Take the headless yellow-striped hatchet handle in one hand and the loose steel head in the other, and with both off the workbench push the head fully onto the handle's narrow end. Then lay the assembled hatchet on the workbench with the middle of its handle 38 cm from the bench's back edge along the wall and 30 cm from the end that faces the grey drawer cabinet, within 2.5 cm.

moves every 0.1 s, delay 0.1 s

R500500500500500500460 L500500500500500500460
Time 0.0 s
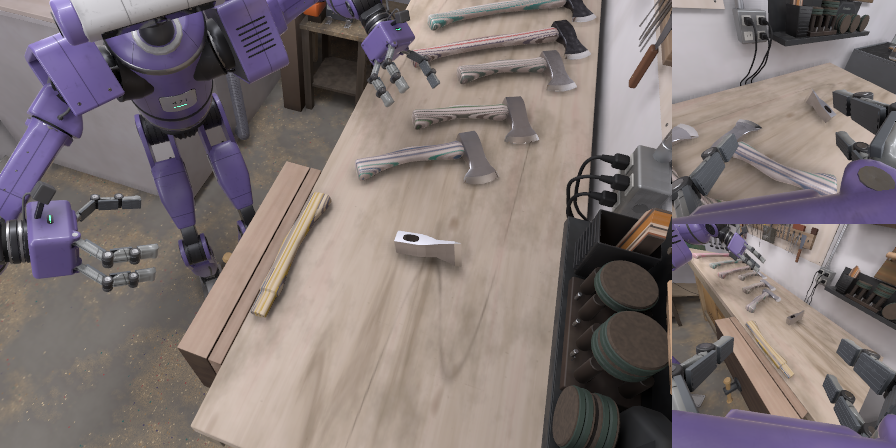C554 R422655363586536537542493410128e325691382 L544667468550544425428474436128e486667590

R508503500500501501460 L503497493500499500460
R521507501500503504460 L509492482500498500460
R534511501501506506500 L515488470499497499500
R542513502501508507460 L519485463498497499500
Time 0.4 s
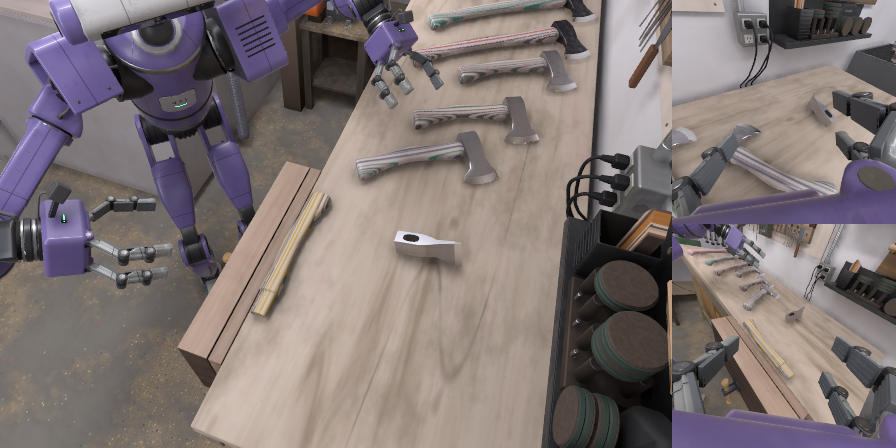C554 R430658363585540534538495408101e328690380 L548664461552544427429474434119e496664584

R546514504501508507463 L519482459497497499460
R548514506500509507500 L519481456496496499460
R549514508500509507500 L519480454494496499473
R549514509501509507500e532495490 L519481454493497499500
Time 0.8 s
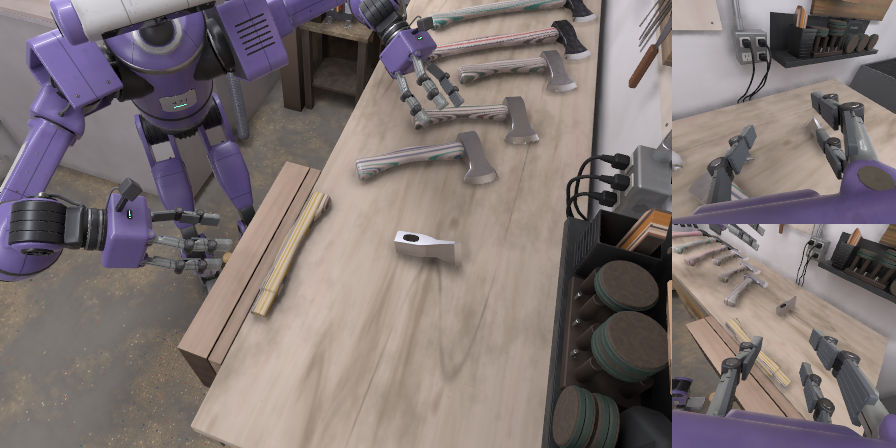C554 R451664366583550524527500404064e338686375 L557656442556539427433470432071e514656568

R549513511501509506500 L518481454491498499500
R549513514500509506500 L516481453489499499500
R548514516500510506500 L514481453487500499500
R547514517500510506500 L513481452485502499500
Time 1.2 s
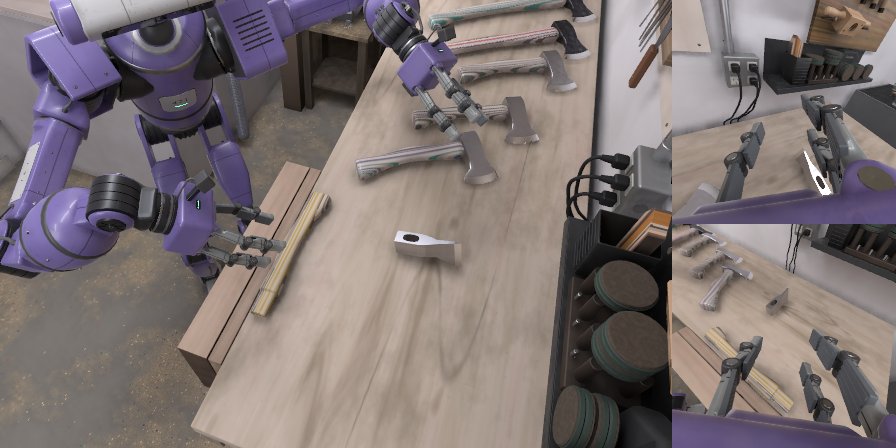C554 R472670372580558513514503401064e354683372 L564648422558528423434461436060e525650552

R547514518500509506500 L510483453484506499500
R547514520500509506500 L507485456484508499500
R546515522500510505500 L504488462485511498500
R544515523500510505500 L501490467487513497500
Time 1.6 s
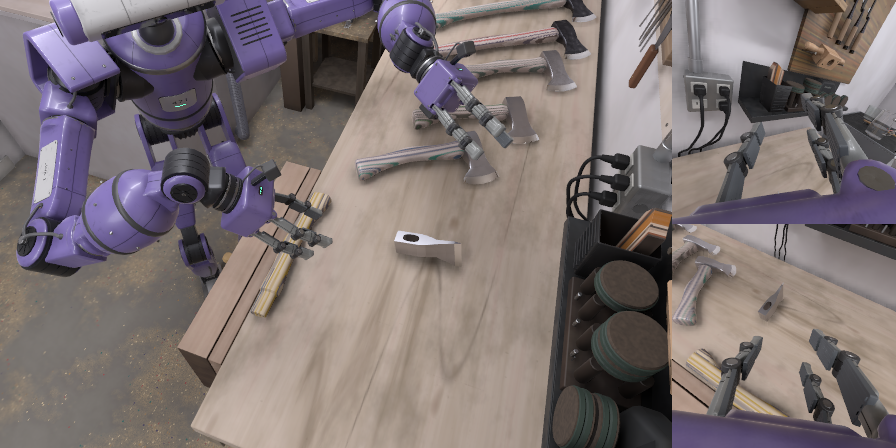C554 R492677381576565502500503400064e373680371 L568641403549508413427450454060e530647540

R541516526500510505500 L499493472489515497500
R539517529500511506500 L497495476491517497500
R538519531500512506500 L495498481493518497500
R538521530500512505500 L495499484495518496500
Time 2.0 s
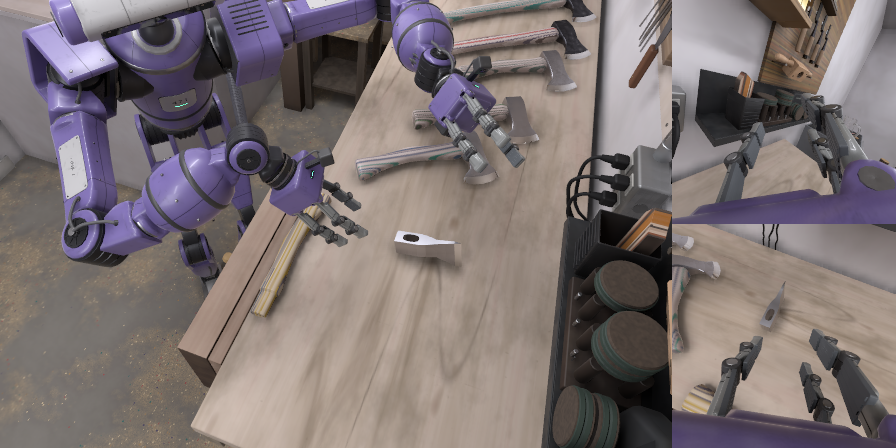C554 R509684393569572491484503401064e395677376 L567639391527493404416449480060e533650533

R537523525500511505500 L494500486497518495500
R536523518499511505500 L494501487499518495500
R531522510499509503500 L494501489500518495500
R524521504499505502500 L494501491500517495500
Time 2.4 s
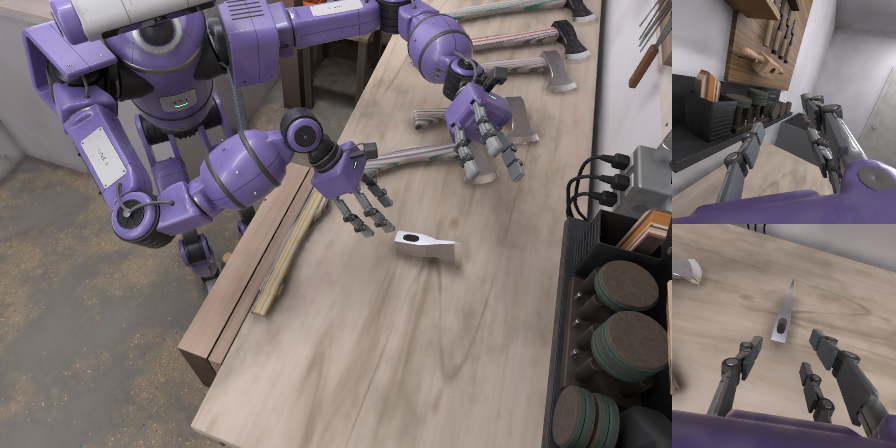C554 R525694402562576480468500405064e413676386 L565639386500490400411455505060e535652526

R514515499 L494501493501515495500
R506506499 L495501494501512495500
L497500497501508497500
L499500499501504499500
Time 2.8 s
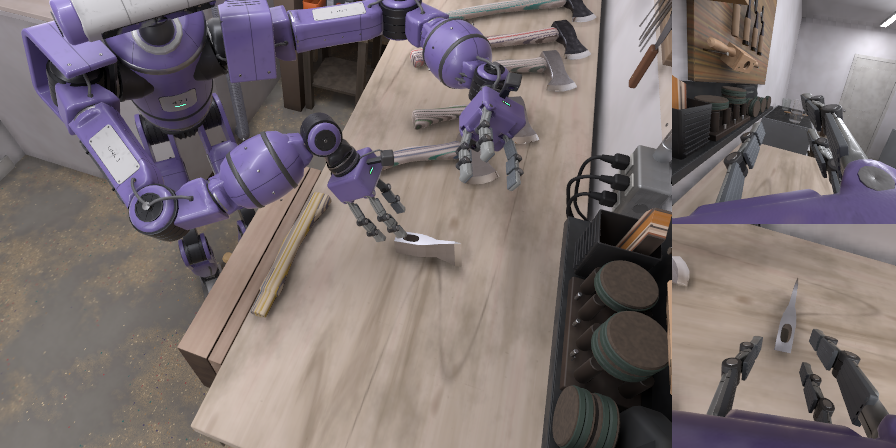C554 R529698402561577478467500406064e416677389 L563639383481492402410461521060e537652519

hold
hold
R501501499
R506508497
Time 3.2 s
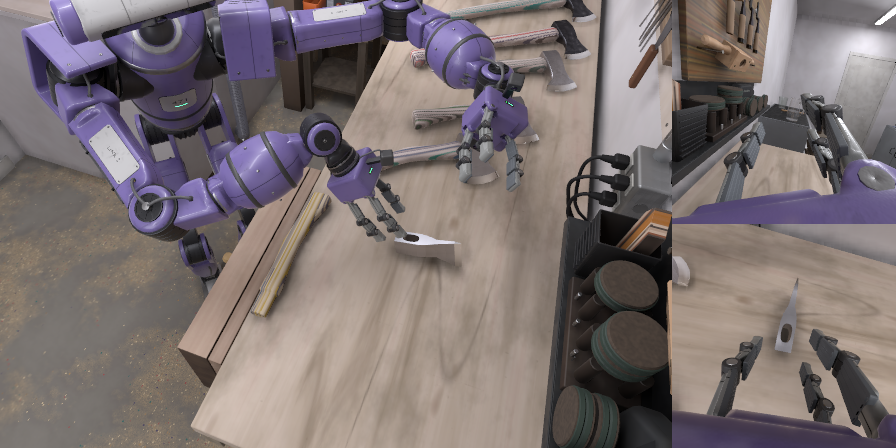C554 R529698402561576478467500406064e416677388 L563639383480492402411461522060e537651518

R513516495
R517522493
R519523492
R516521494500501499500
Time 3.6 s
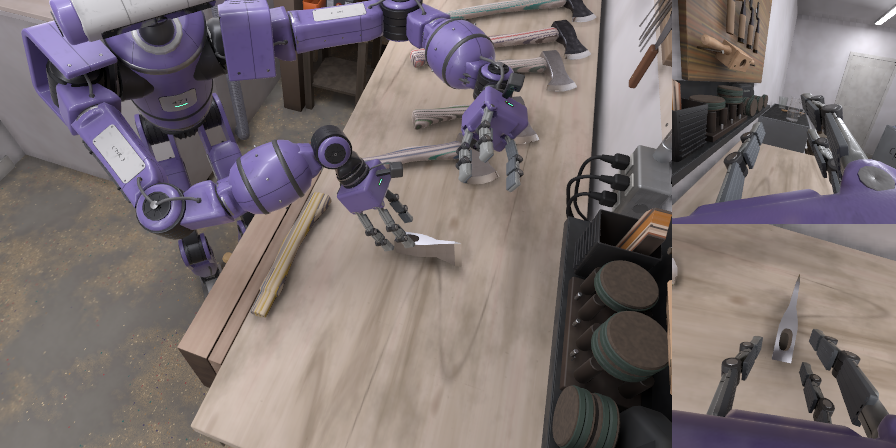C554 R535707399560577478467500406064e419679392 L563639383480492402411461522060e537651518

R511515495
R506508498 L499500500
R502502499500500500500
hold
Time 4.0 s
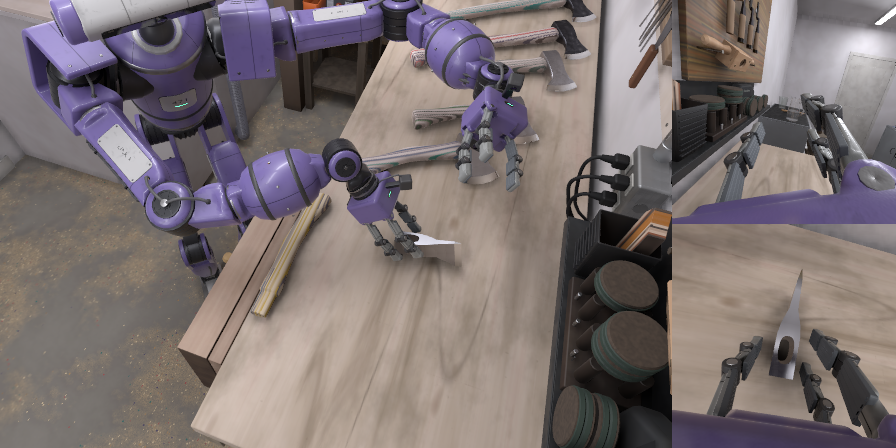C554 R539711398561576478466500406064e421681394 L563639383480492402410461522060e537651518

hold
R500500500500500500460
R500500500500500500460
R500500500500500500460
hold
R500500500500500500460
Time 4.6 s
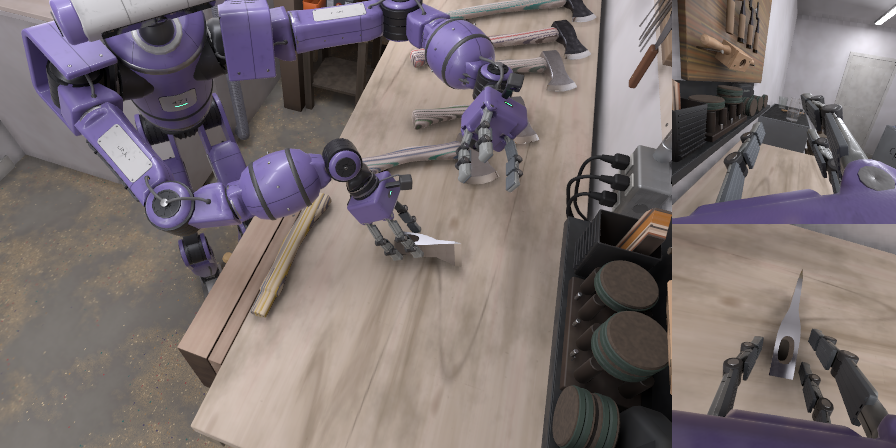C554 R539711398561576478466500406048e421681394 L563639383480492402411461522060e537651518

R500500500500500500460
hold
hold
R500498500
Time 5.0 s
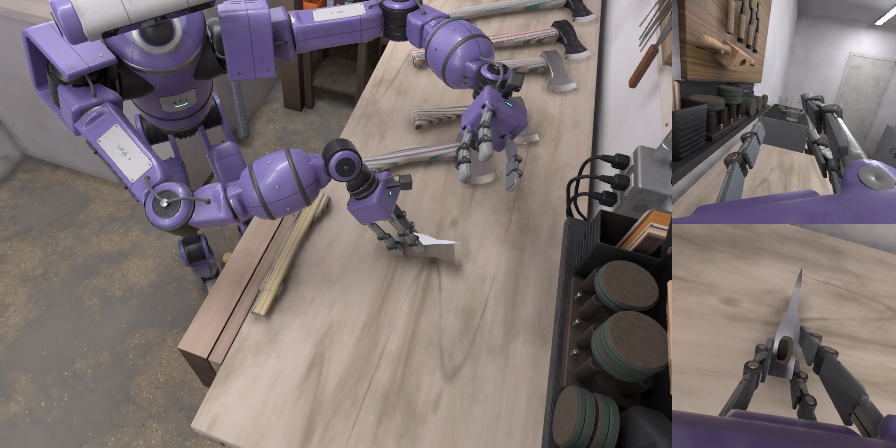C554 R539711398561576478466500406030e421681394 L563639383480492402411461522060e537651518

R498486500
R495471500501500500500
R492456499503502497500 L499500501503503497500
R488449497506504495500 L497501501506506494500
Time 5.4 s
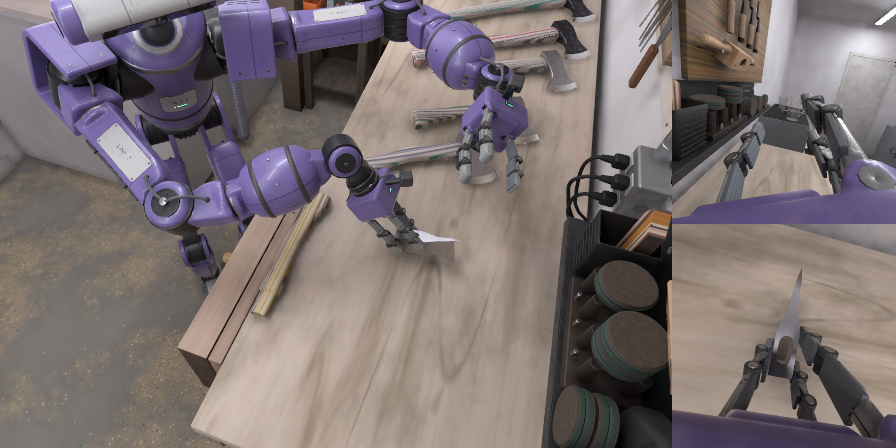C554 R537703398560577479466501406030e420676392 L563639383479493402411461522060e537651517

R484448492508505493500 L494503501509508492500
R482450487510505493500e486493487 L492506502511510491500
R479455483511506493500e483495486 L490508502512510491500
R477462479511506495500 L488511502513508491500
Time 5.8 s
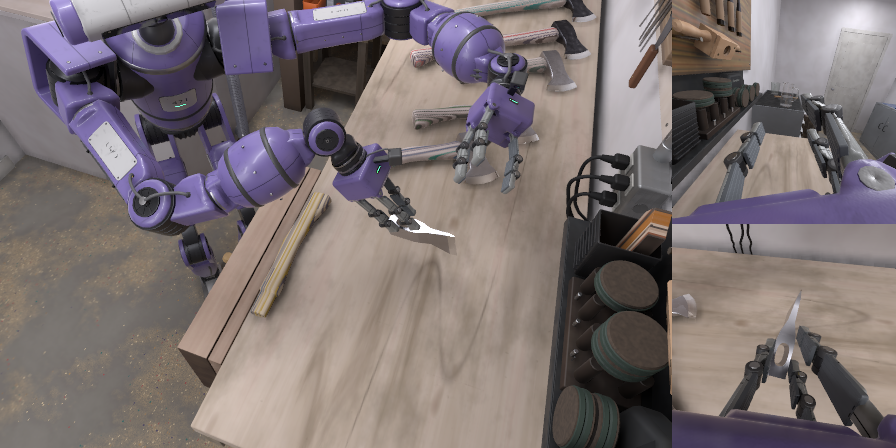C554 R530682394565574485460517410000e414672386 L560641384466510406410469529060e537648512

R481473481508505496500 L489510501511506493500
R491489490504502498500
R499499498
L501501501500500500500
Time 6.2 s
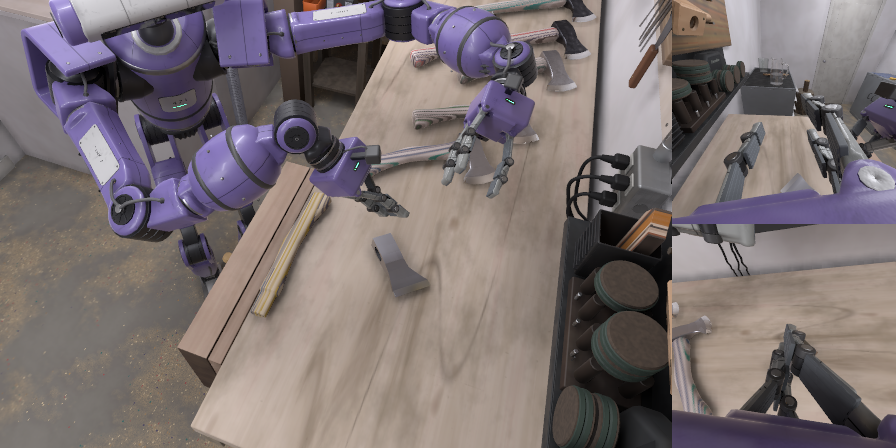C554 R524672388568572488456528414000e410670383 L556644384461524411409472532060e537647509

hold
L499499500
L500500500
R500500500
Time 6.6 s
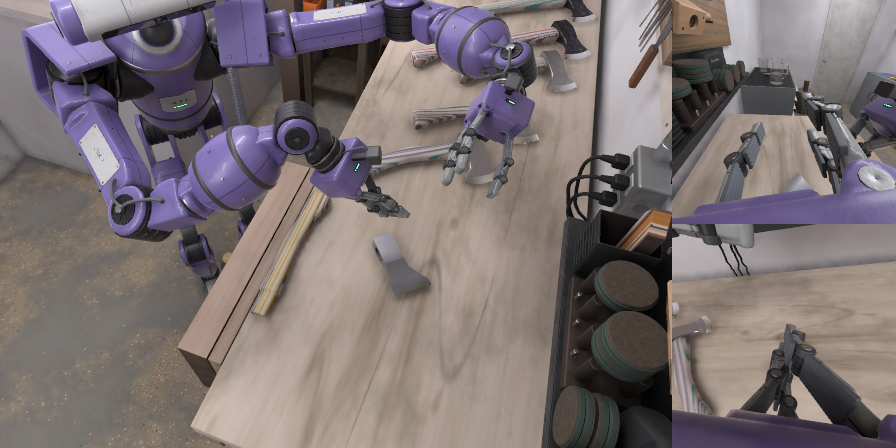C554 R524672388568572488456527414000e410670383 L556644384461524411409472532060e537646510

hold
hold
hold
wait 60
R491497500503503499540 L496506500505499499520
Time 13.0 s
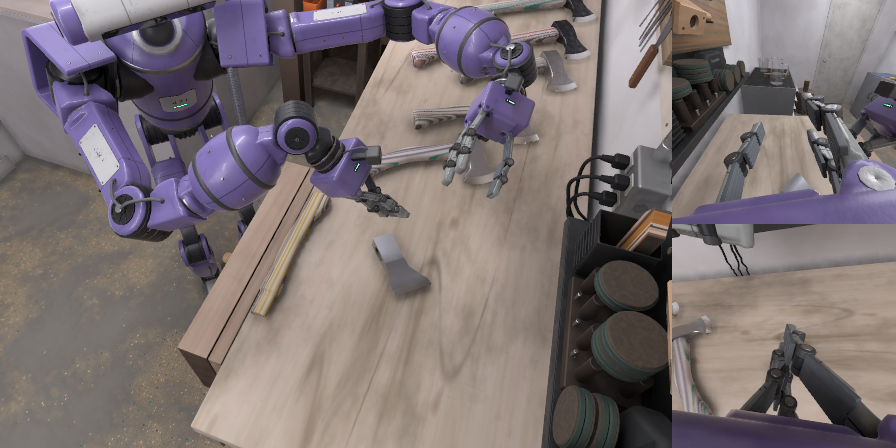C554 R524672388568572488456527414000e410670383 L557644384461524411409472532060e537647510

R481493501506506497540 L493514500510499498500
R472489500509508496540 L489518500513498497500
R468488500511509496540 L487521500515498497500
R465488501512509495540 L486523501516497497500
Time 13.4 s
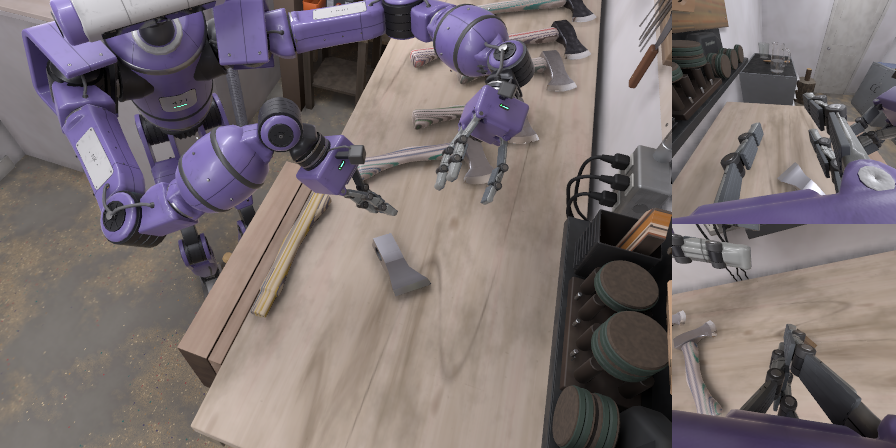C554 R515669388570570489450538422000e403674379 L553651384464538415408470525080e537644510

R464488501512510495540 L485525501517497497500
R463487500513510496538 L484524501518496496500
R463486501513510496500 L484524501518496496500
R463486501513510495500 L485523501517496496500
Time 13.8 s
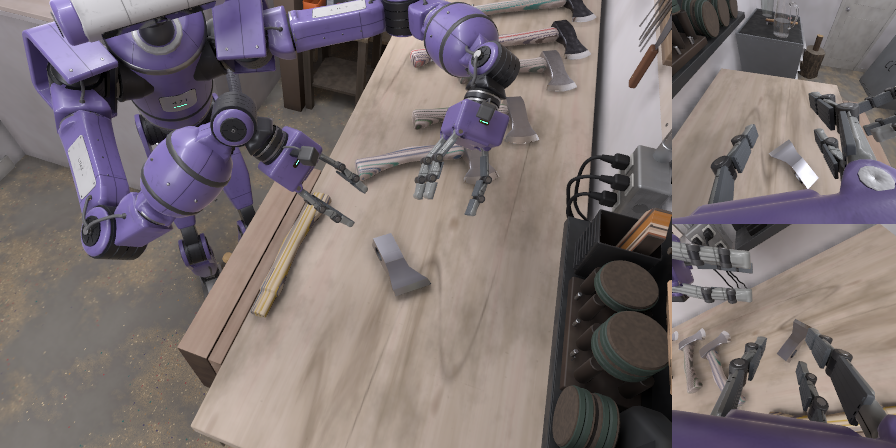C554 R499663388574567491443555439064e393679376 L547661384471561426405470512080e537642507

R464487501513510495500 L485524502517496496500
R466488500513509496500 L485524502517496496500
R469488500512508497500 L485524501517495495500
R473490500509506498500e489506499 L486524501517495495500
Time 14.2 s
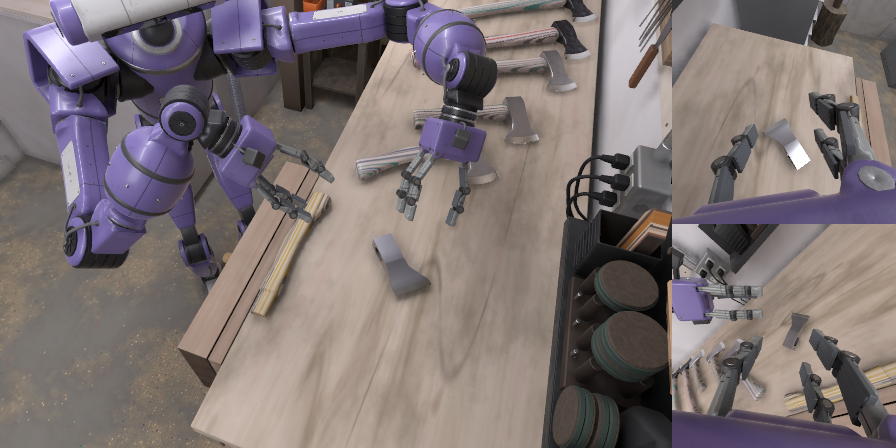C554 R484657388577563492440569459064e384683374 L540672385479579443403474499080e537644500

R479492500506504498500 L487525501517495495500
R489496500 L488525501516495495500
R496499500 L489526500516495495500
L491527501516495494500
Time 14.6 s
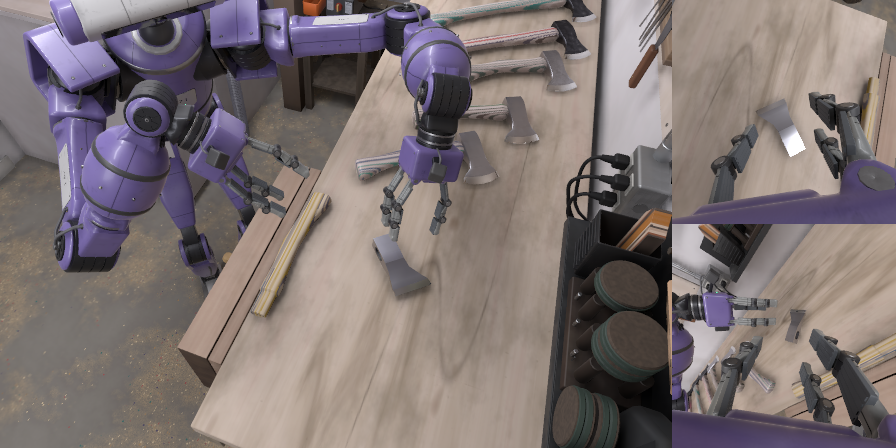C554 R476655388578562493440573468064e381684374 L534683385489592463403483486080e537646488

R501500500 L493527501516494494500
L495525500515494494500
L497524500514495494500
L498521500510497495500
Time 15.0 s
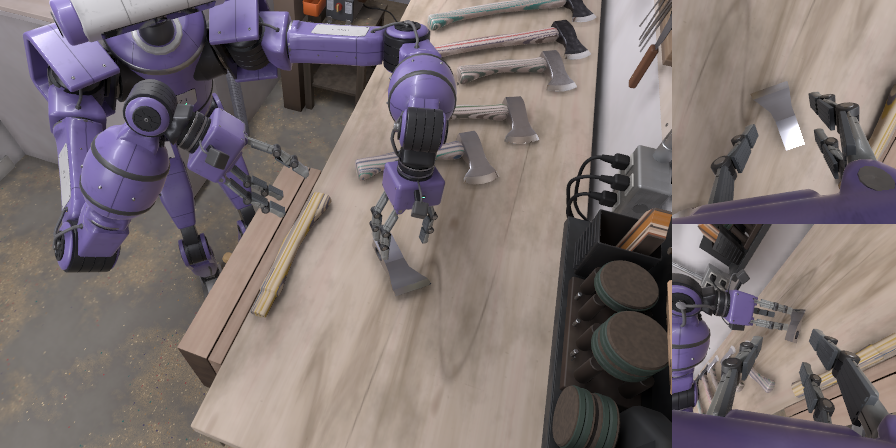C554 R476654388578562493439573468064e382684374 L532694385500599485403496475080e535649476

L499518500507498497500
L500511500
hold
hold
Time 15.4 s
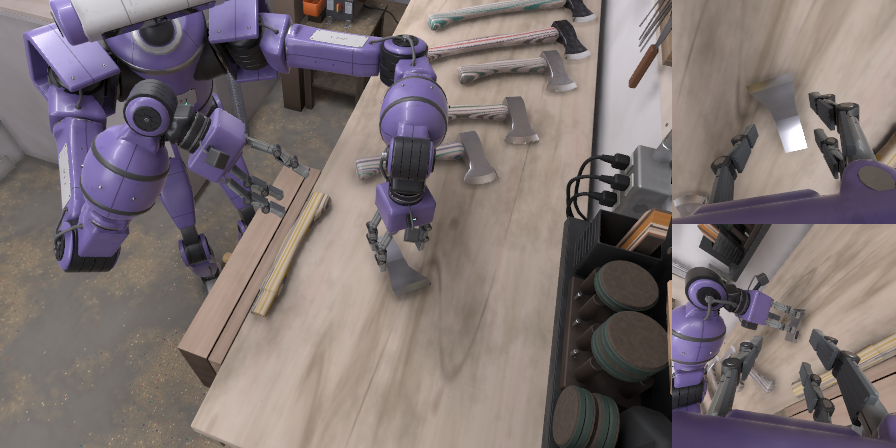C554 R476655388578562493439573468064e382684374 L531700385504600494404502472080e534651472

hold
L500509499500499500500
L501520498
L501527498e500507499
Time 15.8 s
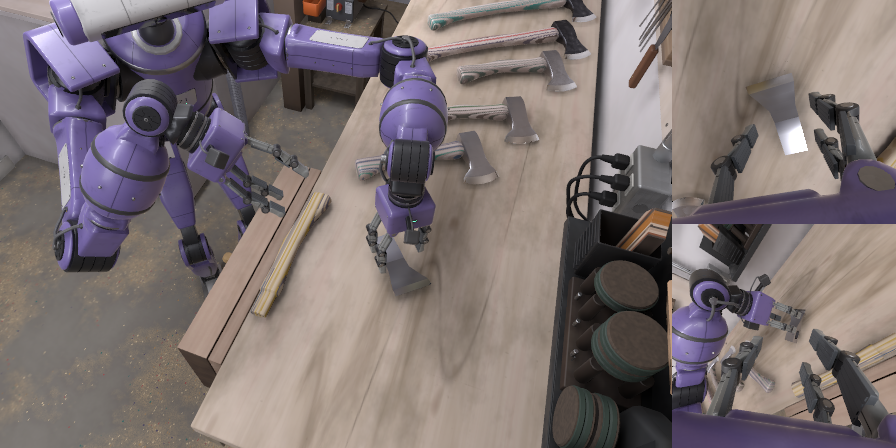C554 R476654388578562493440573468064e382684374 L531704385504600494404502471080e534653472

R500500500 L501528498
L500523499
L500518499
L501509499
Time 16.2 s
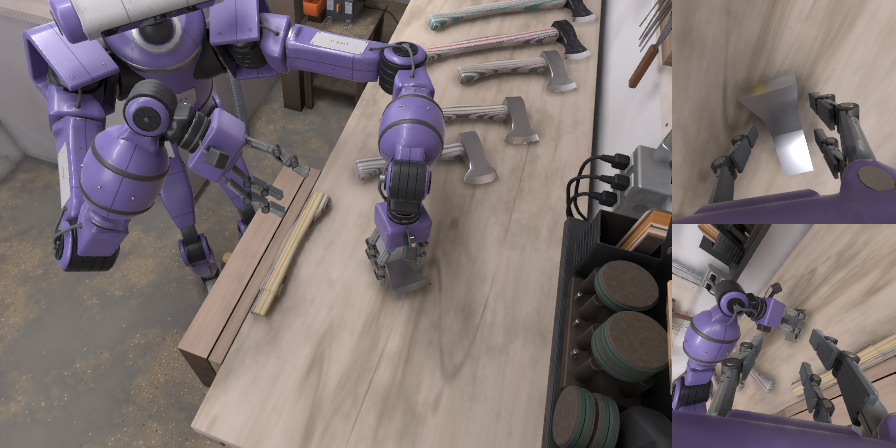C554 R476655388578562493440573467064e381684374 L532715384504600494404502471080e534656472

hold
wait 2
L500499500500500500460
L500500500500500500460
L500500500500500500460
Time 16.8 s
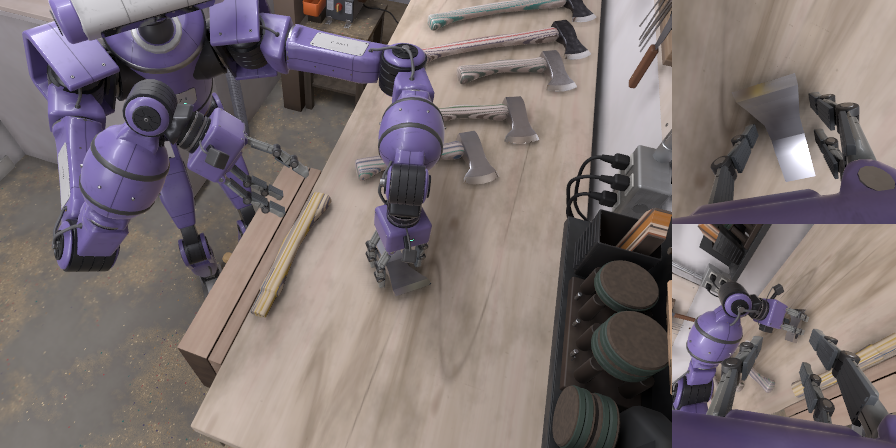C554 R476654388578562493440573468064e381684374 L532715384504600494404502471080e534656472

hold
L500500500500500500460
L500500500500500500460
L500500500500500500490
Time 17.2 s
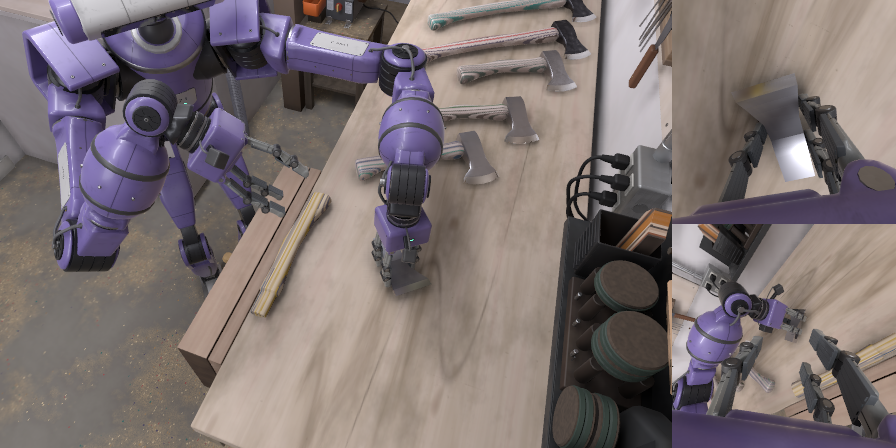C554 R476654388578562493440573467064e381684374 L532715384504600494404502471052e534656472

L500500500500500499490
L500498500500500500490
L499485500499499501500
L498470499498499503500
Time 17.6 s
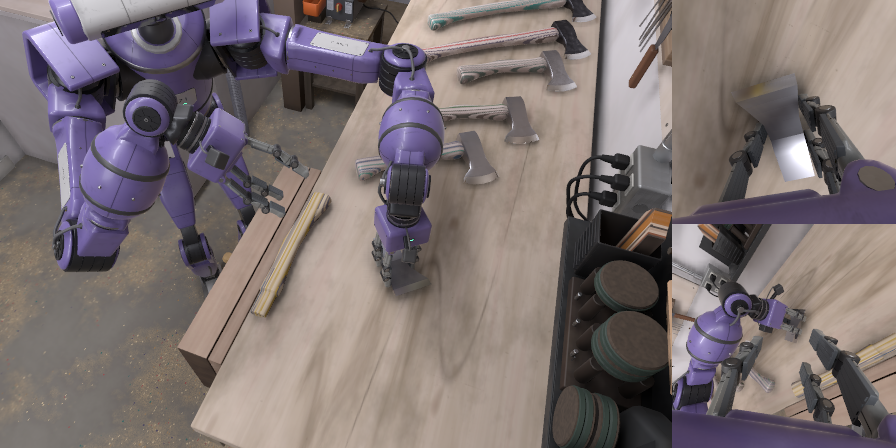C554 R477655388578562493439573468064e381684374 L532714384503600494404501471051e534656473

L496458498496498508500
L492455499494497513500
L490455498492496516500
L486457496492496517500
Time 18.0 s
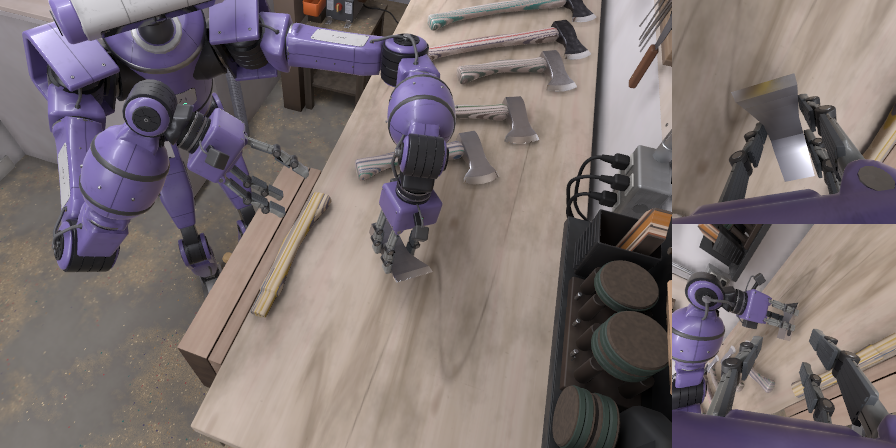C554 R476654388578562493440573468064e381684374 L529696383487598484407482467051e535651476

L482459495493497517500
L477461494493497517500
L472465494493497517500
L469469494494497517500
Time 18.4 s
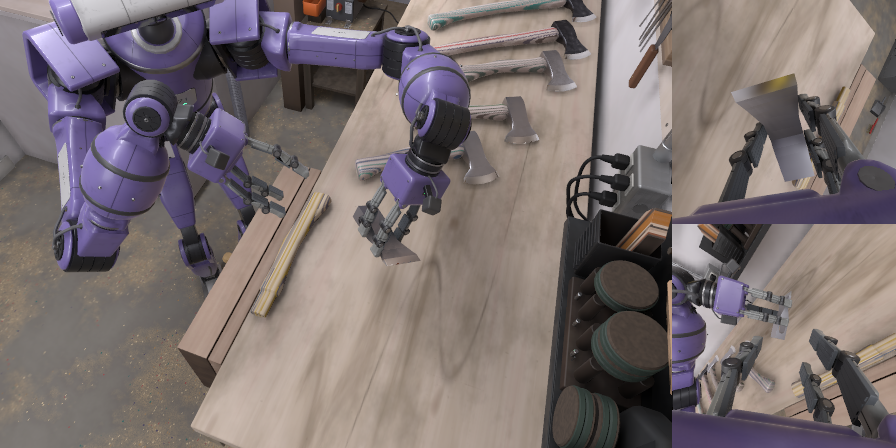C554 R476655388578562493440573468064e381684374 L519680381464589472417456466051e536650478

L468473494494497517500e502499505
L467476495495497516500
L470480498496498512500
L476481499497499508500
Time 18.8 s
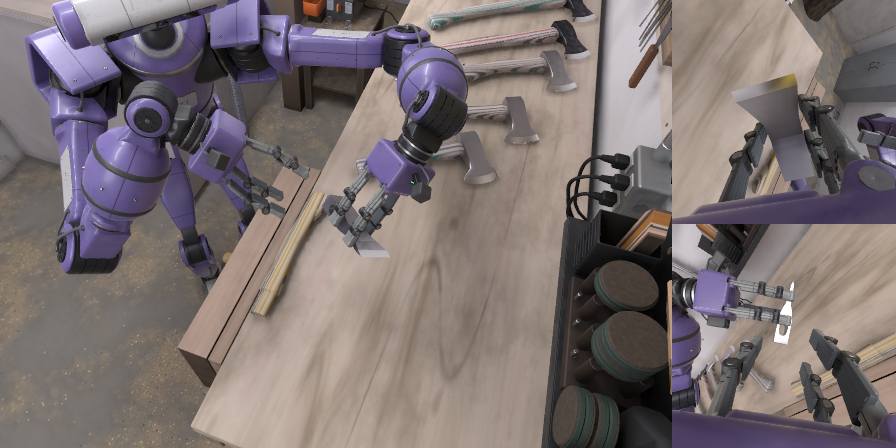C554 R476654388578562493439573468064e382684374 L505670378447576463430436468051e536650481

L486491501
L496496500500500502500
L501498500
hold
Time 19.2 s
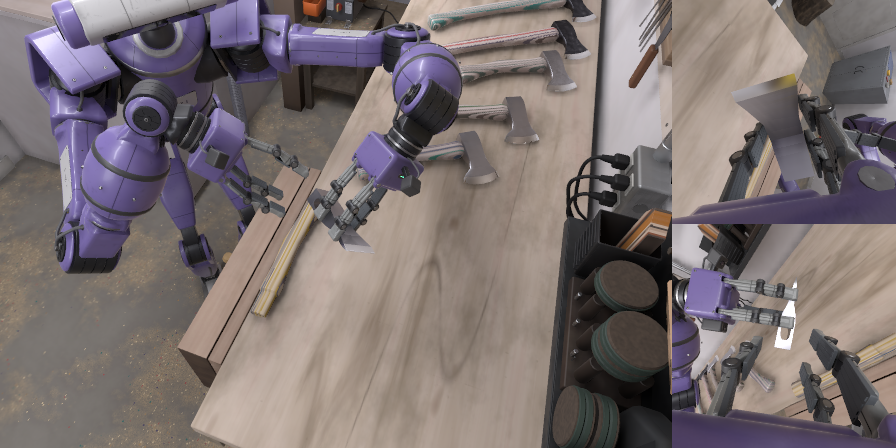C554 R476655388578562493439573468064e382685374 L502668378444574463433433468051e536650481

R501501500
R508507499
R517515498
R524520498501499500500
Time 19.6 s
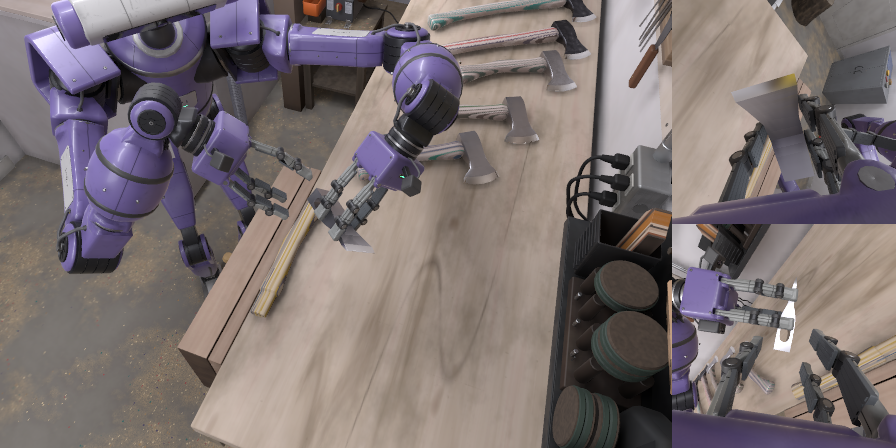C554 R480658388578562493439573467064e384686375 L502668378444574463433433468051e536650481

R526521498
R522518498
R516513499
R508506500 L499498501500500501500
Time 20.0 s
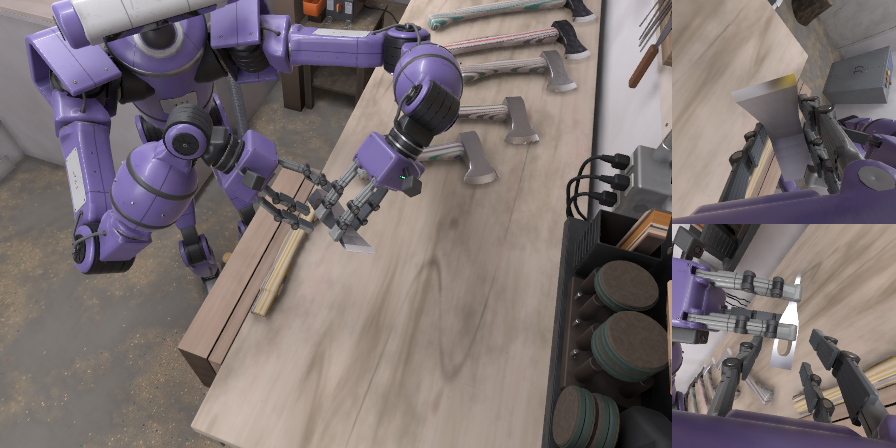C554 R490666387578562494440573468064e387690377 L502668378444574463433433468051e536650481

hold
R500500500 L500498501
hold
R500500500500500500460
R499499501500500500460
R499499501500500500460
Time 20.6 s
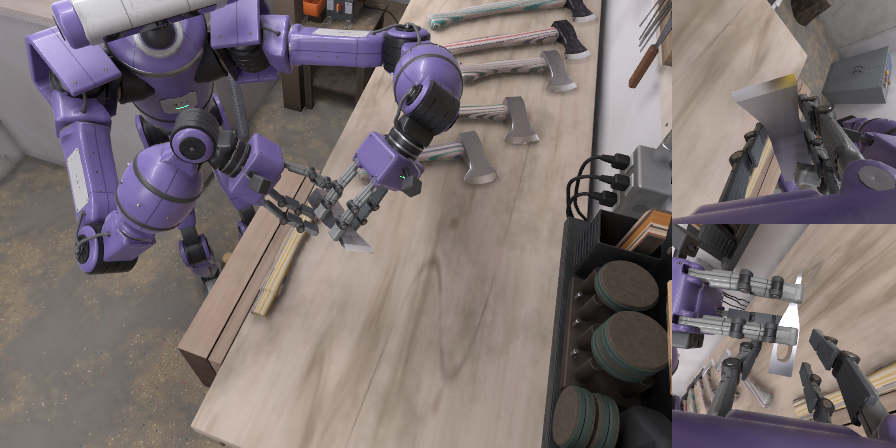C554 R491666387578562494440573468064e387691377 L502668378444574463433433468051e536650481

hold
R500500500500500500460
R500500500500500500460
R500500500500500500468
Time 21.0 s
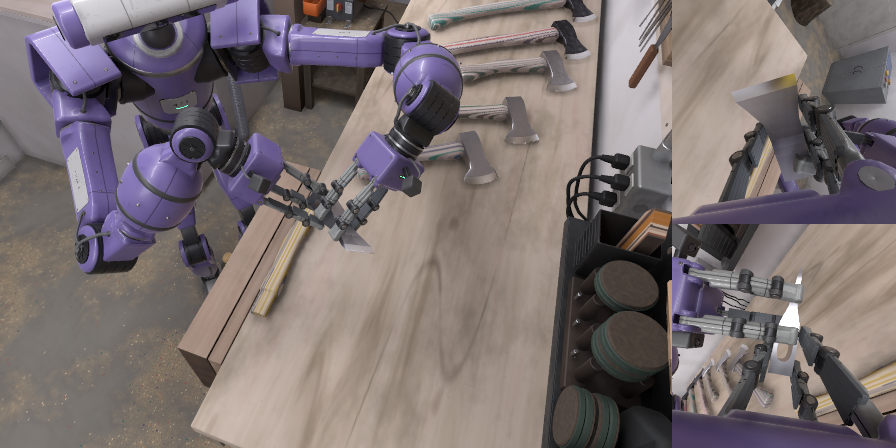C554 R491666387578562494440573468030e387691377 L502668378444574463433433468051e536650481

hold
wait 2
L500500500500500500529
hold
R500499501 L500499501
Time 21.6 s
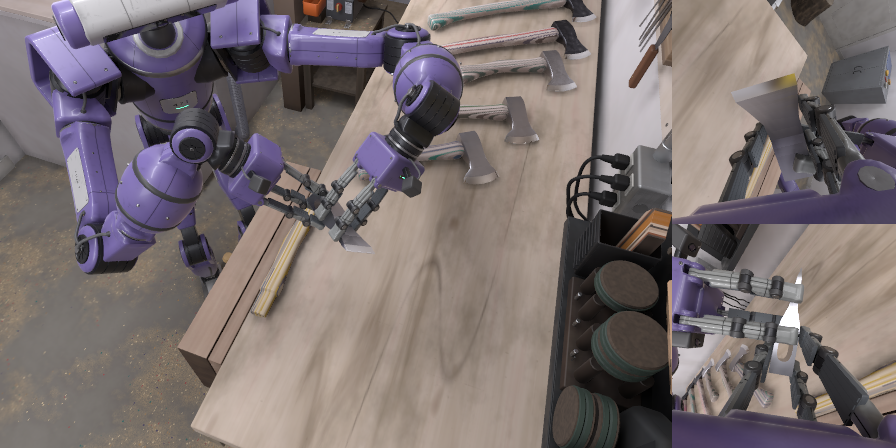C554 R491666386578562494440573468030e387691377 L502668378444574463433433468051e536650481

hold
hold
hold
hold
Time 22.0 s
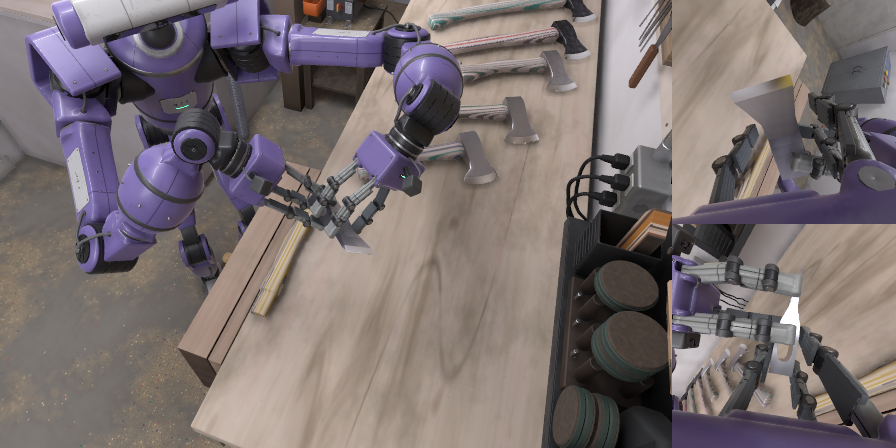C554 R491667387577563495439572468030e388690377 L502668378444574463433433468080e536650481

hold
L502498502
L506492504
L511484508
L516477511
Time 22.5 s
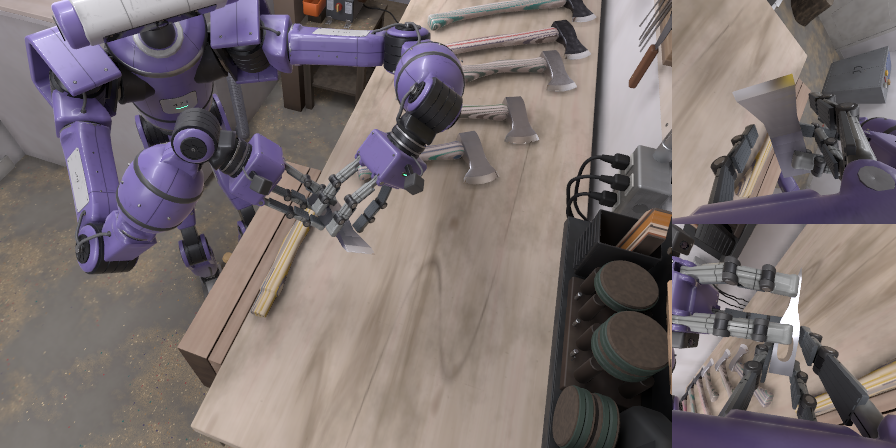C554 R491667387578563495439573468030e388690377 L504665379444574463433433468080e536649482

R498494495 L519475513
R496486485499499499500 L518475513
R494478474499498499500 L513482509
R492472468499496498500 L506492504
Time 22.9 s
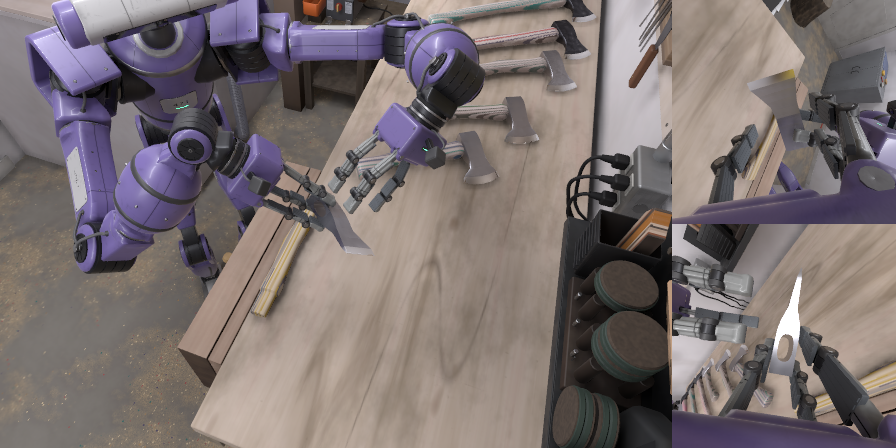C554 R490663382578563496439572467030e387687376 L512655385444574462433433468080e536645484

R491470465499496498500
R491469463499495498500
R491469462499495498500 L496503500500501498500
R491469462499495498500 L490509499500504494500
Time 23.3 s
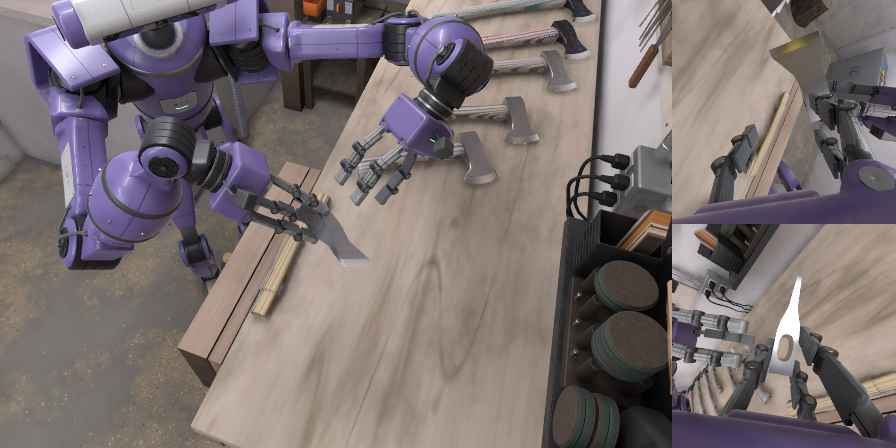C554 R487651366578562502443573463030e385676372 L512654385444574463433433468080e536645483

R491470463499496498500 L483514498499506491500
R492471464499496498500e505474498 L477517498499507488500
R493474469499496498500 L475518499499508487500
R494477474499497498500 L473518498499509487500
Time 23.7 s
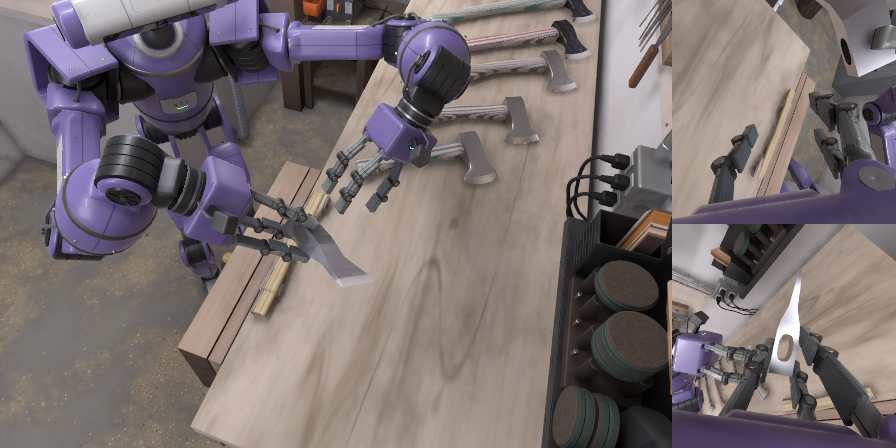C554 R484639350579561509447574458030e387664371 L504661384453582467421444475080e536645481

R496484482499498499500 L471519498499510486500
R498492492 L470519498500511486500
L471519499501511486500
L472518498501511487500
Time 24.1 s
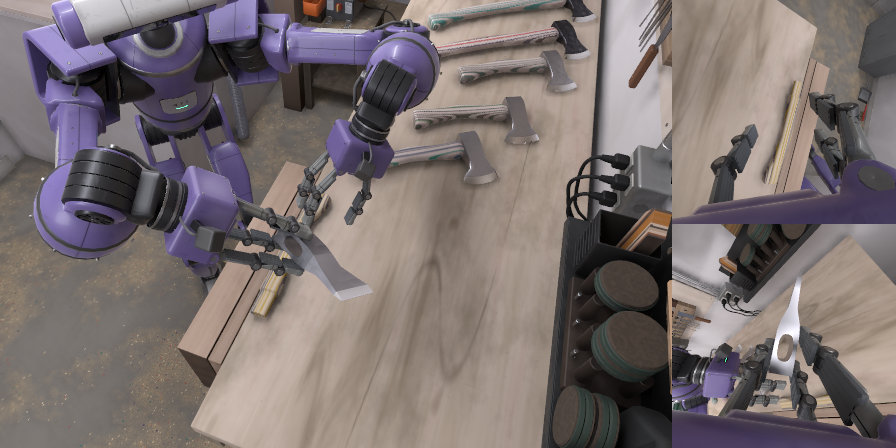C554 R483634344578561511449574457030e388658371 L492669383466590473408462489080e534646473

R499498501499500498500 L471519498501511487500
L471520498502511487500
L472520498503511488500
L473521498503511488500
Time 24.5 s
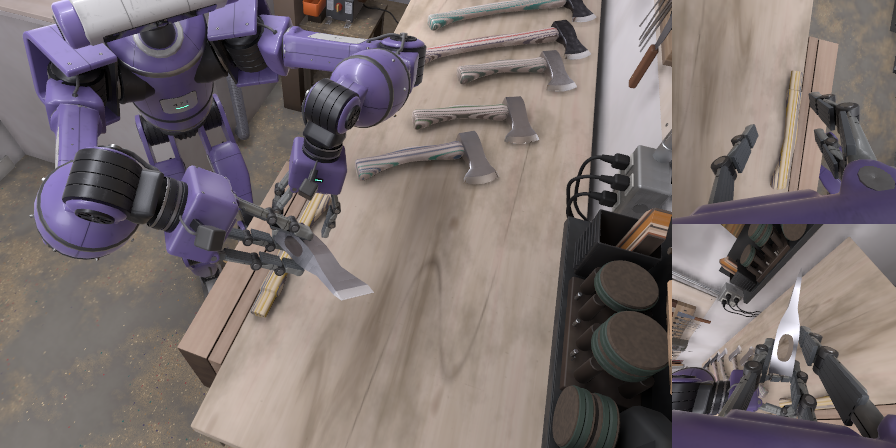C554 R483634344579560511449574456030e388659371 L480678381481596480402482504080e530647461

L475524499503511488500e485499472
L477525498504512488500
L481526498504511489500
L485526498504510490500
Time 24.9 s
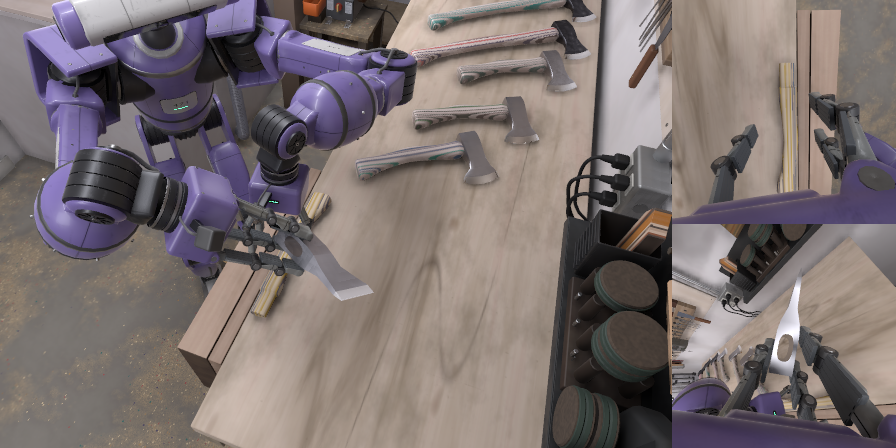C554 R483634344579561511449574456030e388659371 L469689380496599488402499521080e523648449

L491526499504509491500
L495523499503507494500
L498517500502504497500
hold
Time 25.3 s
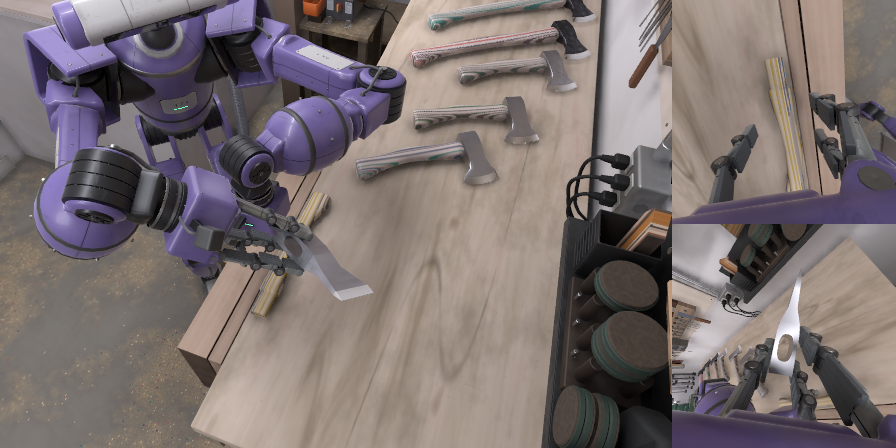C554 R483634344579561511449574456030e388659371 L466699379507600494406508533080e519652443

L500501501
hold
hold
hold
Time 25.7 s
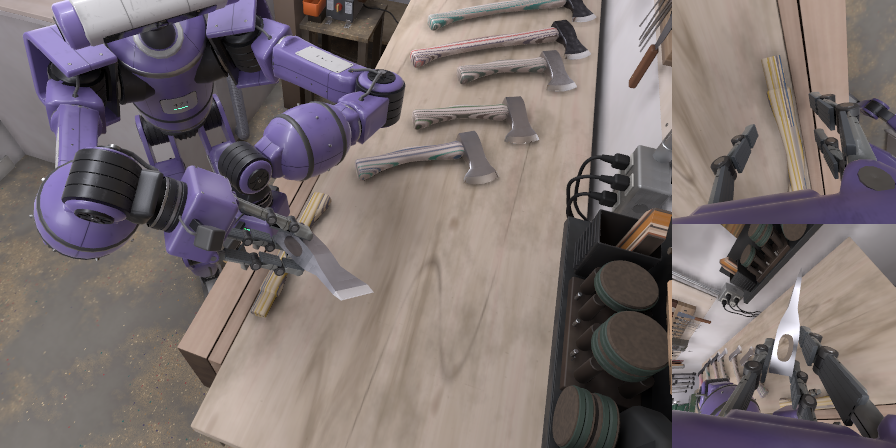C554 R483634344579560511449574456030e388659371 L466700379507600494406509533080e519652443

L500509499500500500480
L501519499
L502526498500501500500
L502526498
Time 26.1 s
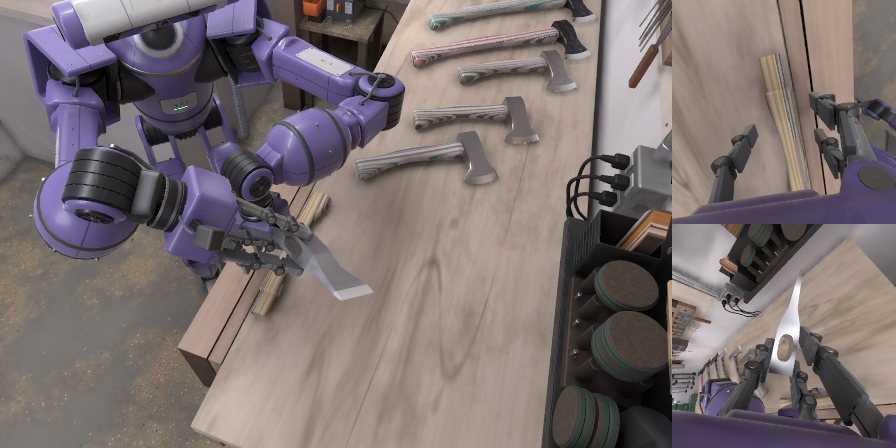C554 R483634344579561511449574456030e388659371 L466707379507600494406508534079e520655443

L502523499
L501517500
L500508500
hold
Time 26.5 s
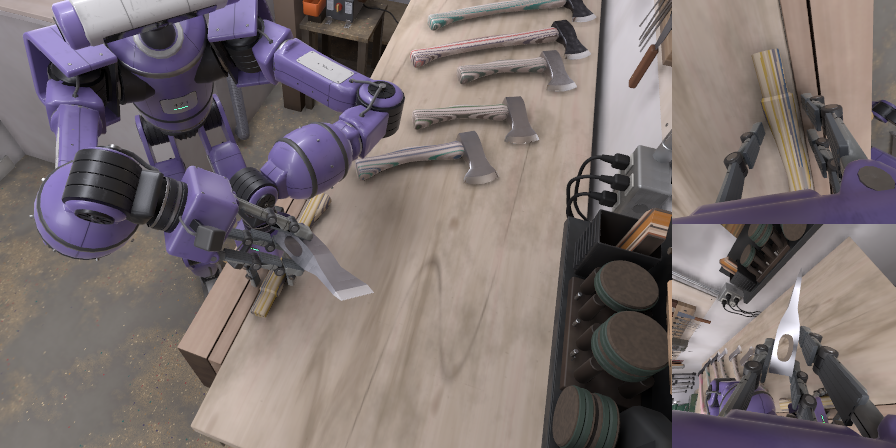C554 R483634344579561511449574456030e388659371 L467715378507600494406509534060e520659444

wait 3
L500500500500500500460
L500500500500500500460
L500500500500500500460
hold
L500499501500500500460
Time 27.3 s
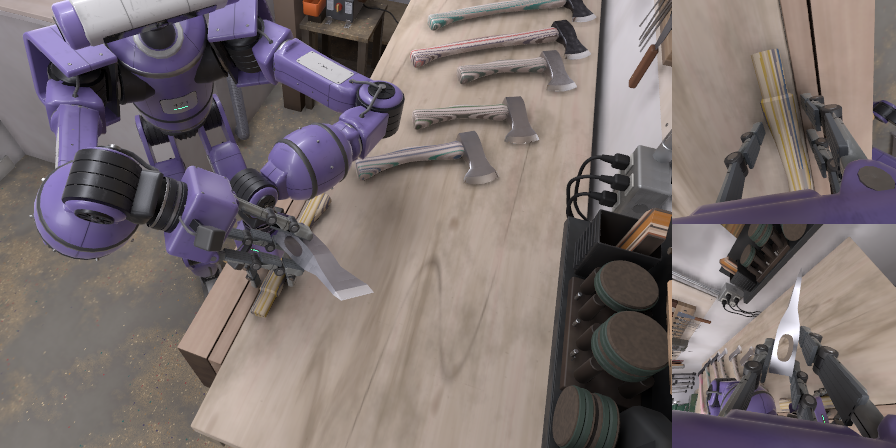C554 R483634344579560511449574456030e388659371 L467715378507600494406509534048e520659444

L500499501500500500460
L500499501500500500490
L499499500500500500490
L500492500500500500490
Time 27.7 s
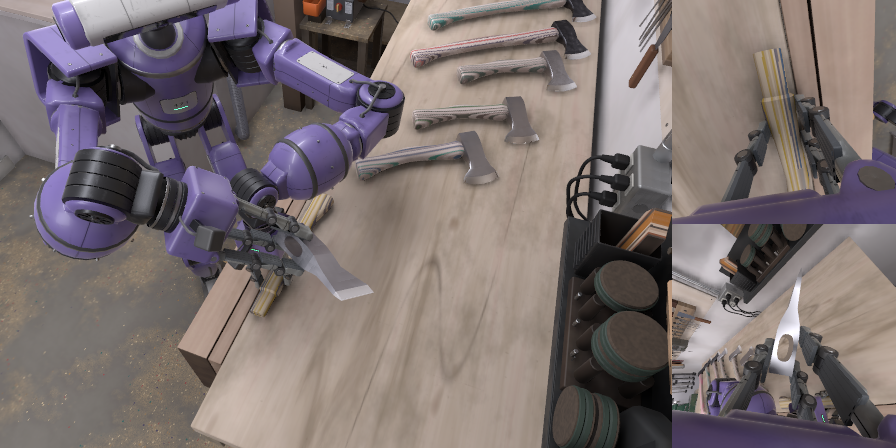C554 R483634344579560511449574456030e388659371 L467715378507600494406508534042e520659444

L502480500
L506469500498502502500
L511464500496506506500
L517464500494508509500
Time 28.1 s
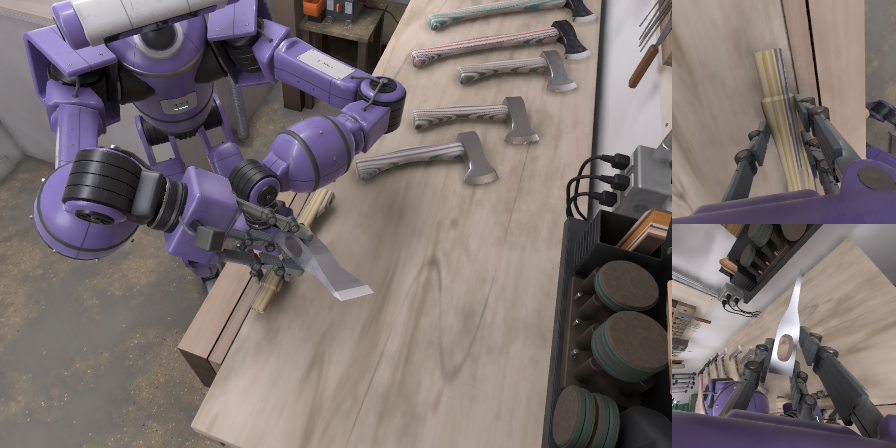C554 R482634344579560511449574456030e388659371 L469706378504600491407507536042e523655448

L522467499493509510500
L526470497492509511500
L529472497491509511500e517495534
L532475497491509510500e515494534
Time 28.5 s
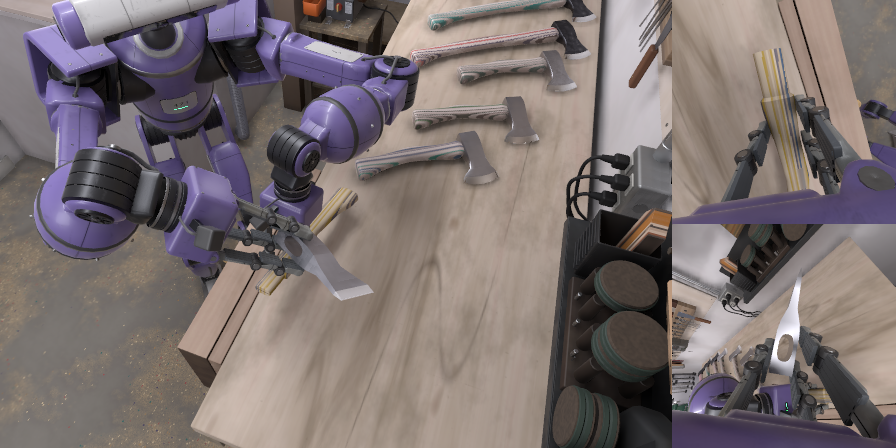C554 R483634344579560511449574456030e388659371 L479692377486597480412498548042e531652462

L534477497491509509500
L535479496491509509500
L535481495490509509500
R502501503 L535481494489508509500
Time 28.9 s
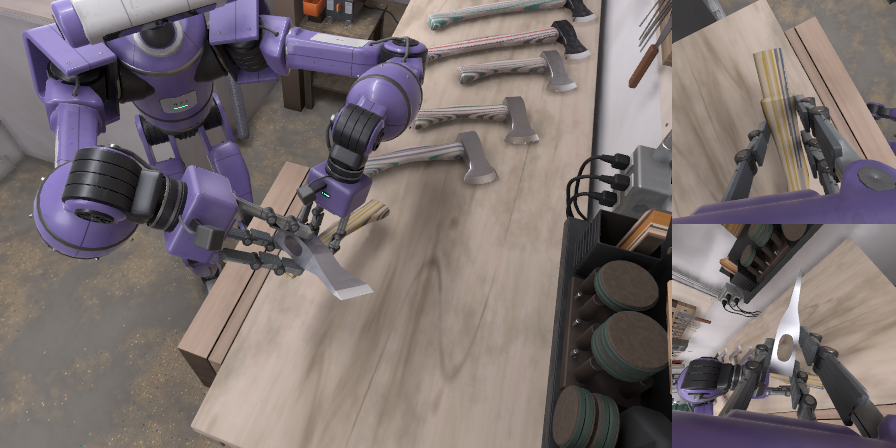C554 R483634344579560511449574456030e387659371 L494682375468589469421493561042e535652474

R507507507 L535481494489508509500
R512513511 L533480494489508508500
R515516513 L530480492490507507500
R514515513 L521479491492505506500
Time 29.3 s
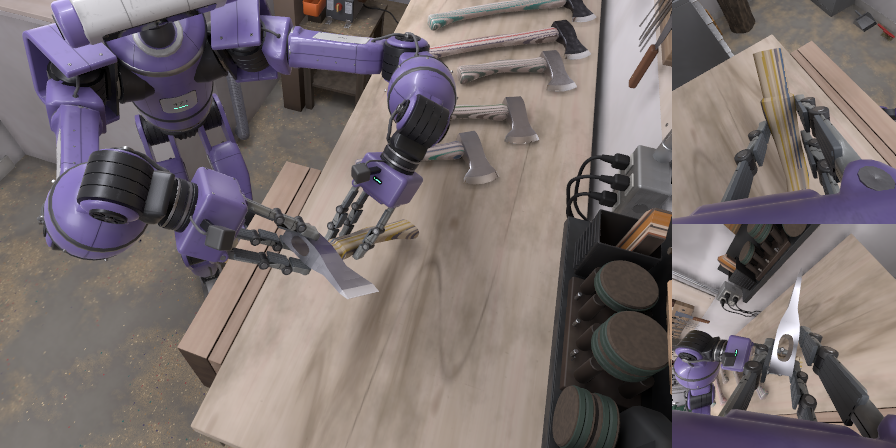C554 R486639347579560510449574456030e389664372 L509674373452577459430495571042e536654477

R511512510 L510478491495503504500
R506507507 L502481493497501501500
hold
L499498500
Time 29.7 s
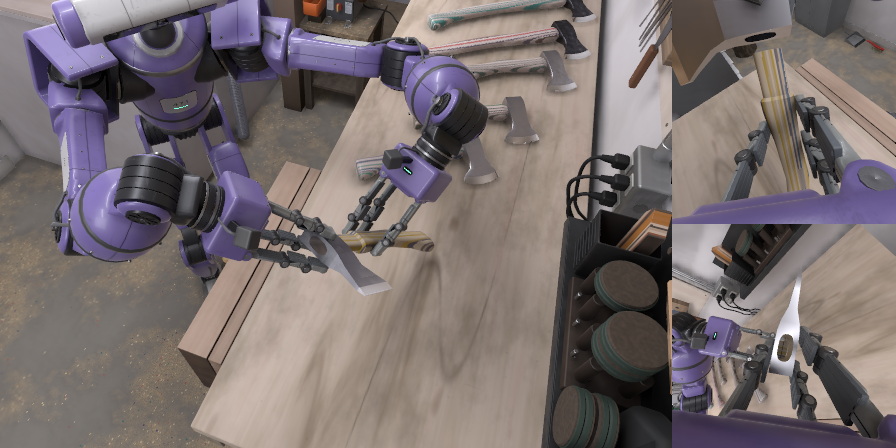C554 R491644351579560511449574456030e390667372 L514666369446572455434497575042e535654474

hold
hold
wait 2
R499497501
hold
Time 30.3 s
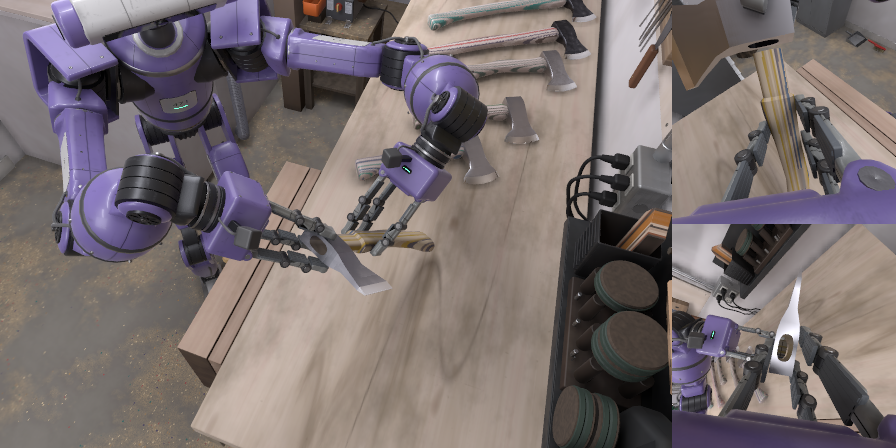C554 R491644351579560511449574456030e390667372 L513666369447572455433497575042e535654474

R499497501
L499498501
hold
R499498501
R500499502
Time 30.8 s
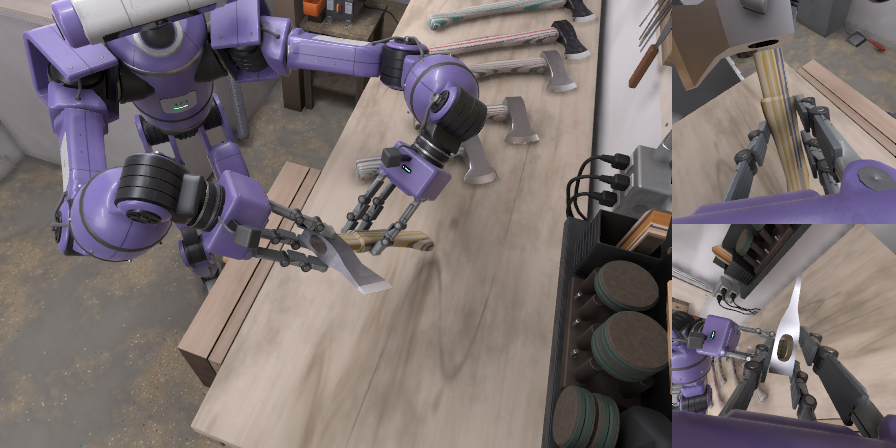C554 R491644351579560511449574456030e390667372 L513666369447572455433497574042e535654474

R500500503498499498500
R501501504
R501500503
R501500503
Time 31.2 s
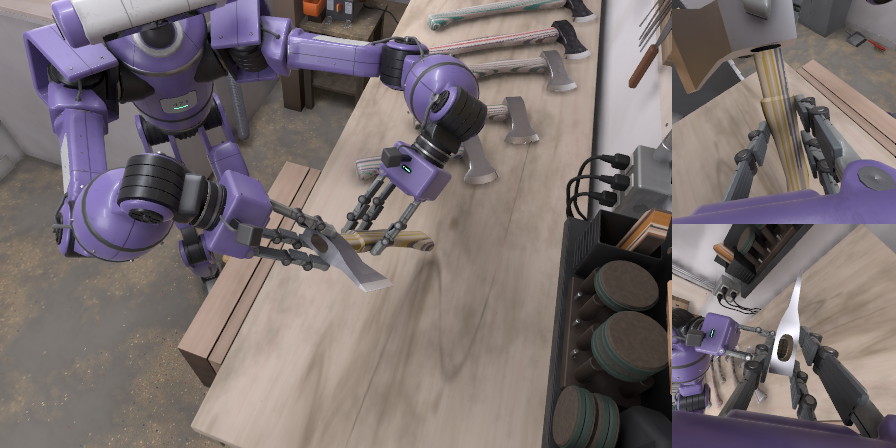C554 R491645352579560511450574455030e390668372 L513666369447572455433497575042e535654474

R501501502
R502501502
R502501503
R502501503
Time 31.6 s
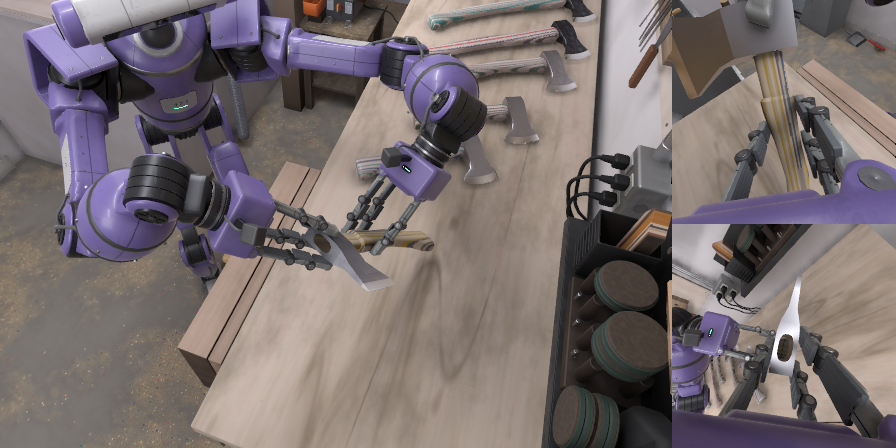C554 R492646353579560511450574455030e390669373 L513666369447572455433497575042e535654474

R501501503
R500500502
hold
hold
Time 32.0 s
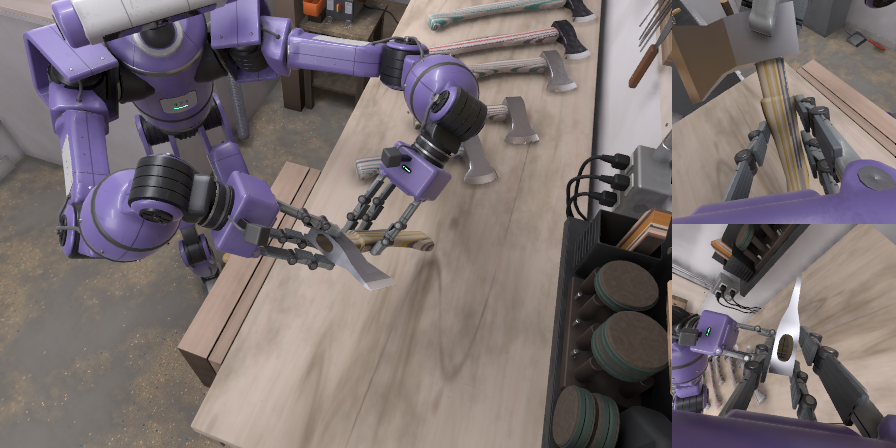C554 R493647354579560511450574455030e390670373 L513666369447572455433497575042e535654474

hold
R503501503
R506505506
R508508508
R508508509
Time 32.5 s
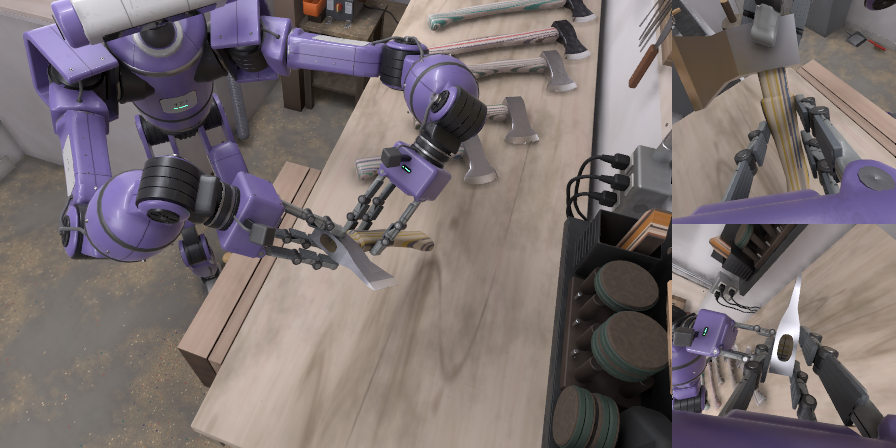C554 R495649356579560510450574455030e391672373 L513666369447572455433497574042e535654474

R507508508e506510503 L500499501
R507508507
R508508508 L500499501500500500500
R508508508500499499500 L500498500499500501500
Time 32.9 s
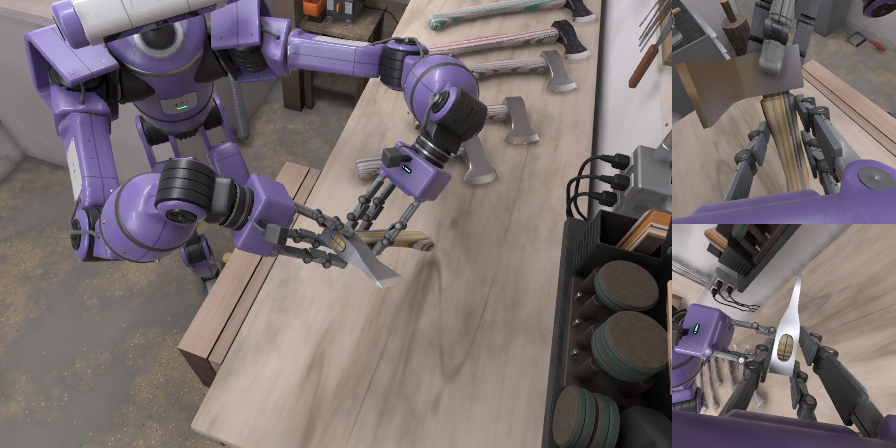C554 R499654359579560510450574455030e393675375 L514666369447572456433497575042e535654474

R508508508
R508509509501498500500 L496496499498500502500
R509510510
R509511511 L493492497497500502500
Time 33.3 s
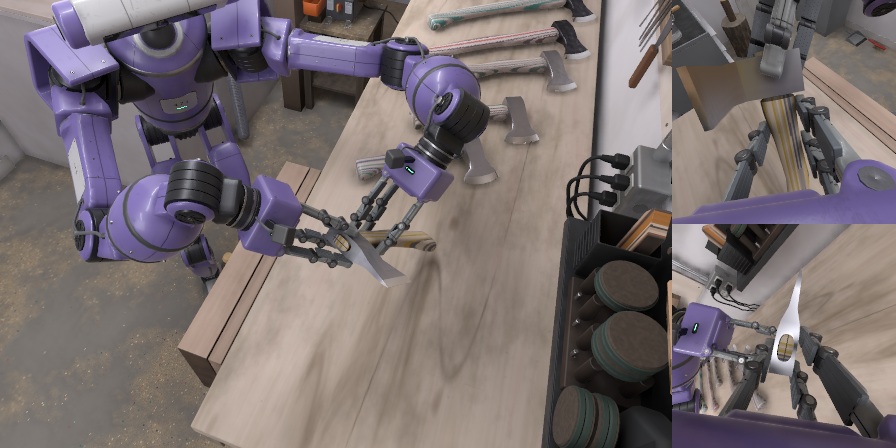C554 R501656360579560511450574455030e394676375 L515668370446572455433496574042e535655475

R509510510 L493491496497501502500
R509510510
hold
R507509509
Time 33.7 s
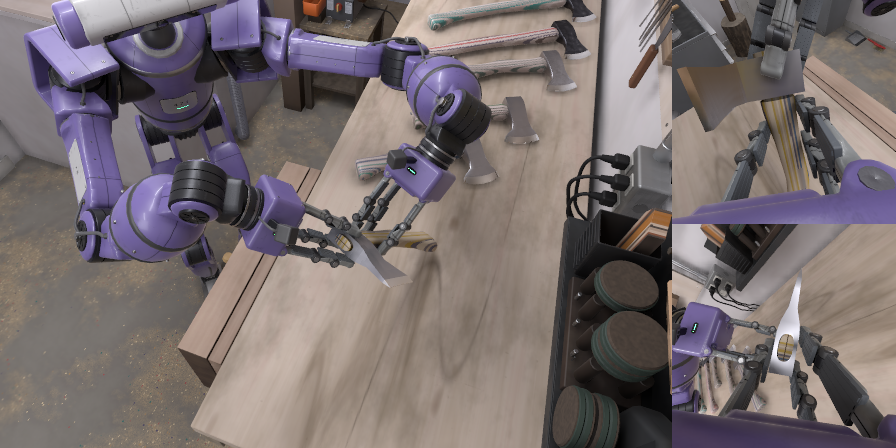C554 R501656360579560510450574455030e394677375 L516668371446572456434496575042e535655476

R504505507
R501501504 L490489495498500502500
R497496500500499499500 L491490495499500500500
R494492497 L493492496
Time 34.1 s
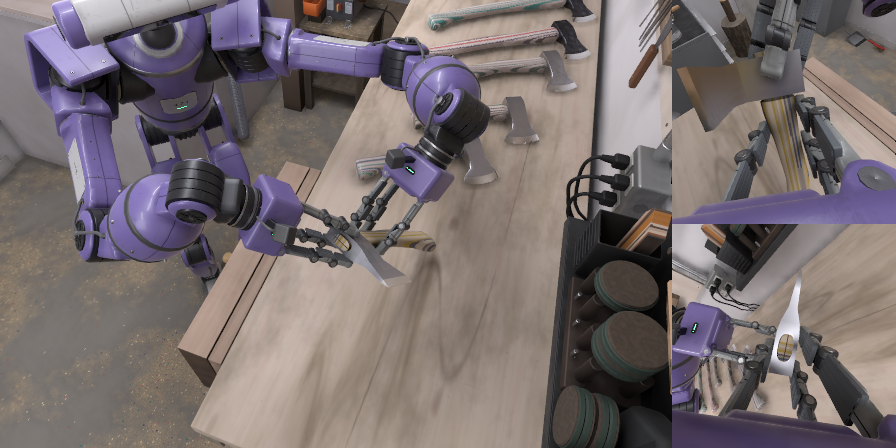C554 R500655360579560510450574455030e393676375 L514667370447572456433497575042e535654475

R494493497500500499500 L496495498500500500500
R496494498
hold
R498496499
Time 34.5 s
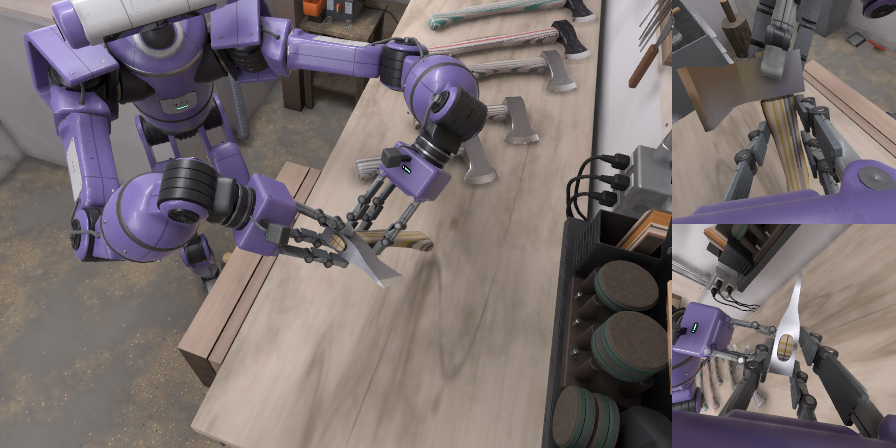C554 R499653359579560511450574455030e393675374 L513666369446572456433496574042e535654474

hold
hold
R498497500500500500534
hold
hold
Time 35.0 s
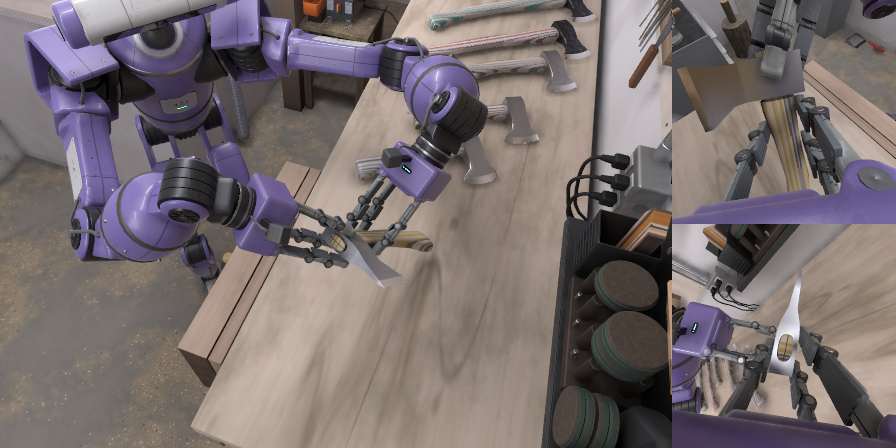C554 R499653359579561511449573455030e393674374 L513666369446571456433496574042e535654474

hold
hold
R499502500
hold
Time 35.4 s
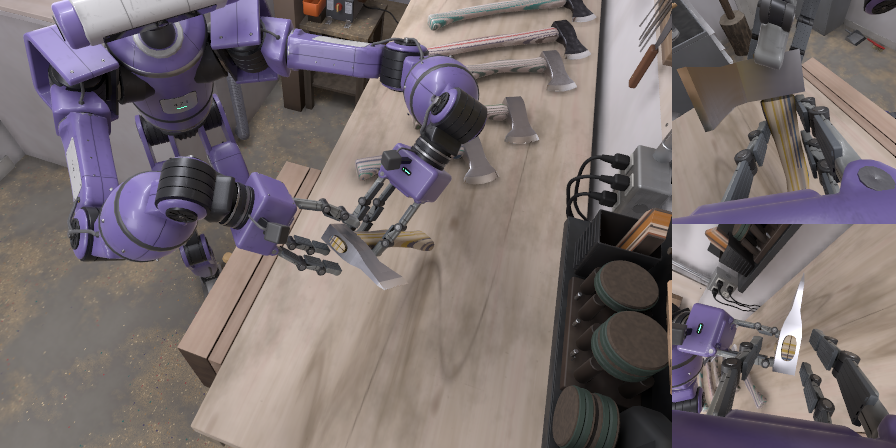C554 R498653358579560511450574455064e393674374 L513667369447573457433496574042e535654473

hold
R496497500
R489492499
R481485499 L498500496499501499500
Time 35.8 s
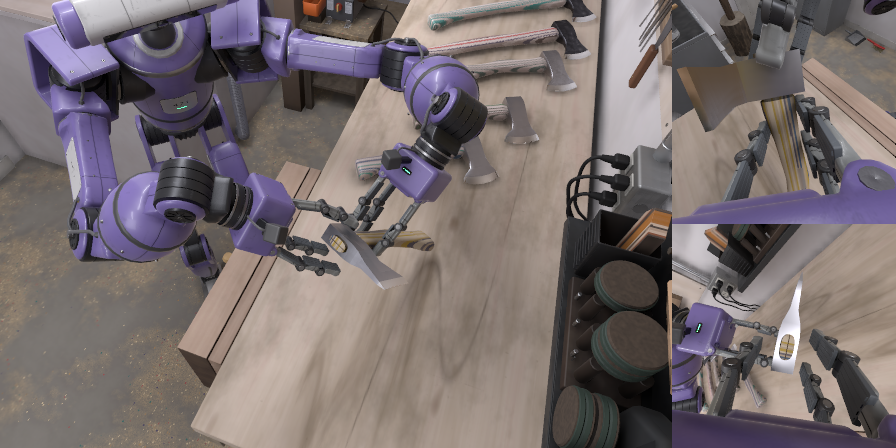C554 R496651358579560511450574455064e392674374 L513667369447573456433496574042e535654473

R474480498 L497507488500502496500
R469477496 L494513482501503493500
R467476495e486491495 L493516480502504490500
R470477497 L492515480503506488500
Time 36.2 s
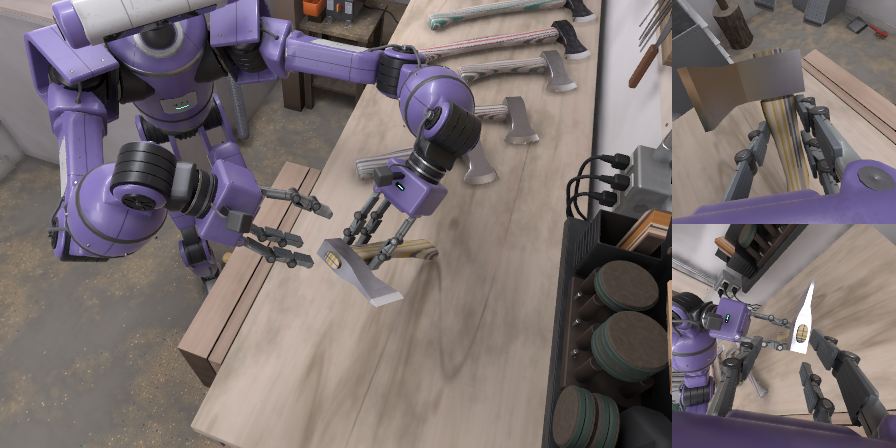C554 R484642356579560510450574455064e385670371 L512672362453579462437500578042e532654464

R475481499 L491517480504507487500
R483487499 L490521480504507486500
L491524482505508486500
R499499500 L493526484505508487500
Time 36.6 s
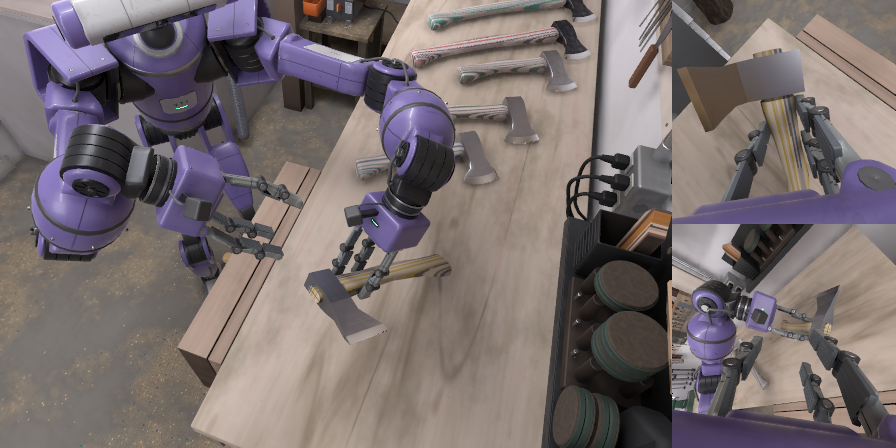C554 R476636355579560511450574455064e382667370 L508683354467591475447504585042e524653449

L494527486505508487500
L494529489506508487500
L495529491506509487500
L497529494506509488500
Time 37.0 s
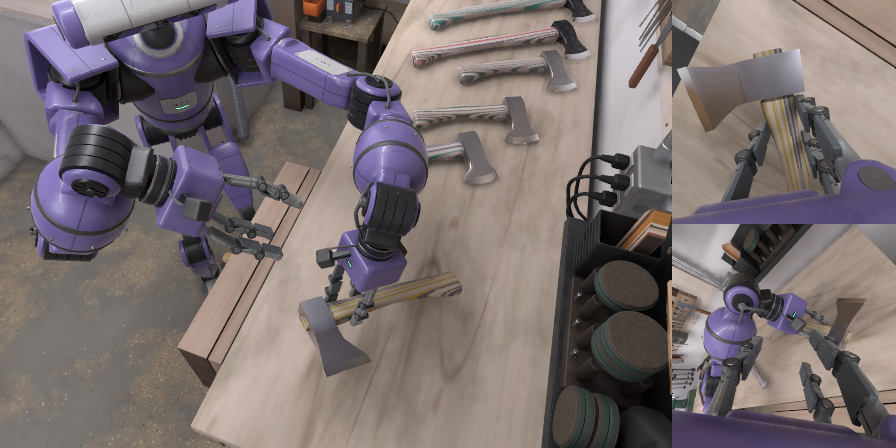C554 R476636355579560511450574455064e382667370 L505696348484598489459504591042e515653438

L498527496507508490500
L498526497505506492500
L498525498503504495500
L499521499501502497500
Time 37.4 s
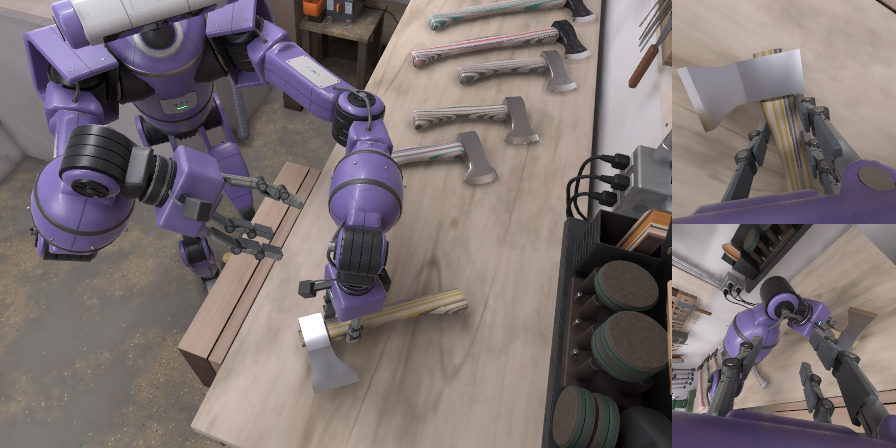C554 R476637355579560511450574455064e382667370 L505709346497600500469499595042e508657431

L500515500
L500508500
hold
L499498500499500501500
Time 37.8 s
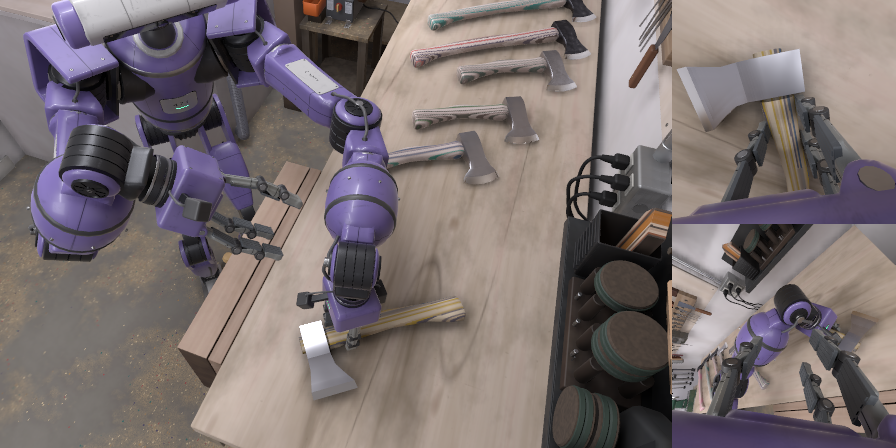C554 R477636355579560511450574455064e382667370 L505715346498600500469499595042e508659430

hold
hold
hold
L500500501499500500524
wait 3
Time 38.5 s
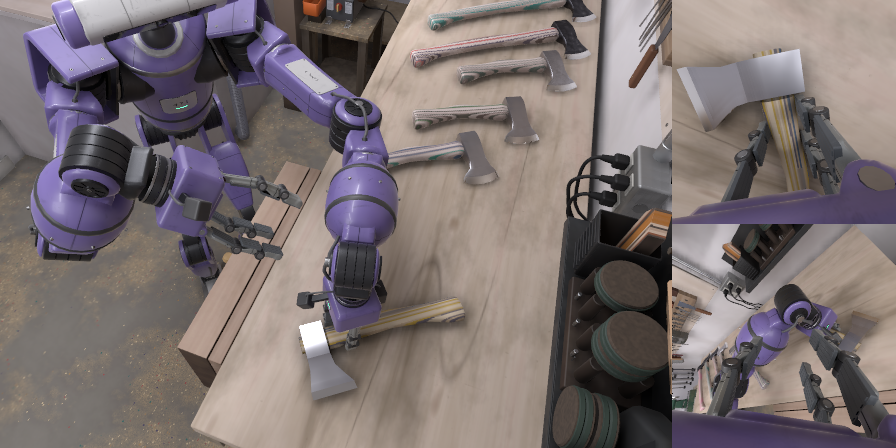C554 R476637355579560511450574455064e382667370 L504715346497600500469499595042e508659430

hold
hold
hold
hold
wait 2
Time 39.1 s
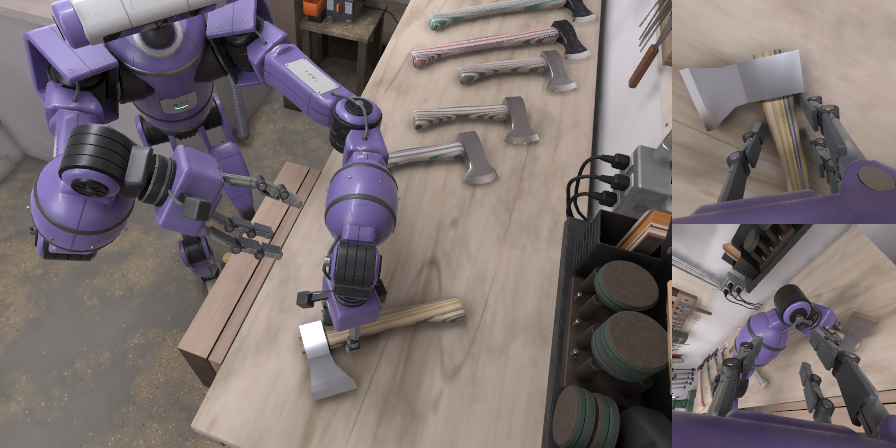C554 R476636356579560511450574455064e382667370 L504715346497600500469499595066e508659431

L501498500
L500486500499500500500
L500471501498500500500
L499465504492500497500
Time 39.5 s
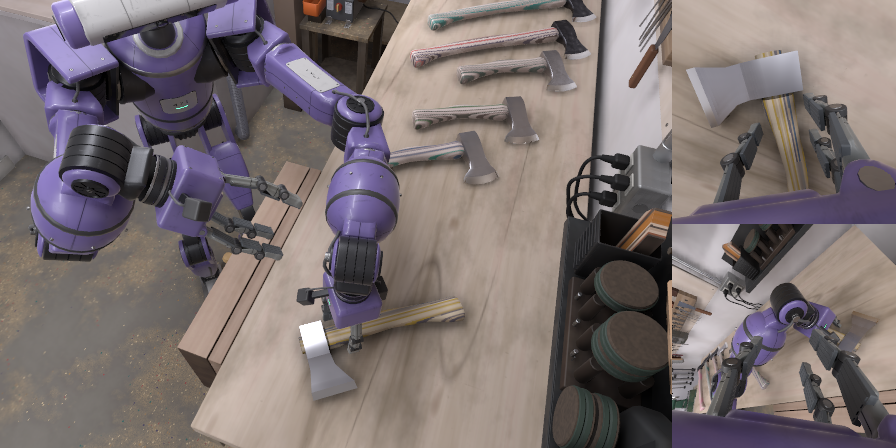C554 R476636355579560511450574455064e382667370 L505709347498600498469501595066e509656432

L498465507486500495500
L497468512483500494500
L495470516483500495500
L492473519483500495500
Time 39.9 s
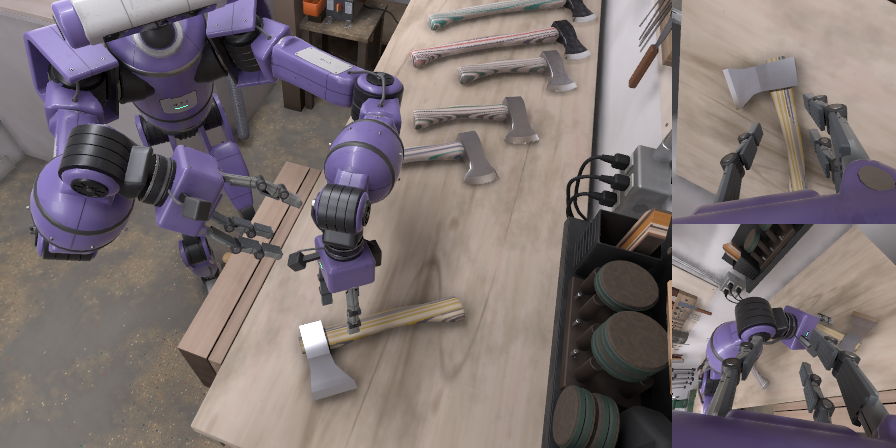C554 R476636356579560511450574455064e382667370 L503694351507596475470526592066e522652446

L492475521484500495500
L493478518486501495500
L494481513489501496500
L496489507494500498500
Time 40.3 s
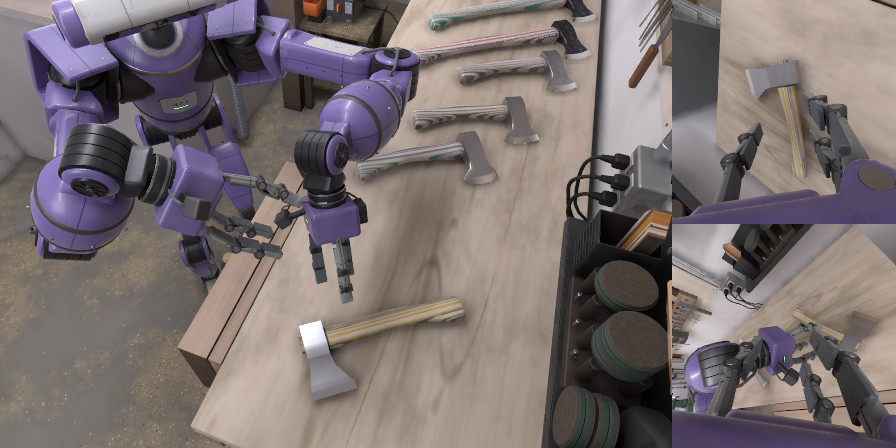C554 R476636356579560511450574455064e382667370 L500684359514588454474548584066e529649460

L499496502498500500500
hold
hold
hold
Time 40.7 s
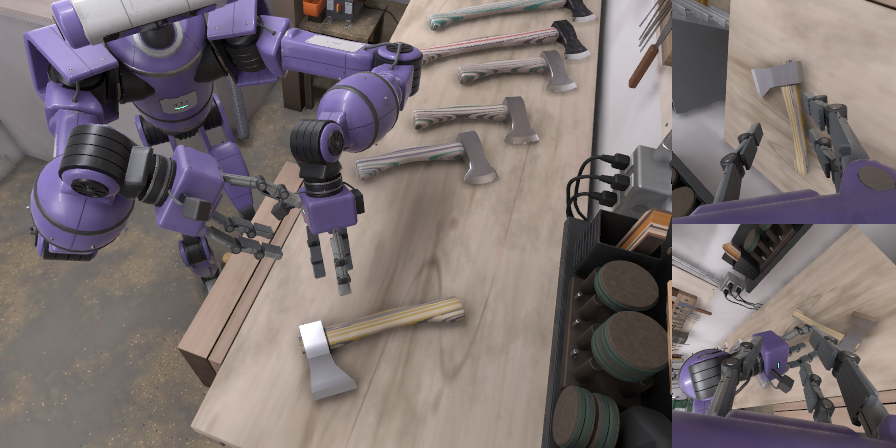C554 R476636356579560511450574455064e382667370 L500683360514587452474550583066e530649461

hold
L500501499
L501501498
hold
hold
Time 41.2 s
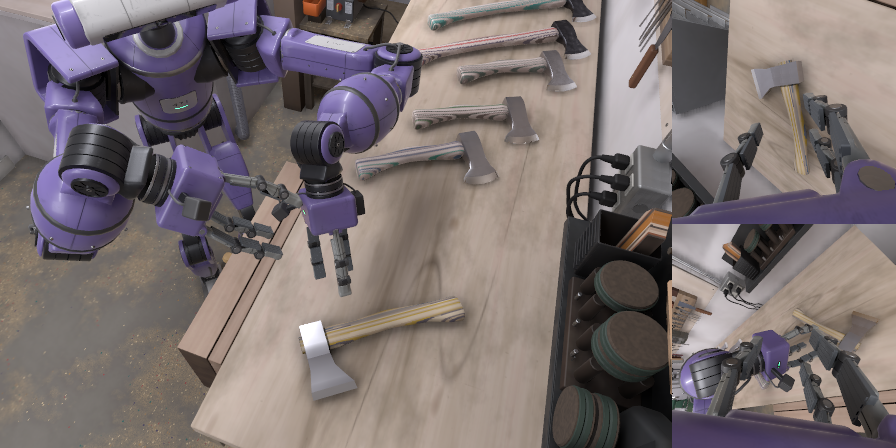C554 R476636356579560511450574455064e382667370 L500684359514587453474550583066e530649461

hold
hold
hold
hold
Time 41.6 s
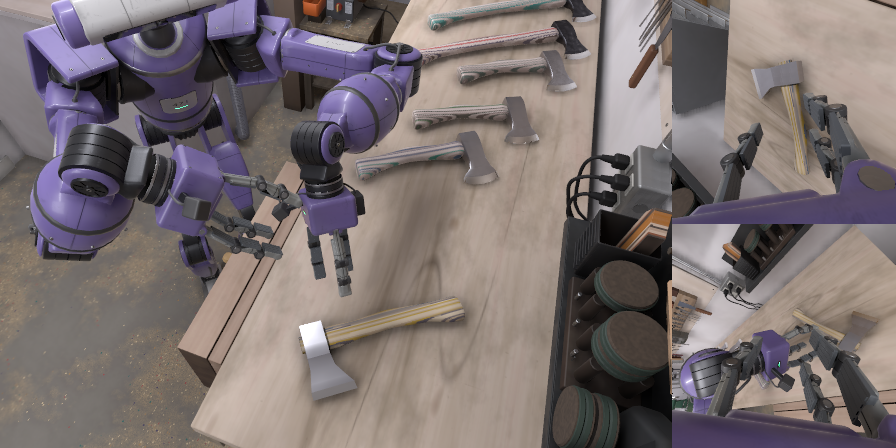C554 R476636356579560511450574455064e382667370 L500683359514587453474550583066e530649461

hold
hold
hold
hold
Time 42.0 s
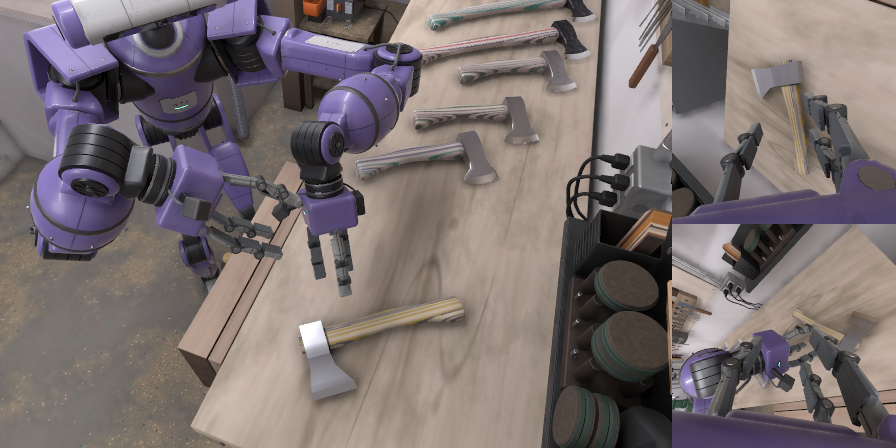C554 R476636356579560511450574455064e382667370 L500683359514587453474550583066e530649461

done
